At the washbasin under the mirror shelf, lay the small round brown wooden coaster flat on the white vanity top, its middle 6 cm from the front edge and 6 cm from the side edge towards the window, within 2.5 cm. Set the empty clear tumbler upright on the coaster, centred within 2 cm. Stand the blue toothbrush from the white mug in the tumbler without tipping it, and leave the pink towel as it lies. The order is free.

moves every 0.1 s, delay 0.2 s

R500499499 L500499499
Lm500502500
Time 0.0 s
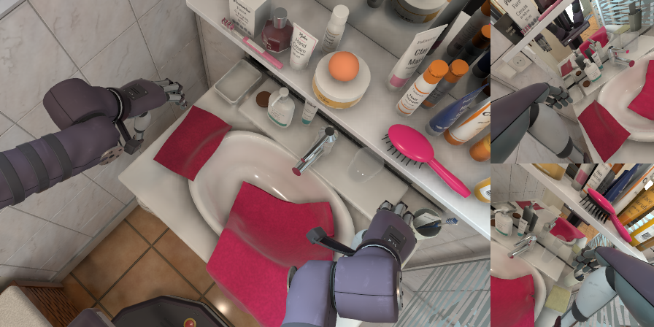C572 R552684274500600500567500574114t515476637i521609641m504609641r487610636l472611618e496609171 L451698339500600500433500426114t515524637i521391641m504391641r487390636l472389618e382609250

Li498500500m500520499r500512501l500503502
Li496500500m500553482r501549491l498528508
Li495500500m502566459r502571464l501567494
Li496500500m503550444r504561438l505576460
Lr503530450l507547439
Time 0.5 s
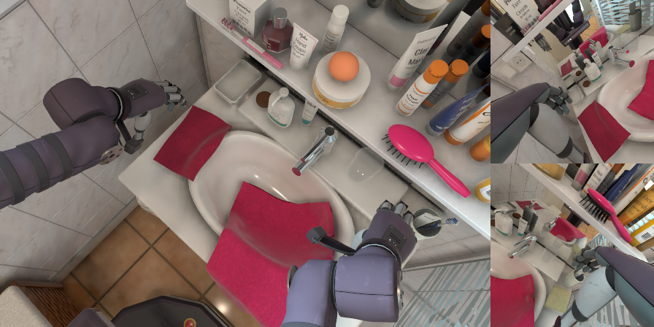C572 R552684274500600500567500574114t515476637i521609641m504609641r487610636l472611618e496609171 L451698339500600500433500426093t515525637i517391641m504443623r489439626l470422626e382609250

Lr501506471l504513453
Lm500501494r500499490l502498483
Lt500499500i500501500r500499495l501498494
L504503502499499499500t500489502i500512500
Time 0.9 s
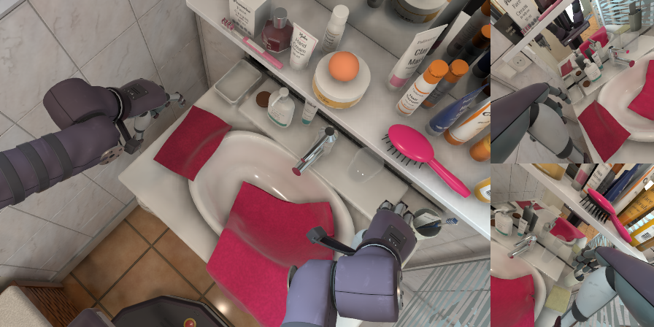C572 R552684274500600500567500574114t515476637i521609641m504609641r487610636l472611618e496609171 L451698339500600500433500426082t515525637i515391641m507465581r491468572l477469566e382609250

L512510507498496496500t500487502i500512500
L523520514497493493500t500485502i500512500
L534530520495490490500i500512500
L541537525494488488500i500512500
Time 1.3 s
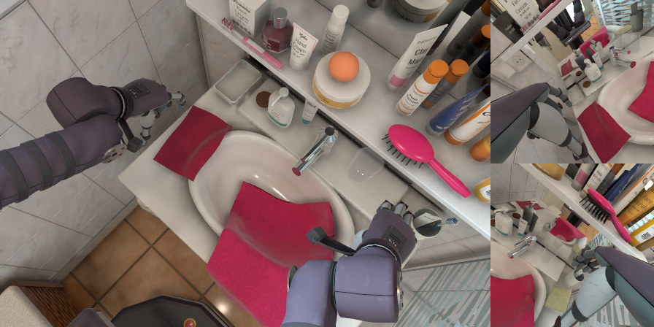C572 R552684274500600500567500574114t515476637i521609641m504609641r487610636l472611618e496609171 L453700340503600498435500424064t515513639i515403641m507465580r491468570l478468563e384610253

L546540528493487487500i500512500
L547542529493486487500t500496498i500505500
L548543530493486486500t500490499i500505500
L548543530494486486500t500497500i500504499r500500499
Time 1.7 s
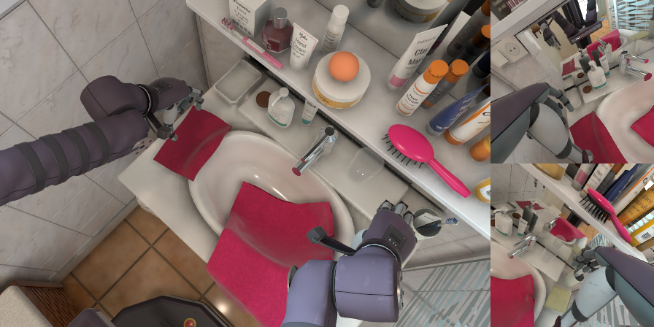C572 R552684274500600500567500574114t515476637i521609641m504609641r487610636l472611618e496609171 L467712348516598492445502416051t515507640i515417641m507465580r491468570l478468563e395616265

L548542531494486486500t500486501i501518497m500500497r500500497l500500498
L548541533494487487500t500497500i500504500m500499500r500500499l500501500
L548539535494487488500t500483499i500513498m500500498r500500498l500500498
L548538538495488489500t500502499i499490502m500500502r500500502l500500501
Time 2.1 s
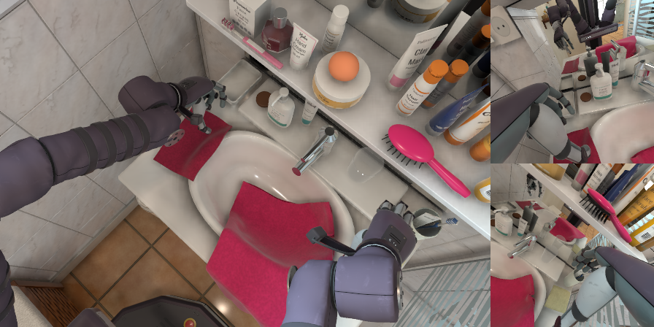C572 R552684274500600500567500574114t515476637i521609641m504609641r487610636l472611618e496609171 L483725358531594488458502409032t515494641i516429639m507465578r491468568l478468561e408626276

L548535540496489490500
L548532542496491491500t500508500
L547529543497492492500i500497500
L540524541498494494500
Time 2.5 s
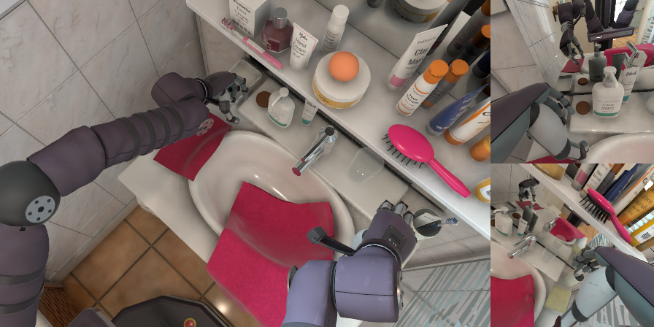C572 R552684274500600500567500574114t515476637i521609641m504609641r487610636l472611618e496609171 L498736369542590486469500405038t515495640i515420641m507465580r491468570l478468562e420642286

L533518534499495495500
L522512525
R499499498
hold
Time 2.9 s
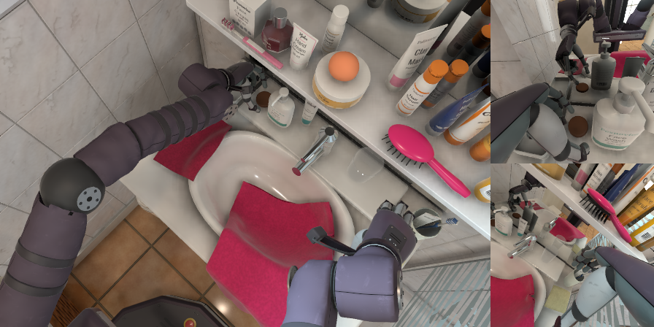C572 R552684274500600500567500574114t515476637i521609641m504609641r487610636l472611618e496609171 L510743381547587486474499403039t515496640i515420641m507465580r491468570l478468562e428660292

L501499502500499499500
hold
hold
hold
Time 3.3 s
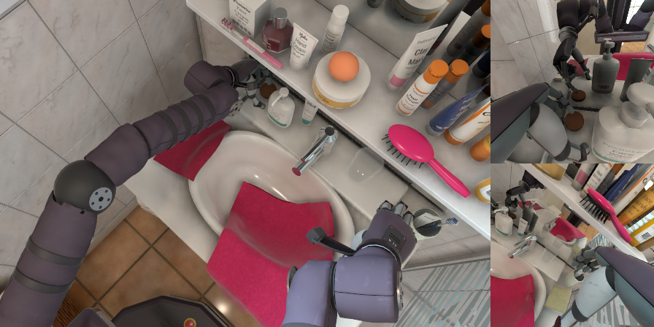C572 R552684274500600500567500574114t515476637i521609641m504609641r487610636l472611618e496609171 L511743383548587487475499403039t515496640i515420641m507465580r491468570l478468562e429663292

L500499500500497499500
L500499502500493498500
L501499504500488496500
L502499505500485495500
L502499507500482494500
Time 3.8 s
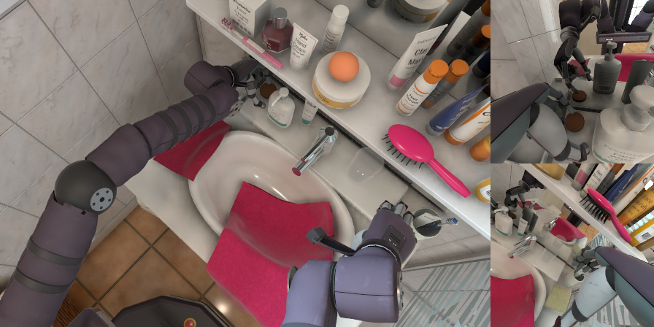C572 R552684274500600500567500574114t515476637i521609641m504609641r487610636l472611618e496609171 L512744383550586489479499402039t515496640i515420641m507465580r491468570l478468562e431662291

L502499508500480493500
L502498509500480493500
L502498508501480494500
L502497507501483495500
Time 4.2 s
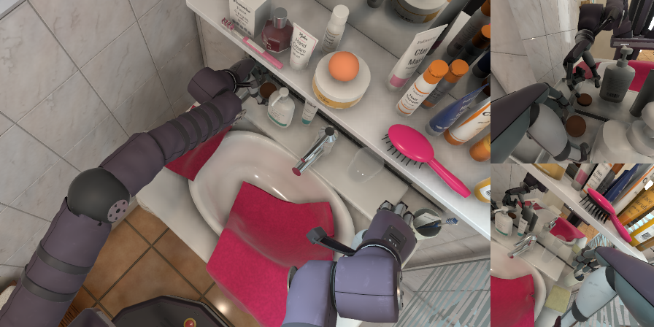C572 R552684274500600500567500574114t515476637i521609641m504609641r487610636l472611618e496609171 L513744386556582498497499400039t515496640i515420641m507465580r491468570l478468562e440662286

L502497505501487496500
hold
hold
hold
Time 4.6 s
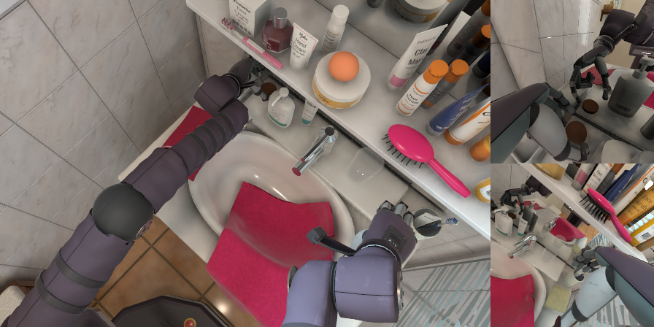C572 R552684274500600500567500574114t515476637i521609641m504609641r487610636l472611618e496609171 L513743389560579508514499401039t515496640i515420641m507465580r491468570l478468562e448664281

L500499499500499500500
hold
L500499499
hold
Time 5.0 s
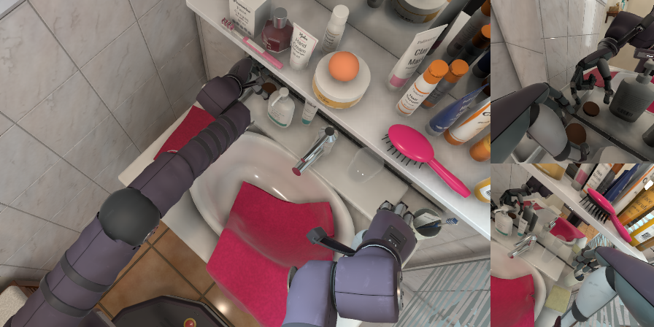C572 R552684274500600500567500574114t515476637i521609641m504609641r487610636l472611618e496609171 L514743389561579510516499401039t515496640i515420641m507465580r491468570l478468562e449664280

L499500499
L499508499
L499516499
L499522499
L499522498
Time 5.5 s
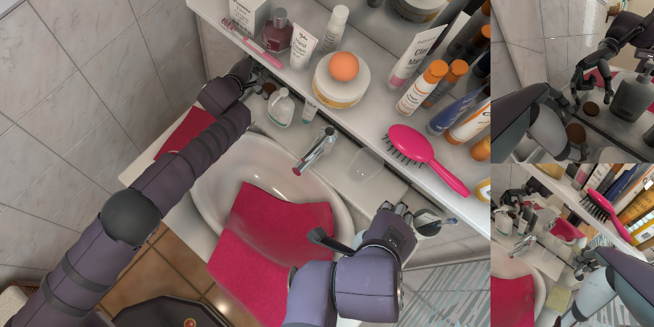C572 R552684274500600500567500574114t515476637i521609641m504609641r487610636l472611618e496609171 L514744389561579510517499401039t515496640i515420641m507465580r491468570l478468562e449666280

L499516498
hold
hold
hold
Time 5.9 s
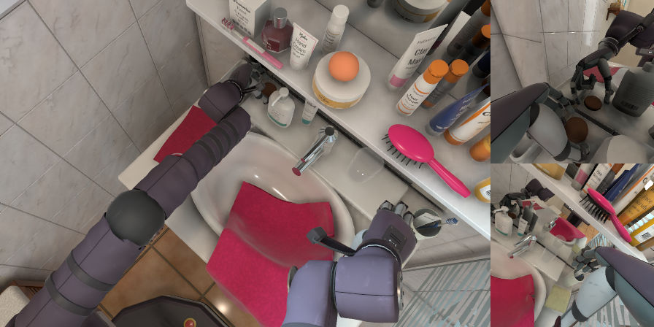C572 R552684274500600500567500574114t515476637i521609641m504609641r487610636l472611618e496609171 L514750389561579510517499401039t515496640i515420640m507465580r491468570l478468562e450669281

L500502499
Li500499500
hold
Lt499495500i500504500
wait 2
Li499504500
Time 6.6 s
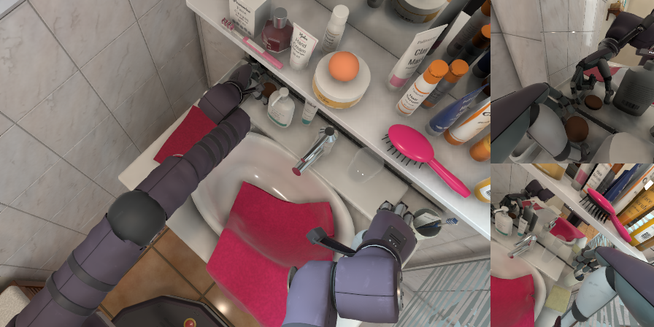C572 R552684274500600500567500574114t515476637i521609641m504609641r487610636l472611618e496609171 L514750390561579510517500401037t516495640i515421640m507465580r491468570l478468562e450670281

Li499504500
Li499505500
Lt499497500
Li500505500
Lt499496500i500505500
hold
Li500505500
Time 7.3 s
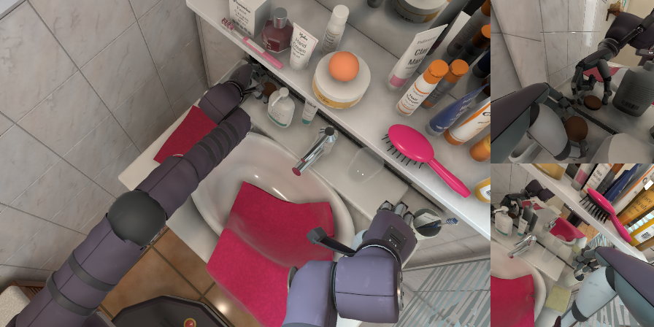C572 R552684274500600500567500574114t515476637i521609641m504609641r487610636l472611618e496609171 L514750390561579510517500401030t516491640i515427640m507465580r491468570l478468562e450670281

Lt499500500i500502500
L499502498t499497500i500505499m500500497r500500497l500500498
Lt500497500m500500496r500500496l500500497
Lt500495500i500505499m500500496
Lm500500496r500500496l500500497
hold
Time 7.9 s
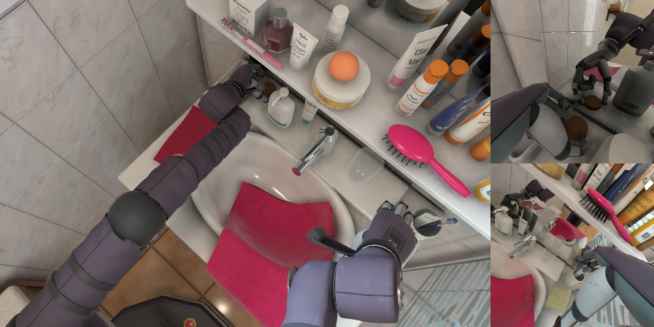C572 R552684274500600500567500574114t515476637i521609641m504609641r487610636l472611618e496609171 L514750390561579510517500401028t516490640i515429640m507465577r491468567l478468560e450670281

Li500505499m500500496r500499497l500499498
hold
hold
L498492497t499496499m500499499r500499499l499499499
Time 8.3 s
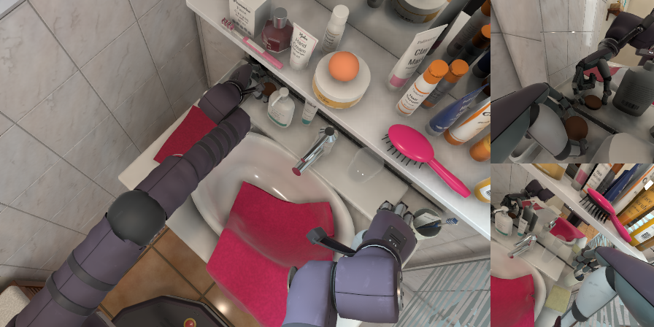C572 R552684274500600500567500574114t515476637i521609641m504609641r487610636l472611618e496609171 L514750390561579510517500401028t516490640i515429640m507465573r491467563l478467557e450670281

L496483494
L488473486500502500500
L478468476500504500500
L467471465500507500500
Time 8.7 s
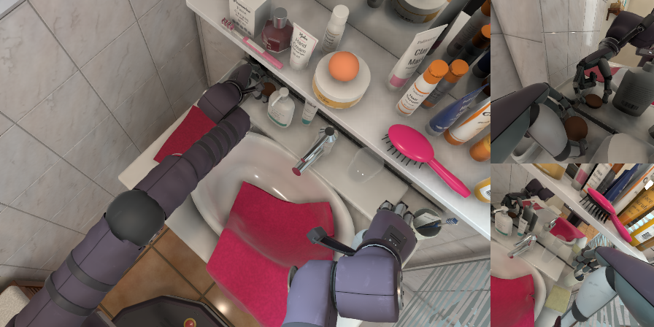C572 R552684274500600500567500574114t515476637i521609641m504609641r487610636l472611618e496609171 L513747388561579510516499401028t515490639i515430640m507464571r491466562l477466556e449665280

L459476457500509500500
L452483454500511500500
L448487453500512500500e444446499
L444493455499513500500
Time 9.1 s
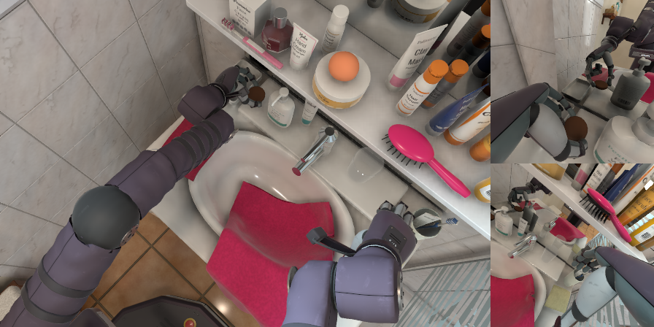C572 R552684274500600500567500574114t515476637i521609641m504609641r487610636l472611618e496609171 L502740378561579506509500400028t515490639i515430640m507464571r491466562l477466556e440646277

L442497457499513500500
L441499458499513500500
L441500459500513500500
L440500459500514500500
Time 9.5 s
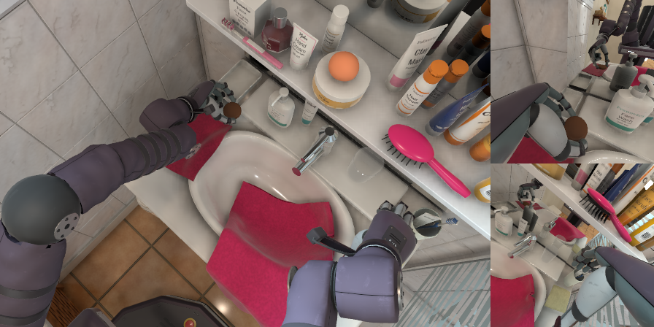C572 R552684274500600500567500574114t515476637i521609641m504609641r487610636l472611618e496609171 L484738364561579498497500400028t515490639i515430640m507464571r491466562l477466556e421633278

L440501460500514500500
L439501460499513499500e435486497
L440501460499513499500e441488493
L440502460499513499500
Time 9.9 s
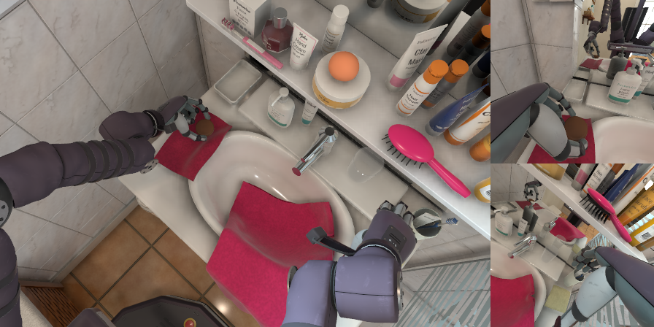C572 R552684274500600500567500574114t515476637i521609641m504609641r487610636l472611618e496609171 L466739352560579490483500401028t515490639i515430640m507464571r491466562l477466556e401627278

L440502460500513500500
L441504460500513500500
L443507461499512500500
L450515464499510499500
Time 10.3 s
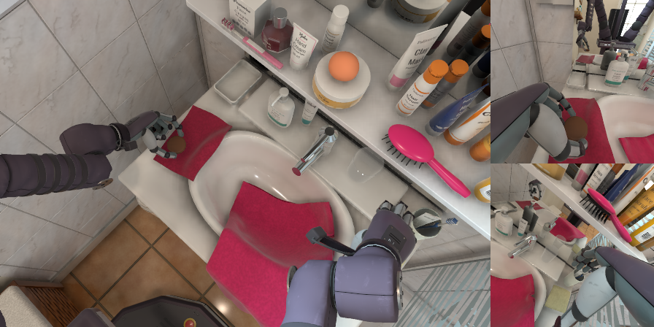C572 R552684274500600500567500574114t515476637i521609641m504609641r487610636l472611618e496609171 L448740341558579482471500404028t515490639i515430640m507464571r491466562l477466556e386623274

L459524468499507499500
L469531474
L478534479
L486531485
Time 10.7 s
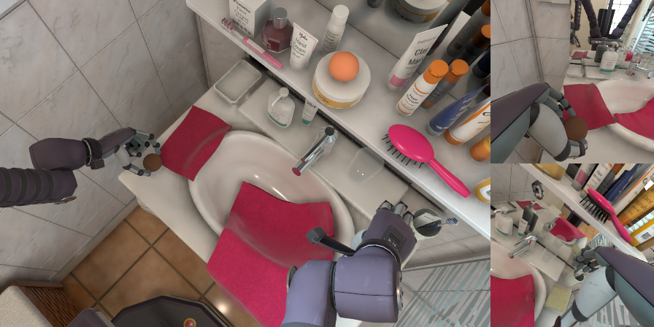C572 R552684274500600500567500574114t515476637i521609641m504609641r487610636l472611618e496609171 L434746330557579477463500407028t515490639i515430640m507464571r491466562l477466556e379624274

L492526490
L496517495
hold
hold
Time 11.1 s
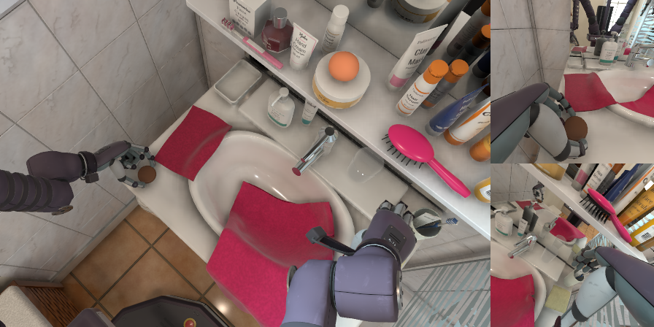C572 R552684274500600500567500574114t515476637i521609641m504609641r487610636l472611618e496609171 L431754327557579476462500407028t515490639i515430640m507464571r491466562l477466556e379629279

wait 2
Lt500498500i500502500
Lt499500500i499500500
Lt500502500i500498500
Lt500504500i500495500
Lt499506500i500492500m500500502r500501502l500501502
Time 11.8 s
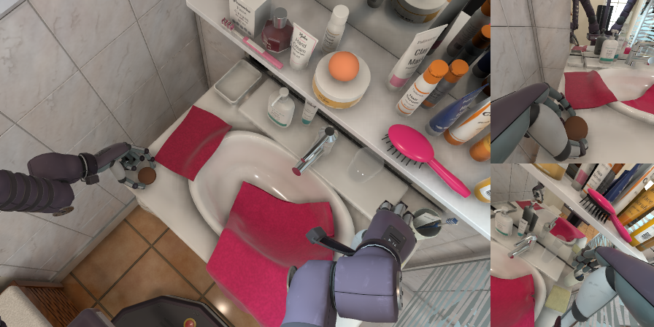C572 R552684274500600500567500574114t515476637i521609641m504609641r487610636l472611618e496609171 L431755327557579476462500407028t516490639i515430640m507464571r491466562l477466556e379629279

Lt499506500i500491501m500501505r500501505l501501504
Lt498505500i499491501m500501507r500502506l501502505
Li499493501m500501506r500501505
L499495498t498500500i499495500m500500504r500501503l500501503
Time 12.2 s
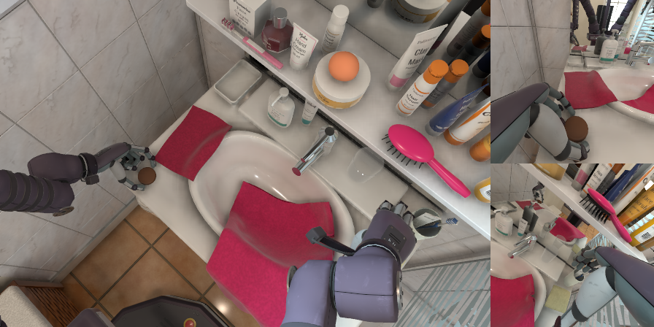C572 R552684274500600500567500574114t515476637i521609641m504609641r487610636l472611618e496609171 L431755327557579476462500407037t517496639i516424640m507465574r491467566l478467559e379629279

L498485497t499497500i500503500l500500501
L494473496501501502500t499491500i500511499m500500498r500499498l500499498
L487461494502502504500t501484500i501519497m500500496r500500496l500500497
L477456492504504507500t500501500i500497500m500500501r500500501l500500501
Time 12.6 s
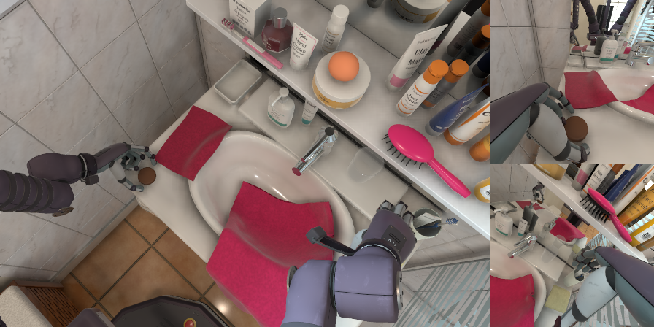C572 R552684274500600500567500574114t515476637i521609641m504609641r487610636l472611618e496609171 L430753327557579476462500407037t515495639i515422640m507465579r491468570l478468562e378627277

L467454491507507511500
L458454491509509514500
L453455490510510515500
L451457489510510516500
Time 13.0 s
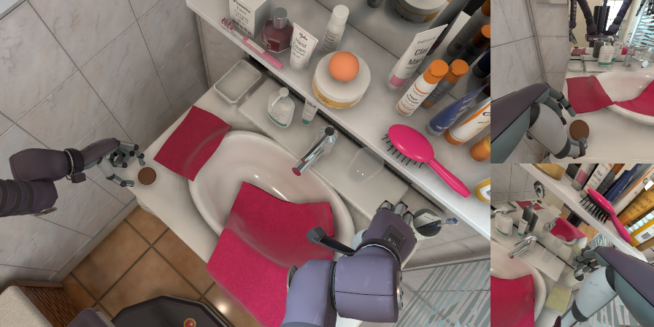C572 R552684274500600500567500574114t515476637i521609641m504609641r487610636l472611618e496609171 L423741325550584478458501409034t515493640i515424640m507465580r491468570l478468562e373617263

L451459489510510516500
L456463489509509515500
L463470491507507512500
L474478493505505509500
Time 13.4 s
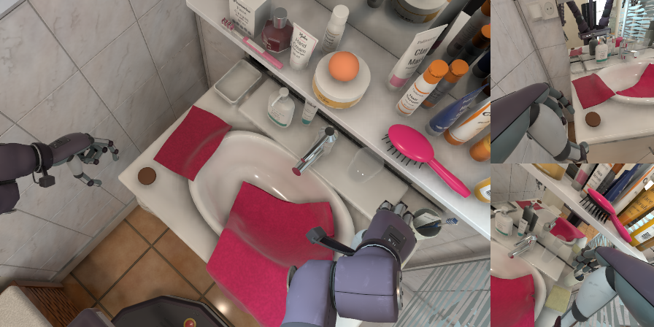C572 R552684274500600500567500574114t515476637i521609641m504609641r487610636l472611618e496609171 L408729323533593484449503414036t515495639i515422640m507465580r491468570l478468563e369610246

hold
hold
hold
hold
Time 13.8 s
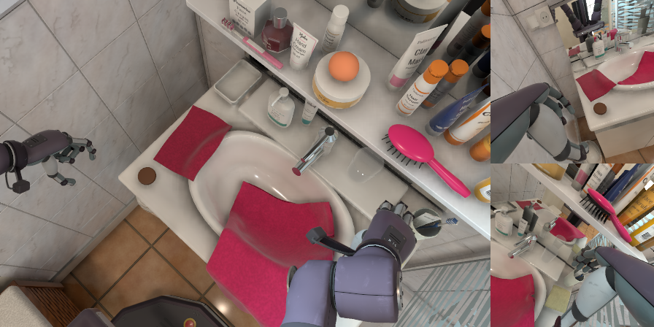C572 R552684274500600500567500574114t515476637i521609641m504609641r487610636l472611618e496609171 L399722321523596487444503417036t515495639i515422640m507465580r491468570l478468563e368608239

hold
hold
hold
L500498498
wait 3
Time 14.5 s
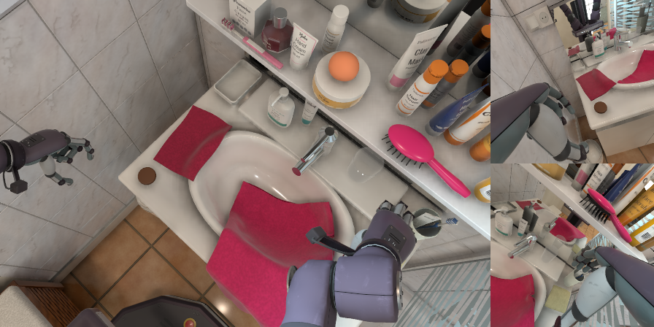C572 R552684274500600500567500574114t515476637i521609641m504609641r487610636l472611618e496609171 L399722321523597487444502417036t515495639i515422640m507465580r491468570l478468563e368608239

hold
R501503500503503501500t500504502i500495500m500495500r500495500l500496502
R503508502506506502500
R506514504511510503500i500495500m500495500r500495500
R509519505514513504500t500503501i500499500m500499500
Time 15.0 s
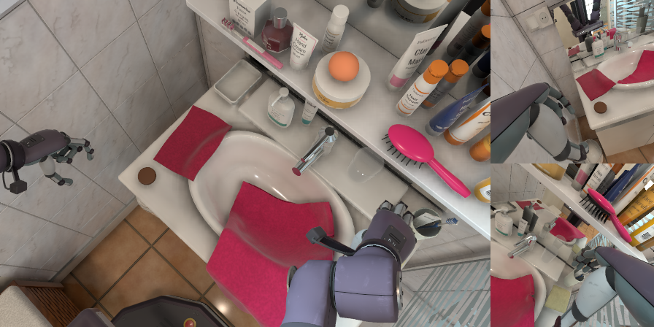C572 R552684274500600501568499573114t515477638i521606641m504607640r487607636l472609619e496609171 L399722321523597487444503417036t515495639i515422640m507465580r491468570l478468563e368608239

R510522506517515505500t500501500i500499500m500499500
R510524507518515505500t500501500
R509525507518515506500
R508525507517514506500
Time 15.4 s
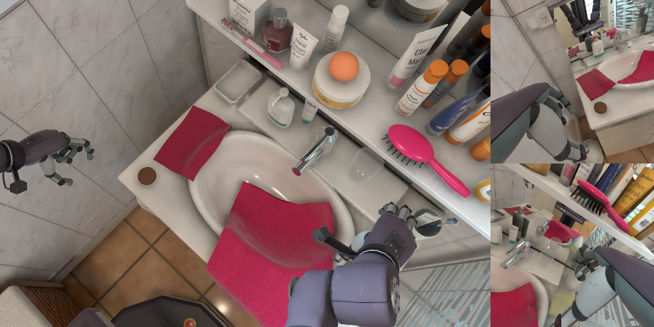C572 R555690277497599515577493563108t515481639i521604641m504604641r488604636l472607620e494609173 L399722321523597487444503417036t515495639i515422640m507465580r491468570l478468563e368608239

R507525506516515506500
R507523506517515506500e436516567
R508520507518516505500e433526573
R510518508519517504500
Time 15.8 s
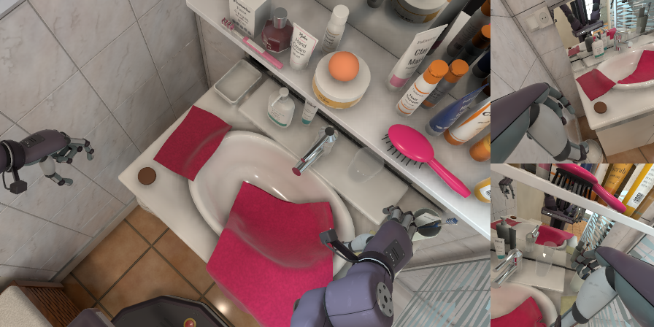C572 R557699281494594533586489549108t515481639i521603641m504604641r487604636l472607620e482611186 L399722321523597487444503417036t515495639i515422640m507465580r491468570l478468563e368608239

R511519508519517504500
R511522508519517504500
R510525507519517505500
R510526508519517505500
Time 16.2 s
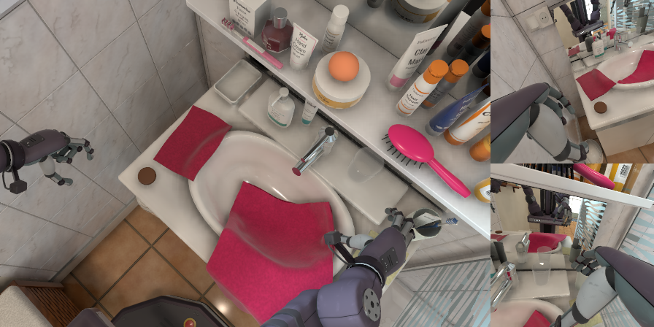C572 R559705285496586551594486531108t515481639i521603641m504604641r488604636l472607620e467621206 L399722321523597487444503417036t515495639i515422640m507465580r491468570l478468563e368608239

R509527508519517505500
R509527509518517506500e481549540
R509529513518517506500e483552538
R509530518518517506500e485556536
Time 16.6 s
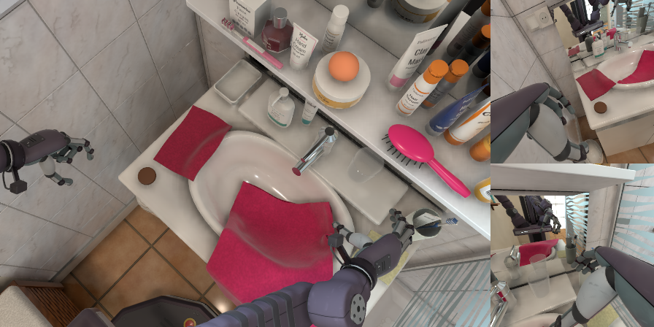C572 R563712288502574567599488511108t515481639i521603641m504604641r487604636l472607620e460634219 L399722321523597487444503417036t515495639i515422640m507465580r491468570l478468563e368608239

R510533526518517505500
R510535534518516505500
R509533537516514505500
R507529535513511504500
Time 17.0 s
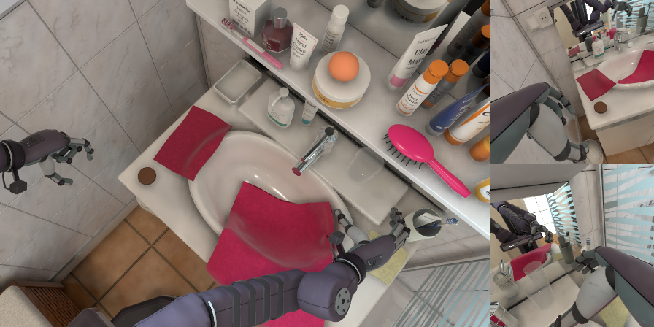C572 R566721295511561579599493492108t515481639i521603641m504604641r487604636l472607620e456651230 L399722321523597487444503417036t515495639i515422640m507465580r491468570l478468563e368608239

R505521525509508503500
R502512515
hold
hold
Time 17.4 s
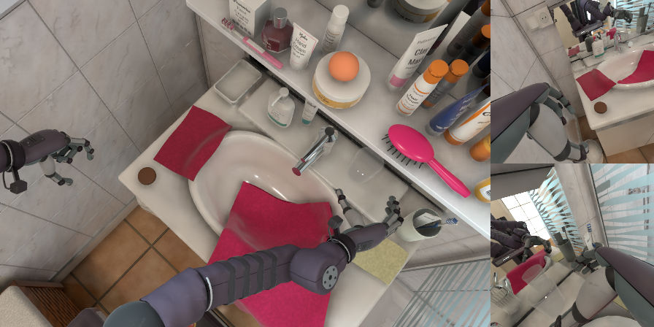C572 R569729306518551584598499480108t515481639i521603641m504604641r487604636l472607620e455666235 L399722321523597487444503417036t515495639i515422640m507465580r491468570l478468563e368608239

hold
hold
hold
hold
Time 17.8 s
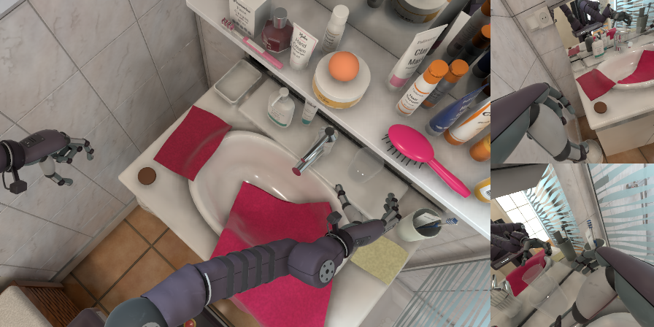C572 R569729307519550585598500479108t515481639i521603641m504604641r487604636l472607620e455667236 L399722321523597487444503417036t515495639i515422640m507465580r491468570l478468563e368608239

R500498497
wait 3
R501500500
R503505508
R505511518
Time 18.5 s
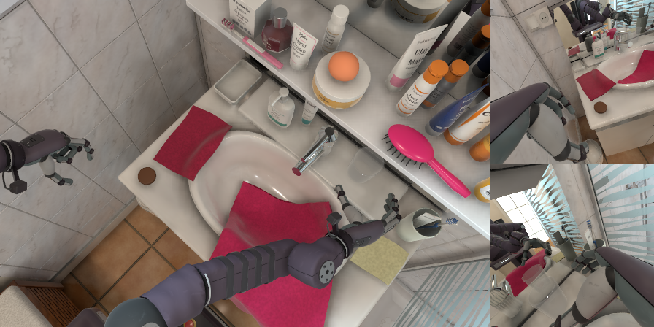C572 R569729306519550585598500479108t515481639i521603641m504604641r487604636l472607620e455667236 L399722321523597487444503417036t515495639i515422640m507465580r491468570l478468563e368608239

R508517528
R509520536
R509519539
R508516539
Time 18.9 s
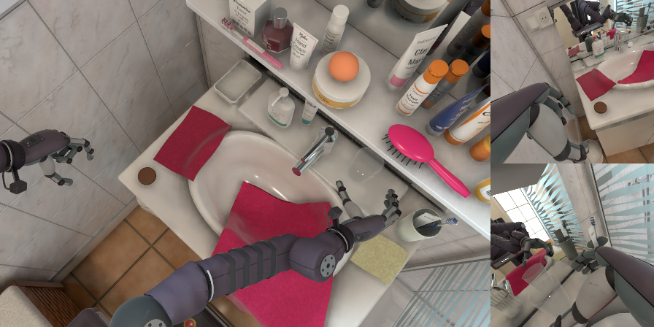C572 R571733312519550585598500479108t515481639i521603641m504604641r488604636l472607620e458674237 L399722321523597487444503417036t515495639i515422640m507465580r491468570l478468563e368608239

R507511535
R506507530
R504504521
hold
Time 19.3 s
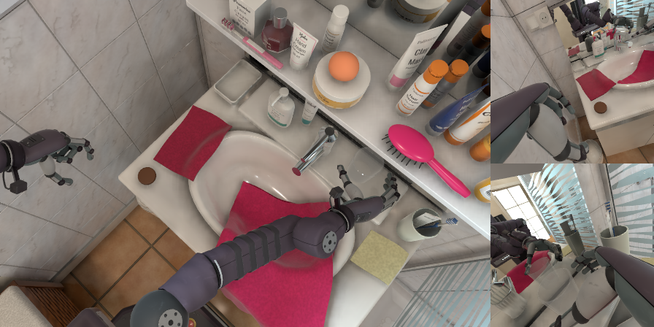C572 R574738324519550585598500479108t515481639i521603641m504604641r487604636l472607620e462685239 L399722321523597487444503417036t515495639i515422640m507465580r491468570l478468563e368608239

R501500504
hold
hold
hold
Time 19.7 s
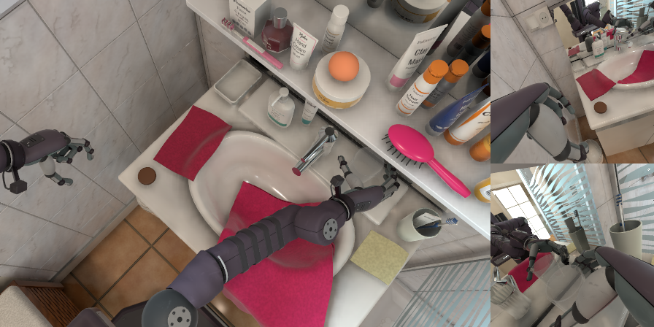C572 R574738328519550585598500479108t515481639i521603641m504604641r487604636l472607620e464689239 L399722321523597487444503417036t515495639i515422640m507465580r491468570l478468563e368608239

Rt500507501i500495500m500495500r500495500l501494501
hold
Ri500495500m500495500r500495500l500495500
Rt500504500i500495500m500495500r500495500l500497499
Ri500495500m500495500r500495500l500496499
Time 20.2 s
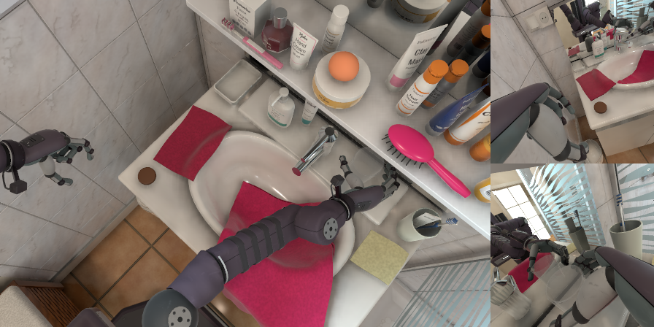C572 R574738328519550585598500479097t515487640i521599641m504599640r488600636l473601621e464689239 L399722321523597487444503417036t515495639i515422640m507465580r491468570l478468563e368608239

Rt500503500i500495500m500495500r500495500l500496500
Rt500503500i500495500m500495500r500495500l500495500
Ri500495500m500495500r500495500l500494500
Rt499503500i500495500m500495500r500495500
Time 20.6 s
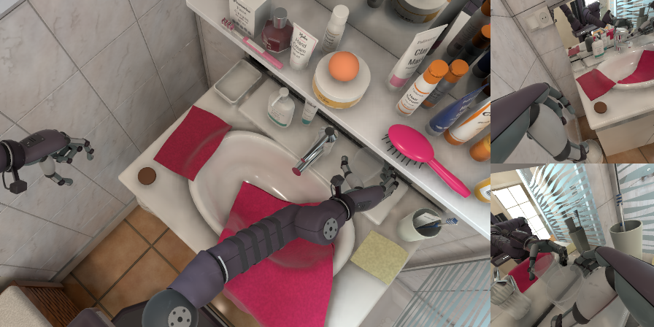C572 R574738328519550585598500479088t515491640i521593641m504594640r488594636l473596621e464689239 L399722321523597487444503417036t515495639i515422640m507465580r491468570l478468563e368608239

Rt499503500i500495500m500495500r500495500l500495500
Rt500503500i500495500m500495500r500495500l500495500
Rt500503500i500495500m500495500r500495500l500495500
Rt500504500i500495500m500495500r500495500l500495500
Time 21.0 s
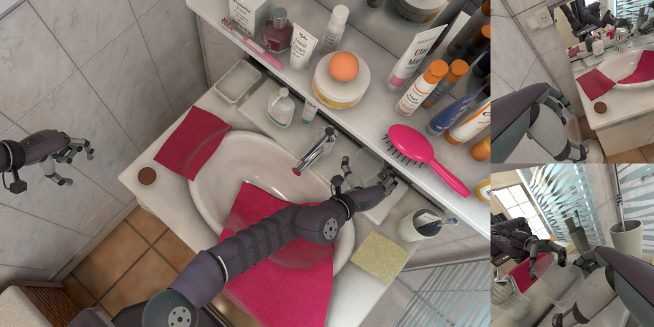C572 R574738328519550585598500479078t515494640i521587641m504587641r488588636l473589620e464689239 L399722321523597487444503417036t515495639i515422640m507465580r491468570l478468563e368608239

Ri500495500m500495500r500495500l500495500
Rt500504500i500495500m500495500r500495500l500495500
Rt500499500i500499500m499500500r500495500l500495500
Rt500504500i500499500m500500499r500496500l500497500
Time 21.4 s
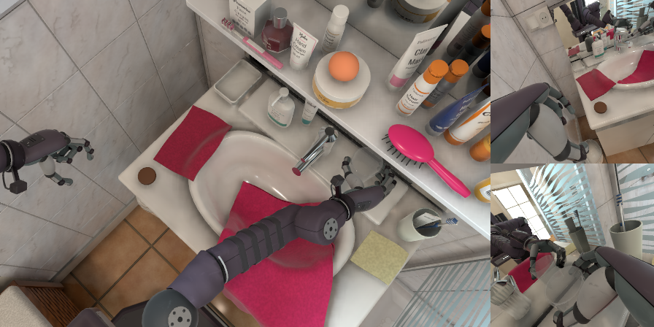C572 R574738328519550585598500479069t515497640i521581641m504582641r488581636l473583620e464689239 L399722321523597487444503417036t515495639i515422640m507465580r491468570l478468563e368608239

Rt500508500i500497499m500499499
Rt501512500i500495499m500497499
Rt500510500
Rt500510500i500492499m500494499l500498500
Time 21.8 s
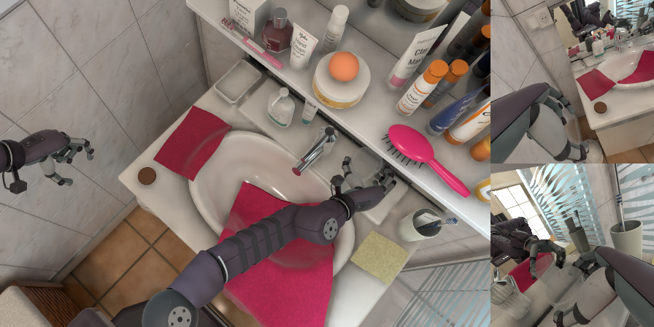C572 R574738328519550585598500479067t515499640i521581640m504582640r488578636l473579620e464689239 L399722321523597487444503417036t515495639i515422640m507465580r491468570l478468563e368608239

Rt499510500
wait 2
R499488493
R497477486
R494467470
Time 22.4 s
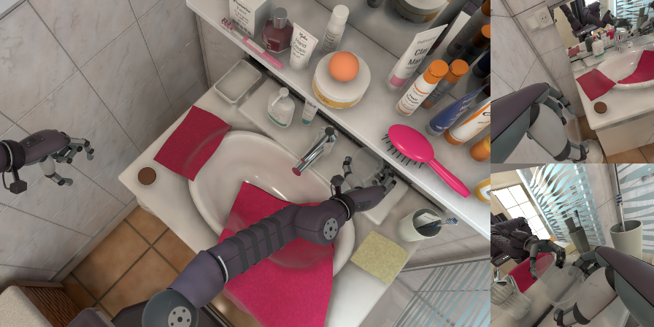C572 R574738328519550585598500479066t516500640i521580640m504582640r488578636l473577620e464688239 L399722321523597487444502417036t515495639i515422640m507465580r491468570l478468563e368608239

R490466455e480444492
R482468444500498500500
R471473441500496500500
R456479452500492501500
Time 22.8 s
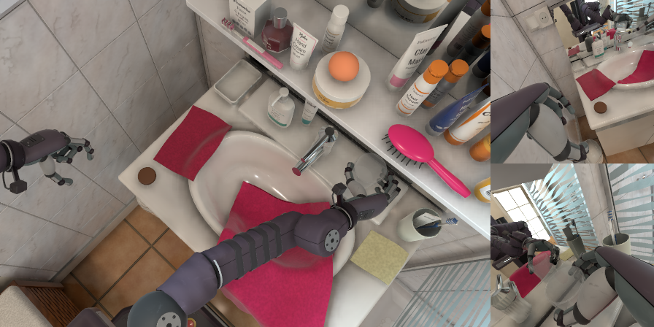C572 R572728318519550585598499479066t515500640i521580640m504582640r488578636l473577620e459673237 L399722321523596487444502417036t515495639i515422640m507465580r491468570l478468563e368608239

R443485467500488501500e470448477
R433489483499484501500
R429493494499483500500
R427494501500482500500
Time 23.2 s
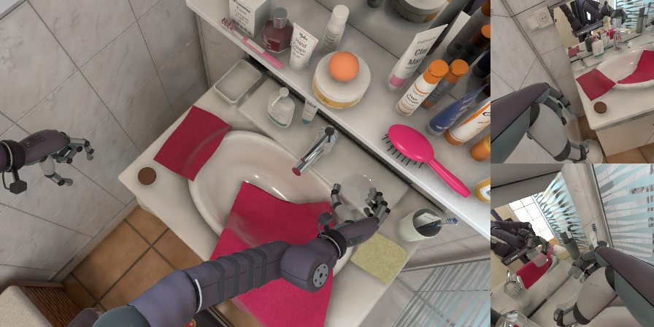C572 R557723306510550586599500488066t515500640i521580640m504582640r488578636l473577620e450656231 L399722321523596487444502417036t515495639i515422640m507465580r491468570l478468563e368608239

R426496504500482500500e471477480
R426496506500482500500t498510500m500495500r500497499e471480480
R426497507500482500500e471484481
R426498508500483500500e472487481
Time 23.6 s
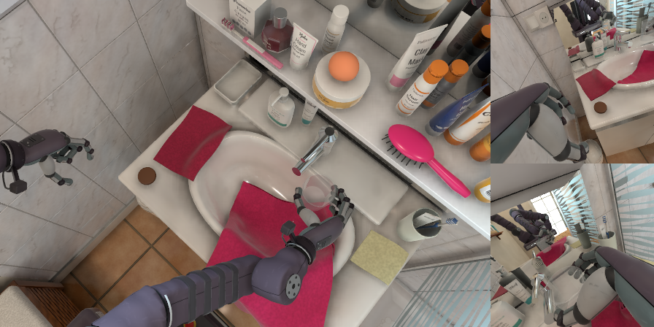C572 R534722307495550586600500506066t515500640i521580640m504582640r487578636l473577620e441648225 L399722321523596487444502417036t515495639i515422640m507465580r491468570l478468563e368608239

R426499509500484501500e472489481
R426500510500484501500e472492481
R426501511500485501500
R426501512500485500500
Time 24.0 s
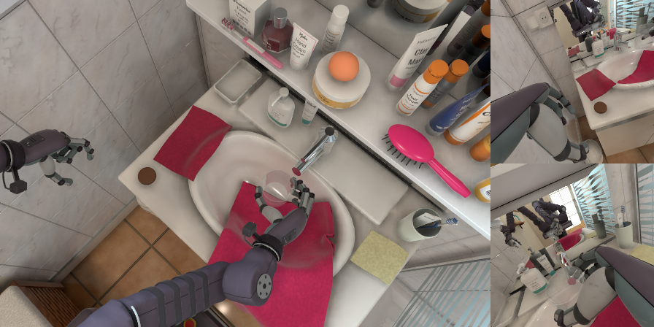C572 R511722310480550584597500523066t514500640i521580640m504582641r487578636l473577620e432644219 L399722321523597487444502417036t515495639i515422640m507465580r491468570l478468563e368608239

R426501512500485500500e473499483
R427501512500485500500e474500484
R427501513500485500500e475502484
R427502513500486500500
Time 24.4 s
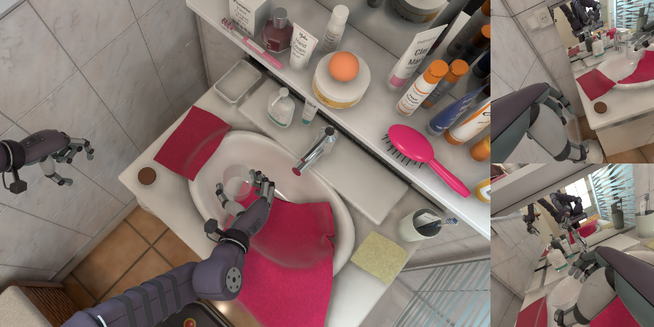C572 R488722314467550580592500538066t514500640i521580640m504582641r487578636l473577620e423644214 L399722321523597487444503417036t515495639i515422640m507465580r491468570l478468563e368608239

R426502513500486500500
R426502513501486500500e480504486
R426502513501485500500e481505488
R427503513500486500500e481507489
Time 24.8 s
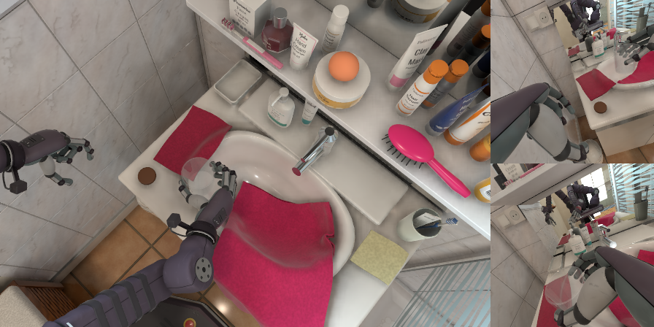C572 R465723318456550574586500551066t514500640i521580640m504582641r487578636l473577620e417644209 L399722321523597487444502417036t515495639i515422640m507465580r491468570l478468563e368608239

R428505514500486501500e483509492
R435514514500488501500e489512499
R445524514500490500500e498512507
R461531512e506512514
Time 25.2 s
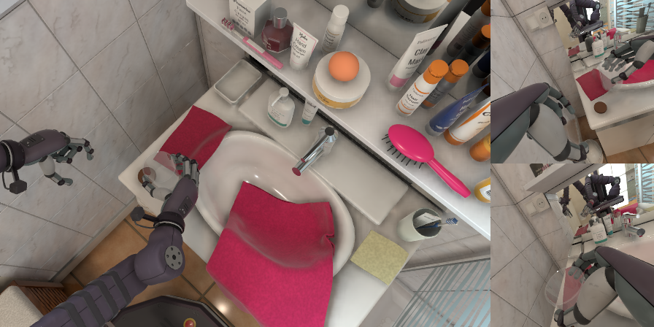C572 R442725322445550567577500563066t514500640i521580640m504582641r487578636l473577620e411647206 L399722321523597487444503417036t515495639i515422640m507465580r491468570l478468563e368608239

R475531510500496500500e509512516
R487522506e507509513
R494513503e504506508
Re502502503
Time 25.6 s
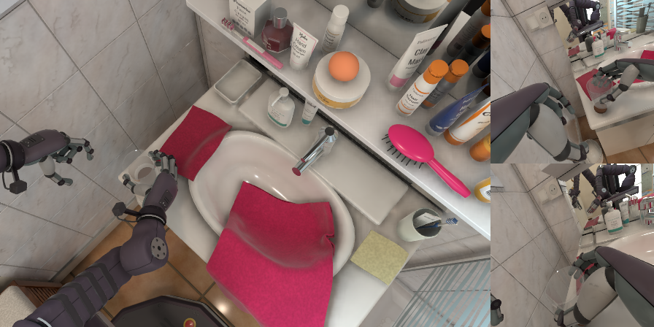C572 R432734326442550564574500568066t514500640i521580640m504582641r487578636l473577620e413651210 L399722321523597487444503417036t515495639i515422640m507465580r491468570l478468563e368608239

hold
Rt500510500r501498500
hold
hold
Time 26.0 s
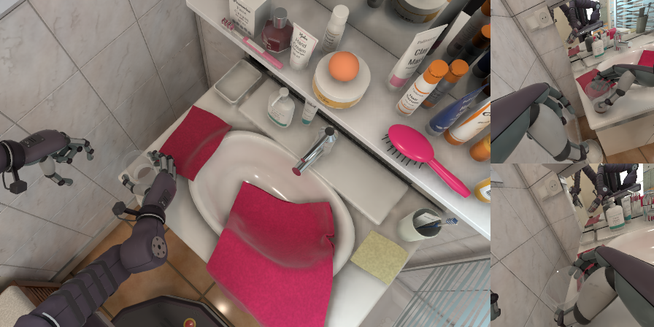C572 R431735326441550564573500568066t514500640i521580640m504582641r487578636l473577620e414651211 L399722321523596487444503417036t515495639i515422640m507465580r491468570l478468563e368608239

R500504499
R500510500e503505506
R501515501e506507510
R501515502e508507511
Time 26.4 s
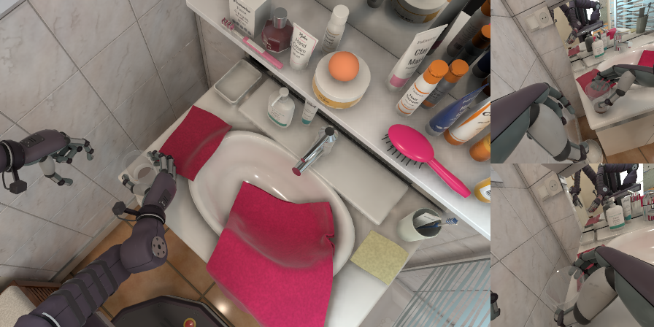C572 R431737326441550563573500568066t515500640i521580640m504582641r488579636l473577620e414652212 L399722321523597487444503417036t515495639i515422640m507465580r491468570l478468563e368608239

R501511502e506505508
Re503503504
hold
hold
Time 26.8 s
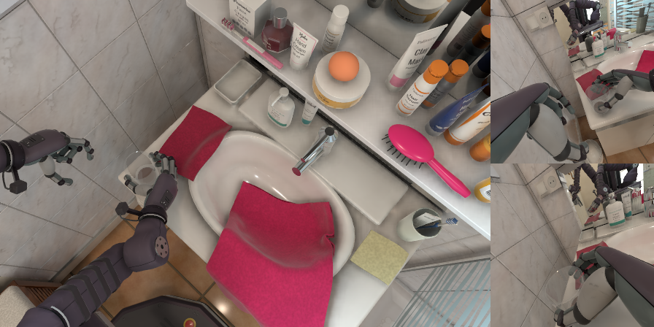C572 R431740327441550564573500568066t516500640i521580640m504581641r488578636l473577620e416653214 L399722321523597487444503417036t515495639i515422640m507465580r491468570l478468563e368608239

hold
Rt499505500i499497500m500498500r500499500
Rt499500500i499500500m500500501r500500501
Rt500498500i500502500m500502500r500502500l500502500
Rt500496500i500504500m500504500r500504500l500505500
Rt499491499i500511500m500511499r500513499l500517500
Rt499483499i500518500m500517499r500519500l500521501
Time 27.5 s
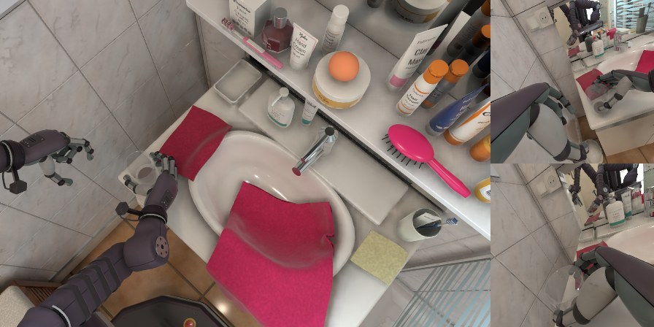C572 R431741327441550564573500568071t516497640i521582640m504584641r488580636l473579621e416653214 L399722321523596487444503417036t515495639i515422640m507465580r491468570l478468563e368608239

Rt499488499r500517500
Ri500508500
Rt500501500r499503500l500504499
hold
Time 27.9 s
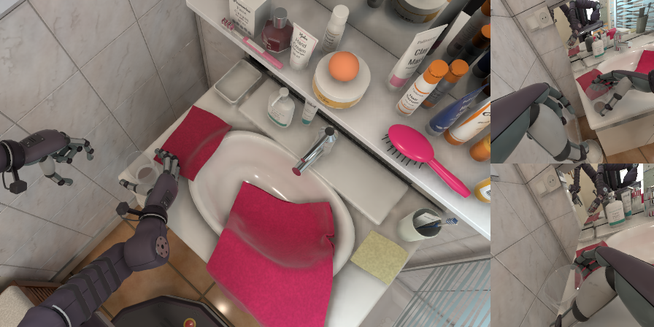C572 R431741327441550564573500568102t515483639i521600641m504600640r488600636l473600621e416653214 L399722321523597487444503417036t515495639i515422640m507465580r491468570l478468563e368608239

R503498495
R510495488
R517491480
R525485473
R528478469e513470490
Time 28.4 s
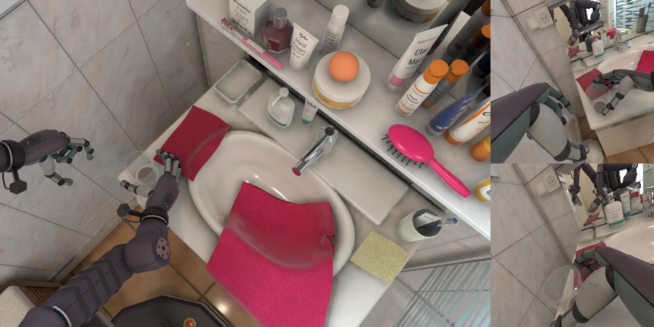C572 R433740325441550564574500568102t515484640i521600641m504600640r487600636l473603620e417651214 L399722321523596487444503417036t515495639i515422640m507465580r491468570l478468563e368608239

R529471467
R526468470
R522470475
R516477482
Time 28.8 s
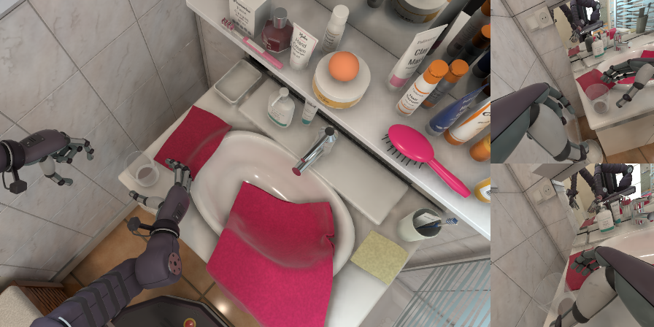C572 R442733316442550564574500568102t515484640i521600641m504600640r487600636l473603620e421641210 L399722321523596487444503417036t515495639i515422640m507465580r491468570l478468563e368608239

hold
hold
hold
hold
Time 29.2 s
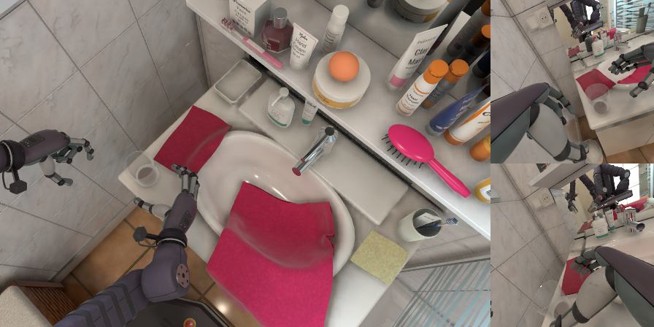C572 R445727312441550564573500568102t515484640i521600641m504600640r487600636l473603620e425635207 L399722321523596487444503417036t515495639i515422640m507465580r491468570l478468563e368608239

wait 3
Rt500499500i500501500r500499500
Rt500497499i501504500m501503500r501477497l499490503
Rt500494498i502507500m502506500r502444476l498462500
Rt500493498i502508500m502508500r503437448l502431473
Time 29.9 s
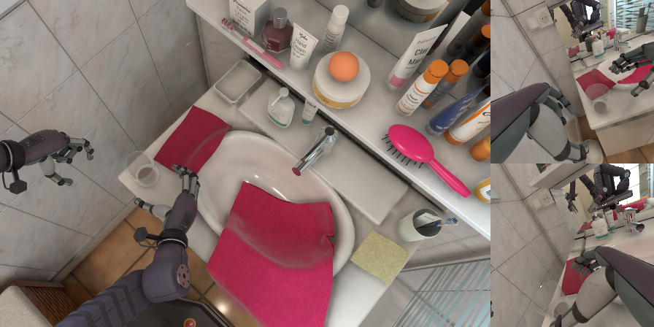C572 R446727312441550563573500568104t515483639i521601641m504601640r487595636l472601621e425635207 L399722321523597487444503417036t515495639i515422640m507465580r491468570l478468563e368608239

Ri502505500r503458446l506441446
Rr502486464l506471445
Rm500501500l502498470
Rr501499492l501501491
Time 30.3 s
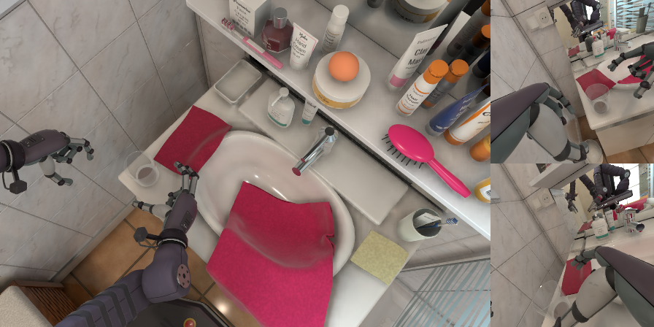C572 R446727312441550564573500568114t515475637i524609641m506609640r491532579l477530573e425635207 L399722321523597487444503417036t515495639i515422640m507465580r491468570l478468563e368608239

R502499498500501500500t500505502i500495500m500494500r500500494l501500497
R512497495501503500500t500511502i500488500m500488500
R525496491502506501500t500511502m500488500r500501498e501500500
R542494485503510501500t500513500i500489499m500488500e504499501
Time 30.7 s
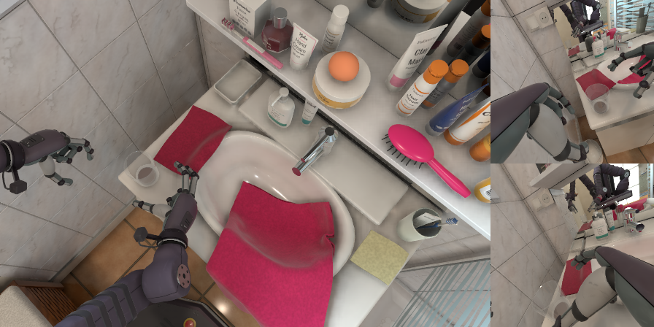C572 R446727311442550564574500567108t515480639i524603641m506603640r491532571l478532563e425635207 L399722321523597487444503417036t515495639i515422640m507465580r491468570l478468563e368608239

R555493481504514502500t500512500i500489500m500488500e507498503
R564492478505516502500t500511500i500488500m500488500e511497504
R568491477505517502500t500512500i500487500m500488500e514497506
R570492476505518502500t500512500i500488500m500488500e516498508
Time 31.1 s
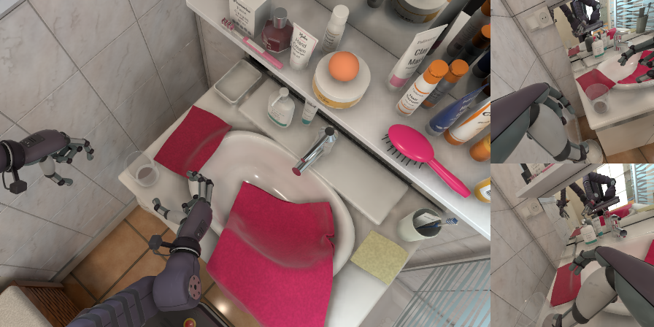C572 R461725307449547572582499558076t515496640i524588641m506587640r491532570l478532563e427634208 L399722321523597487444503417036t515495639i515422640m507465580r491468570l478468563e368608239

R571491476505518503500t500511500i500488500m500488500e517498509
R571491476505518503500t500508500i500488500m500488500e519499510
R571491476505518503500t500505500i500488500m500488500e521500510
R570491477505518502500t500505500i500490500m500494500e522500511
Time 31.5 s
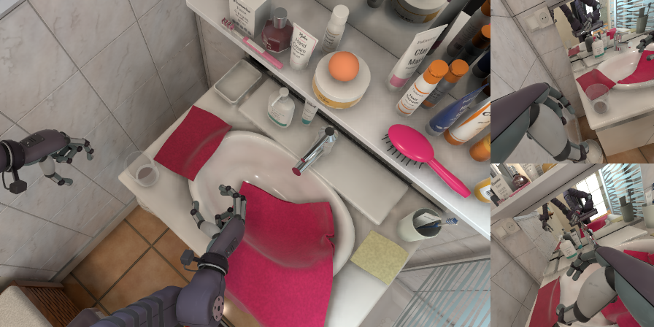C572 R483723301463542583591499542048t515510640i524573641m506572640r491532570l478532563e432633210 L399722321523597487444503417036t515495639i515422640m507465580r491468570l478468563e368608239

R570491477505518502500t500505500i500495500m500495500e524500511
R570491477505518502500t500507500i500497500m500497500e525501511
R570491477505518502500t500503500m500499500e526501511
R571491476505518502500i500497499m500497499r500500499l500500499e527502511
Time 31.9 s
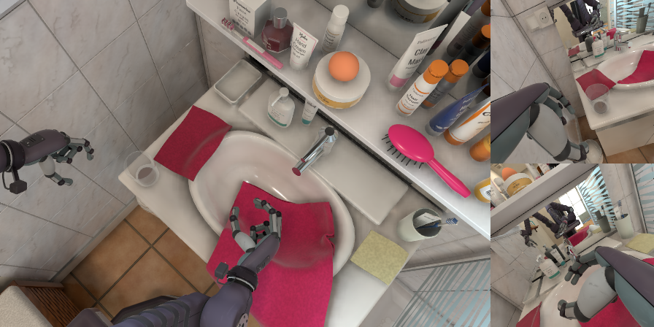C572 R505720295478537590597500524033t515516640i524564641m506564640r491532570l478532563e439633214 L399722321523597487444503417036t515495639i515422640m507465580r491468570l478468563e368608239

R570491477505518502500t500503500i500499500m500499500r499500500e528503511
R570491477505518502500i500499500r500500499e528503511
R570492477505518503500t500508498i499497499m500498499r500500498l500500498e529504510
R570491477505518503500t500502500i500501500m501500500r500500501l500500501e529505510
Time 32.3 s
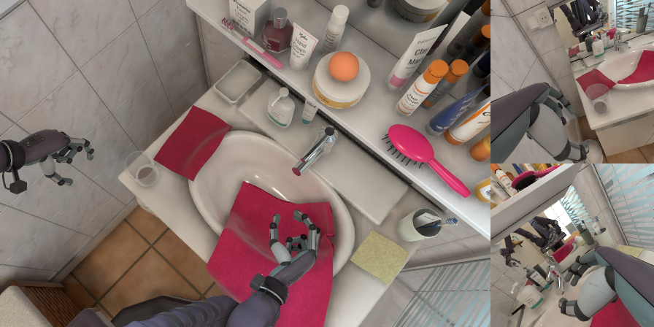C572 R527717288494532595600501506027t515520640i524562640m506562640r491532570l478532562e448634217 L399722321523597487444503417036t515495639i515422640m507465580r491468570l478468563e368608239

R570491478505518503500r500500501
R570491478505519502500
R570491478505519502500e530507508
R570491478505519502500e529509508
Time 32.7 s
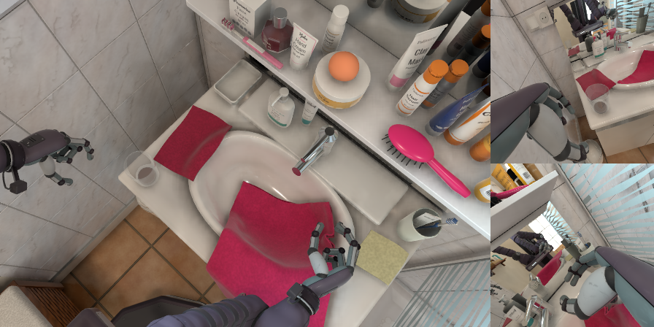C572 R549714282511527596599504487025t515522640i524562640m507562640r491532570l478532563e457635220 L399722321523597487444503417036t515495639i515422640m507465580r491468570l478468563e368608239

R570491478505518502500e529510508
R570491478505518502500e529512509
R570491478505518502500e529514509
R569491479505518502500e528515509
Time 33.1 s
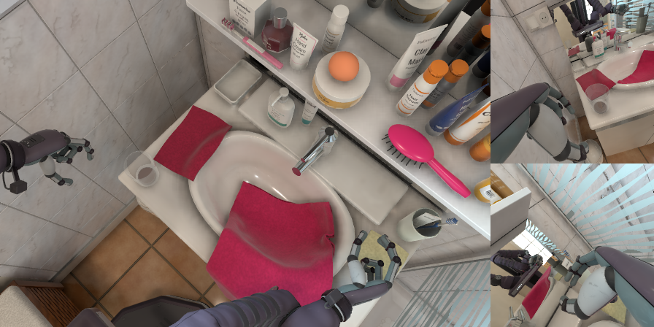C572 R572712276529522593595507469026t515522640i524563640m507562640r491532570l478532563e467637222 L399722321523597487444503417036t515495639i515422640m507465580r491468570l478468563e368608239

R566491480505517502500e526517509
R557492483504515502500e522516508
R545494486503512502500e517515507
R529495490e510510505
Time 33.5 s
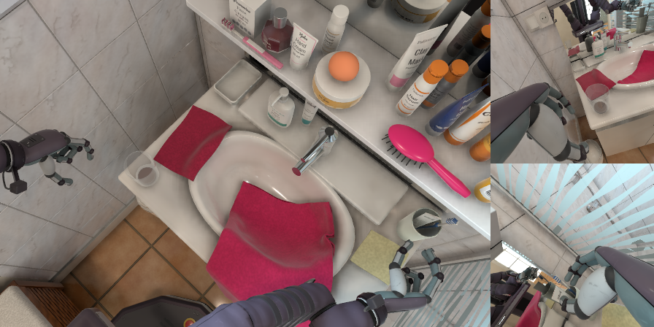C572 R593709270545518588588511453026t515522640i524563640m507562640r491532570l478532563e475642224 L399722321523597487444503417036t515495639i515422640m507465580r491468570l478468563e368608239

Re505507503
hold
hold
hold
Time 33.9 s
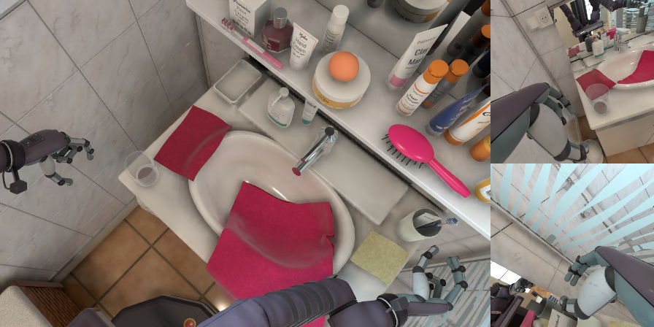C572 R600708267550518585584513448026t515522640i524563640m507562640r491532570l478532563e478644225 L399722321523597487444503417036t515495639i515422640m507465580r491468570l478468563e368608239

hold
R505502509
R510504519
R515507529
R518508533
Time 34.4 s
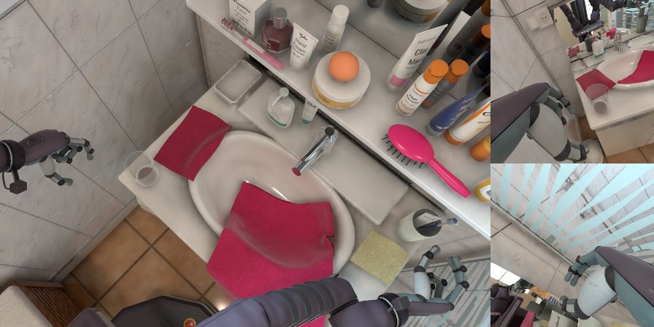C572 R601708269550518585584513448026t515522640i524563640m507562640r491532570l478532563e478646226 L399722321523597487444503417036t515495639i515422640m507465580r491468570l478468563e368608239

R518508533
R517507530
R515506526
R513505521e502529511
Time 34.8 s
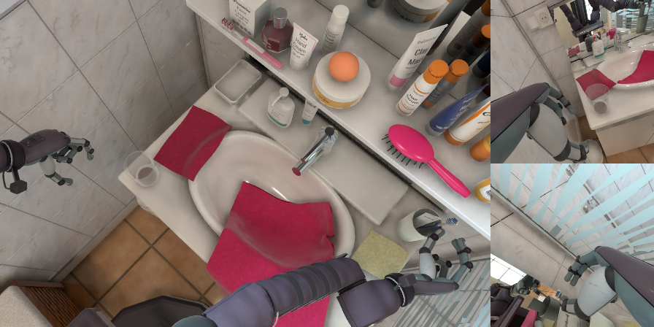C572 R607711280550518585584513448026t515522640i524563640m507562640r491532570l478532563e481655230 L399722321523597487444503417036t515495639i515422640m507465580r491468570l478468563e368608239

R508503514e500523509
R504501508e499515506
Re499508503
hold
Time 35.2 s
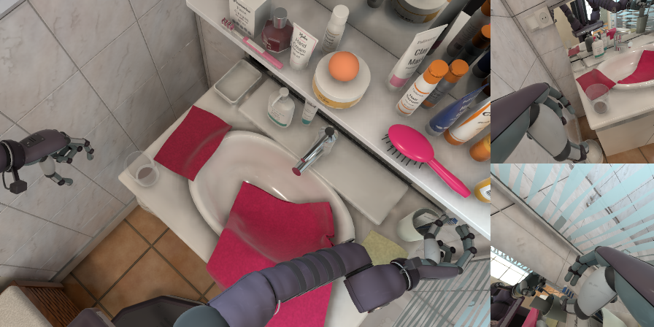C572 R610712285550518585584513448026t515522640i524563640m507562640r491532570l478532563e481662233 L399722321523597487444503417036t515495639i515422640m507465580r491468570l478468563e368608239

hold
hold
Rt500506500i500495500m500495500
hold
Ri500495500
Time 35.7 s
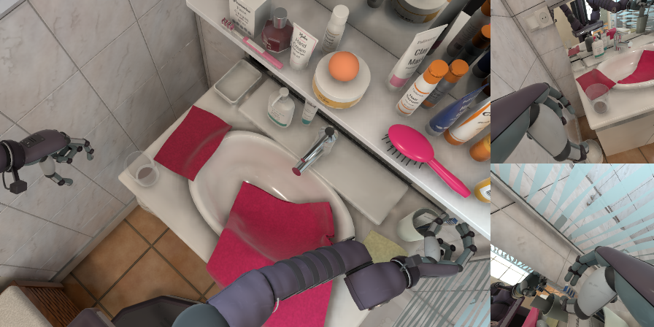C572 R610712286550518585584513447026t515522640i524563640m507562640r491532570l478532563e481663233 L399722321523597487444502417036t515495639i515422640m507465580r491468570l478468563e368608239

Rt500505500i500495500m500495500
Rt500504500i500495500
Rt500501500i500495500m500495500
Rt500503499i499499499m499499499
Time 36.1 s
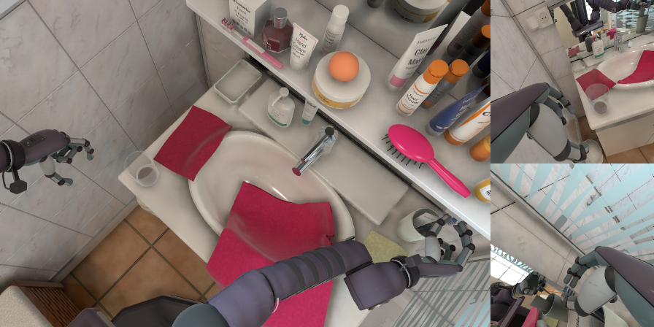C572 R610712286550518585584513447013t515528640i524556641m507556641r491532570l478532563e481663233 L399722321523597487444503417036t515495639i515422640m507465580r491468570l478468563e368608239

Rt501507498i499498499m499498499r500500498l500500498
Rt501510497m499498498r500500496l500500497
Ri499497499l500500497
Ri499496498m500496498r500500496l500500497
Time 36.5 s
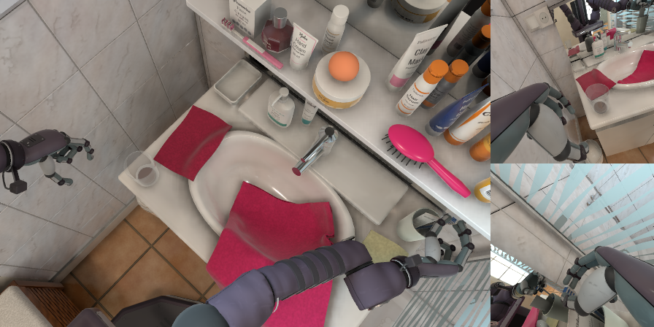C572 R610712286550518585584513447011t515529640i524555641m506555641r491532569l478532562e481663233 L399722321523597487444503417036t515495639i515422640m507465580r491468570l478468563e368608239

Ri499495498m500495498r500501496l500501497
Rl500501497
Rr500501497l500501497
Rr500501497l500501497
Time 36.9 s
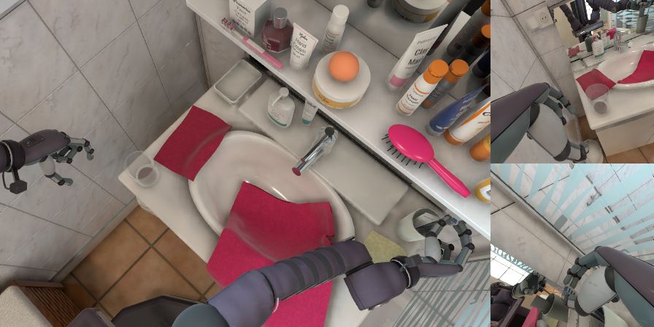C572 R610712286550518585584513447011t515530639i524555641m506555640r491533564l478532558e481663233 L399722321523597487444503417036t515495639i515422640m507465580r491468570l478468563e368608239

R501498498
R501488497r500501497l500501497
R502474496
R502458496
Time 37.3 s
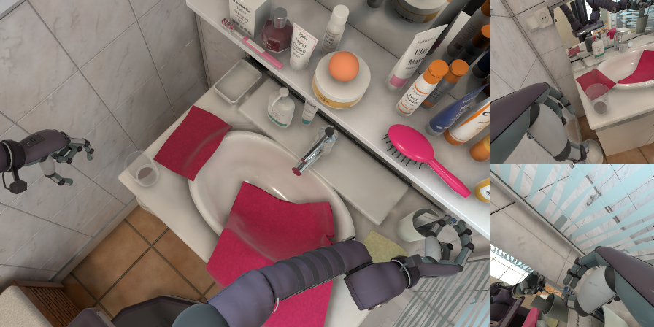C572 R610712286550518585584513447010t515530639i524555641m506555640r491534560l478534555e481662233 L399722321523597487444503417036t515495639i515422640m507465580r491468570l478468563e368608239

R501446497499500499500r500502499l499501499
R499436500498500497500
R495432501497500496500
R482437496497500496500
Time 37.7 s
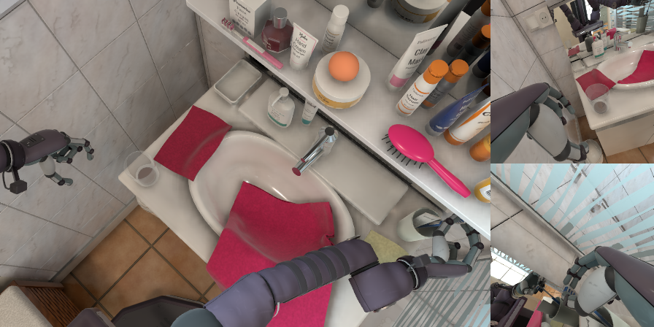C572 R611701285550518585584512447010t515530639i524555641m506555640r491536558l477535552e479655231 L399722321523597487444503417036t515495639i515422640m507465580r491468570l478468563e368608239

R469448488497500497500
R454465477
R443480470499500499500
R435491472500498499500t500507499l500501500e448461473
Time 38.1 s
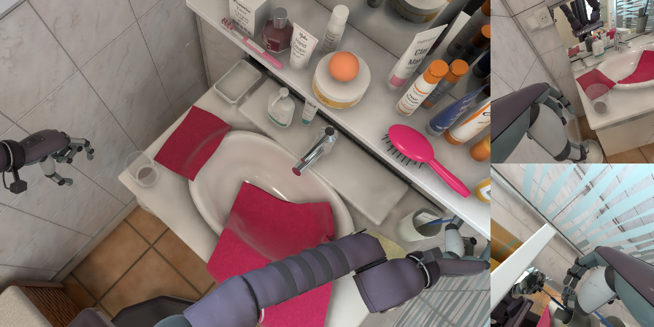C572 R605683284551519584585507447010t515530639i524555640m506555640r491537558l477535552e469647228 L399722321523597487444502417036t515495639i515422640m507465580r491468570l478468563e368608239

R430496479500495499500e449464470
R428499493500491499500e455467468
R428499506500488499500
R430500518500485499500
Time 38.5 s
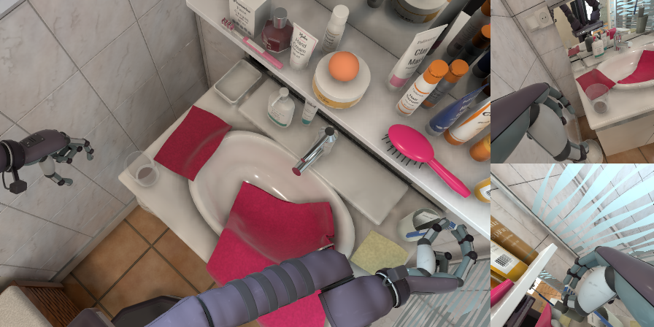C572 R586679277549519585586506449011t515529640i524555640m506555640r491537558l477536552e453635219 L399722321523596487444502417036t515495639i515422640m507465580r491468570l478468563e368608239

R431499525500484499500
R432500529500483499500
R432500530500482499500e481483474
R432500529500482499500e483485476
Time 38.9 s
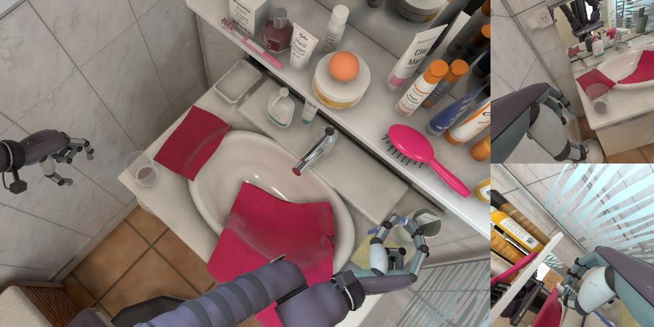C572 R564679282537519591592505462011t515529640i524555640m506555640r491537558l477536552e445628210 L399722321523596487444502417036t515495639i515422640m507465580r491468570l478468563e368608239

R432499528500482499500e484486477
R431500527500482500500e485487478
R431500526500482499500e487489479
R431501525500483499500e488491480
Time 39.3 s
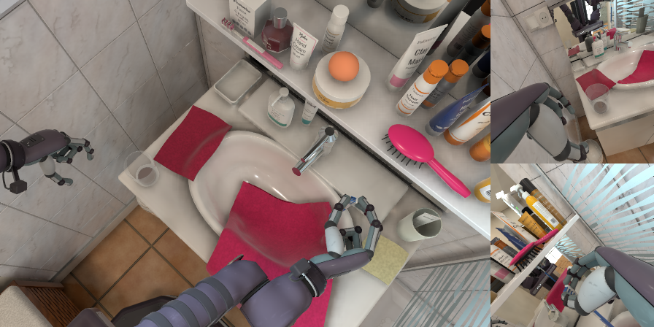C572 R543679292520519596598504479011t515529640i524555640m506555640r491537558l477536552e439623203 L399722321523597487444502417036t515495639i515422640m507465580r491468570l478468563e368608239

R430501524500483499500e488492481
R430502522500482499500e489493483
R430502521500482499500
R429503520500482499500
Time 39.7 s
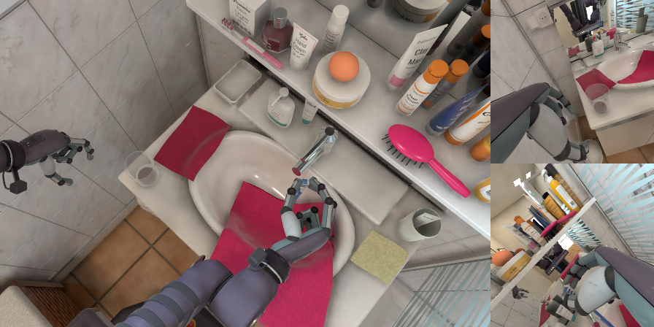C572 R521680300502519598600503497011t515529640i524555640m506555640r491537558l477536552e435621198 L399722321523596487444502417036t515495639i515422640m507465580r491468570l478468563e368608239

R428503519500482499500
R428503519500482499500e490498489
R429503519500483499500
R429503519500483499500
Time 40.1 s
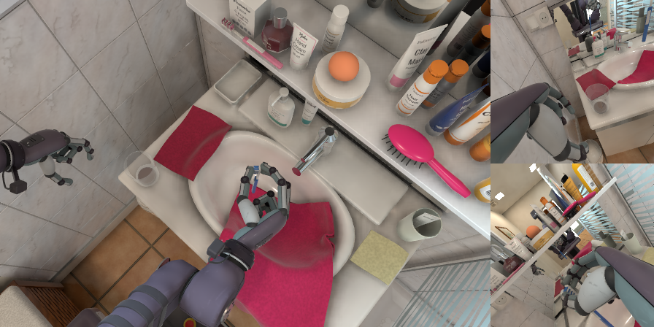C572 R498681307484519597599502516011t515529640i524555640m506555640r491537558l477536552e432620193 L399722321523597487444503417036t515495639i515422640m507465580r491468570l478468563e368608239

R429503519500483499500e492501496
R428503520500482499500e493502497
R428503520500482499500e493503500
R429503520500482499500e494504502
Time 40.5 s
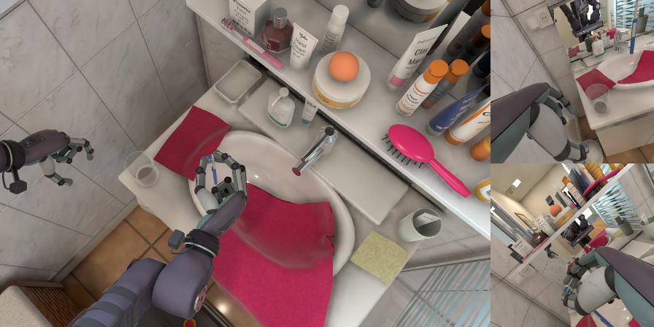C572 R476682313468520593594501533011t515529640i524555640m506555640r491537558l477536552e429620192 L399722321523597487444503417036t515495639i515422640m507465580r491468570l478468563e368608239

R429503520500482499500e494505503
R430503519500483499500e494506505
R432503519499483500500e495507507
R442502516499486500500e496507507
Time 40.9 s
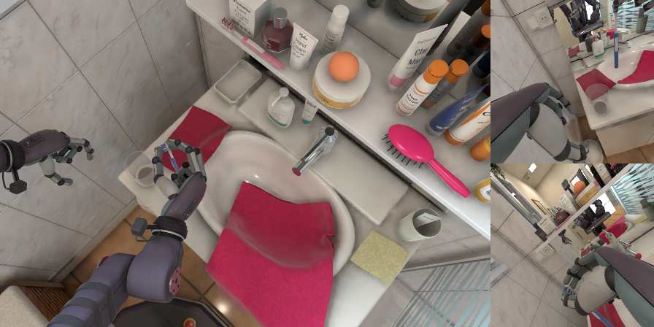C572 R453683320451520585587500550011t515529640i524555640m506555640r491537558l477536552e427622193 L399722321523597487444503417036t515495639i515422640m507465580r491468570l478468563e368608239

R454502513500489500500
R471500507500493499500
R484500503
R493499500500498500500
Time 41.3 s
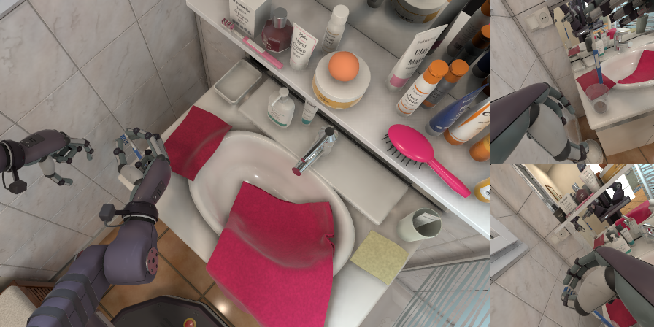C572 R435684325440521577579500562011t515529640i524555640m506555640r491537558l477536552e426624194 L399722321523597487444503417036t515495639i515422640m507465580r491468570l478468563e368608239

hold
hold
hold
R499508501499500498500
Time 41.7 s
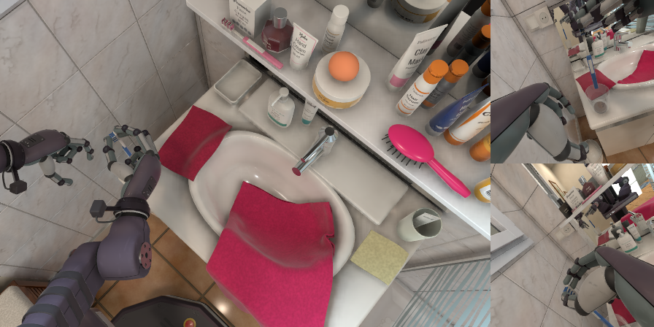C572 R432684325438521575577500564011t515529640i524555640m506555640r491537558l477536552e426624195 L399722321523597487444503417036t515495639i515422640m507465580r491468570l478468563e368608239

R496517505497500496500
R493528508495500494500
R491532511493500493500e484521514
R490534512491500492500e482522513
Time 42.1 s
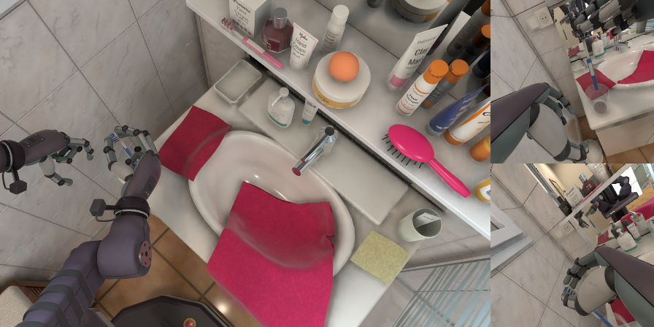C572 R431688326438524575577499564011t515529640i524555640m506555640r491537558l477536552e424626196 L399722321523597487444503417036t515495639i515422640m507465580r491468570l478468563e368608239

R489531513490500491500e482523512
R488529513490500491500e483522510
R488527513490500491500e484522509
R489525512490500491500e485521508
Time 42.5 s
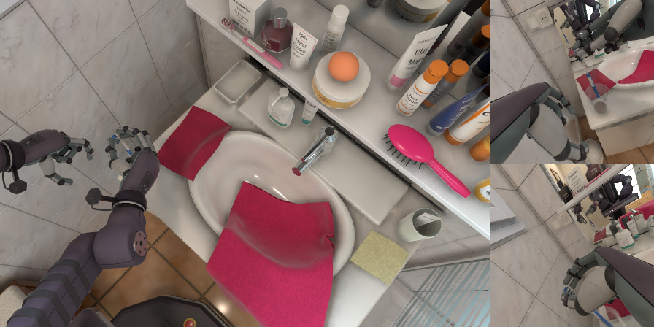C572 R428699331441537572577499564011t515529640i524555640m506555640r491537558l477536552e420632200 L399722321523597487444503417036t515495639i515422640m507465580r491468570l478468563e368608239

R490522511490500492500t499508498e486520508
R491518509491500493500
R492515508492500493500
R493513507494500494500
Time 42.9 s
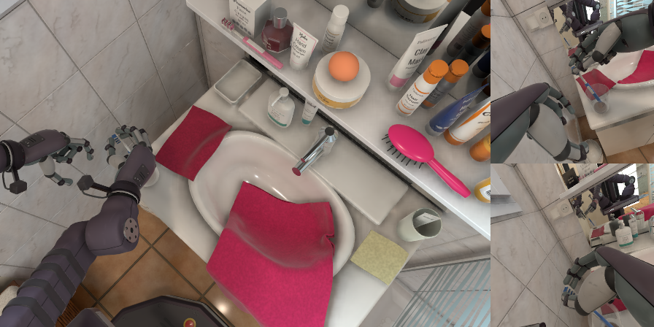C572 R425707334444549567577499564010t514529640i524555640m506555640r491537558l477536552e416638203 L399722321523597487444503417036t515495639i515422640m507465580r491468570l478468563e368608239

R494510506495500495500
R496507504
hold
R500502500499500499500
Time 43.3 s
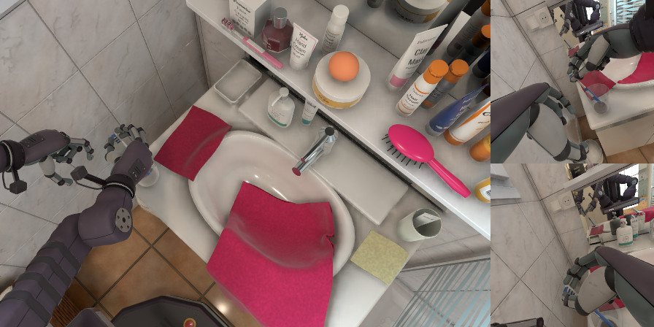C572 R423711337447556564576499564010t514529640i524555640m506555640r491537558l477536552e413642204 L399722321523597487444503417036t515495639i515422640m507465580r491468570l478468563e368608239

hold
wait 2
Rt500504499i500498499m500498499
Rt499500500i500499500m500499500
Rt500498500i500502500m500502500
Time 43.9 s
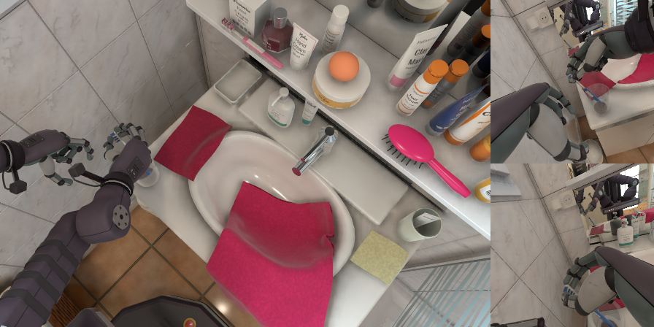C572 R422711337448557564576498564011t514529640i524555640m506555640r491537558l477536552e413643204 L399722321523597487444503417036t515495639i515422640m507465580r491468570l478468563e368608239

R501501498t500496500i500504500m500504500
Rt500489500i500511500m500511500r500498503l500499502
Rt500486500i500513500m500513500r500497507l500498505
Rt501490500r500496508l500498505
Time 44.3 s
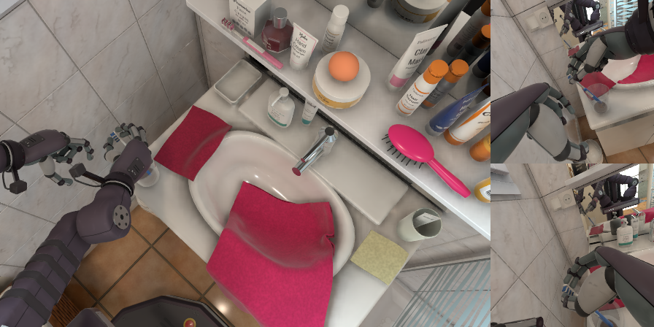C572 R423712337448557563576498564021t514524640i524560641m506560641r491536558l477536552e413643204 L399722321523596487444503417036t515495639i515422640m507465580r491468570l478468563e368608239

Rr500498508l500499506
Rm500501500r500499505l501498505
Rr500500503l501498504
R504496495r500500502l500498503
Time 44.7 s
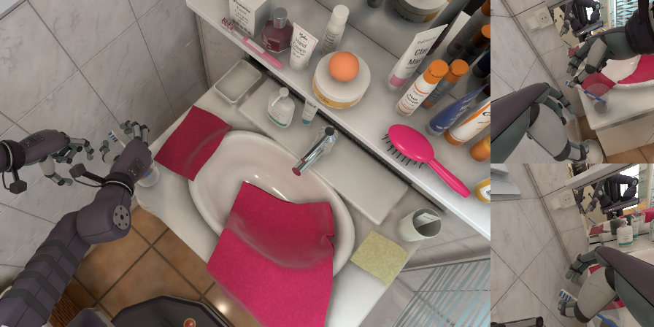C572 R422712337448557563576499564040t515514640i524570641m506570641r491532568l477533560e413643204 L399722321523597487444503417036t515495639i515422640m507465580r491468570l478468563e368608239

R510490487
R518484477l500500501
R527479467
R534480459
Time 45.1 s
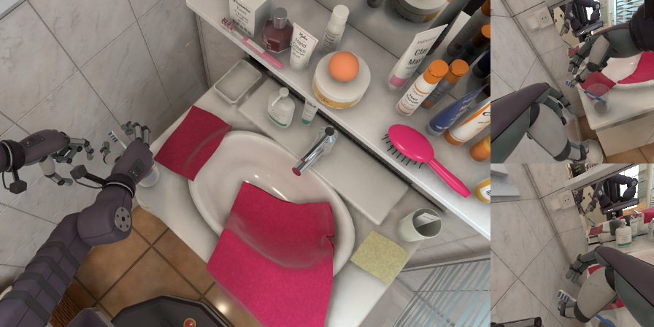C572 R425710334448557563577499564041t515514640i524570641m506570641r491532570l478531563e414639203 L399722321523596487444503417036t515495639i515422640m507465580r491468570l478468563e368608239

R539483452e528458474
R538488452e527462475
R533491458e524469478
R524494469e519478485
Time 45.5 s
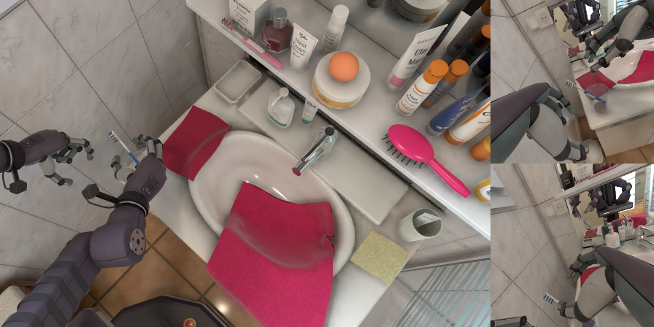C572 R436705321448557564577498564041t515514640i524570641m506570641r491532570l478532563e422627195 L399722321523596487444502417036t515495639i515422640m507465580r491468570l478468563e368608239

Re512488491
R507498490
R503499496
hold
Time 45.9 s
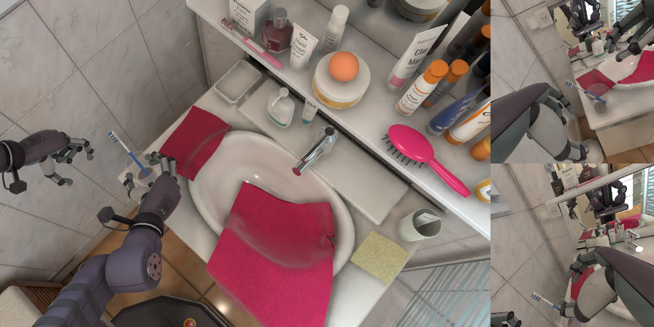C572 R441703314448557563577498564041t515514640i524570641m506570641r491532570l478532563e427621191 L399722321523596487444502417036t515495639i515422640m507465580r491468570l478468563e368608239

hold
hold
hold
hold
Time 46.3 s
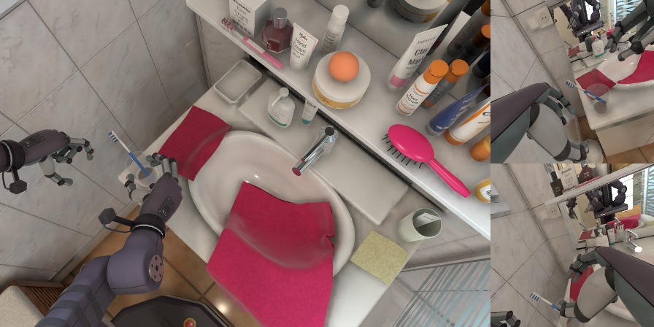C572 R442704314448557563576498564041t515514640i524570641m506570641r491532570l478532563e427621191 L399722321523596487444503417036t515495639i515422640m507465580r491468570l478468563e368608239

hold
hold
hold
hold
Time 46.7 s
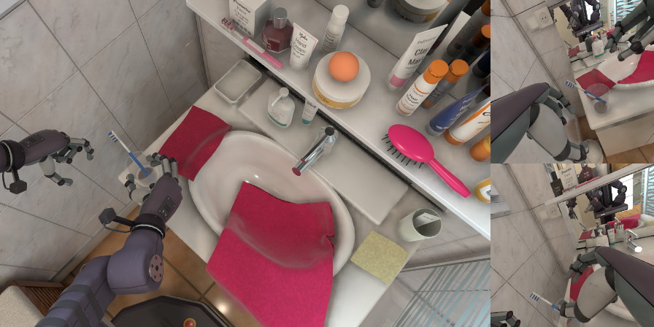C572 R442703314448557563576499564041t515514640i524570641m506570641r491532570l478532563e427621191 L399722321523597487444503417036t515495639i515422640m507465580r491468570l478468563e368608239

hold
hold
hold
hold
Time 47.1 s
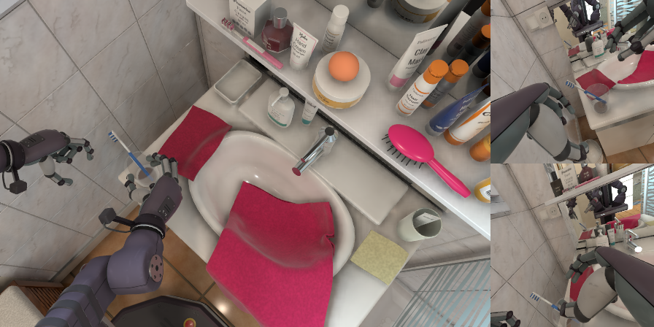C572 R442703314448557563576499564041t515514640i524570641m506570641r491532570l478532563e427621191 L399722321523597487444503417036t515495639i515422640m507465580r491468570l478468563e368608239

done
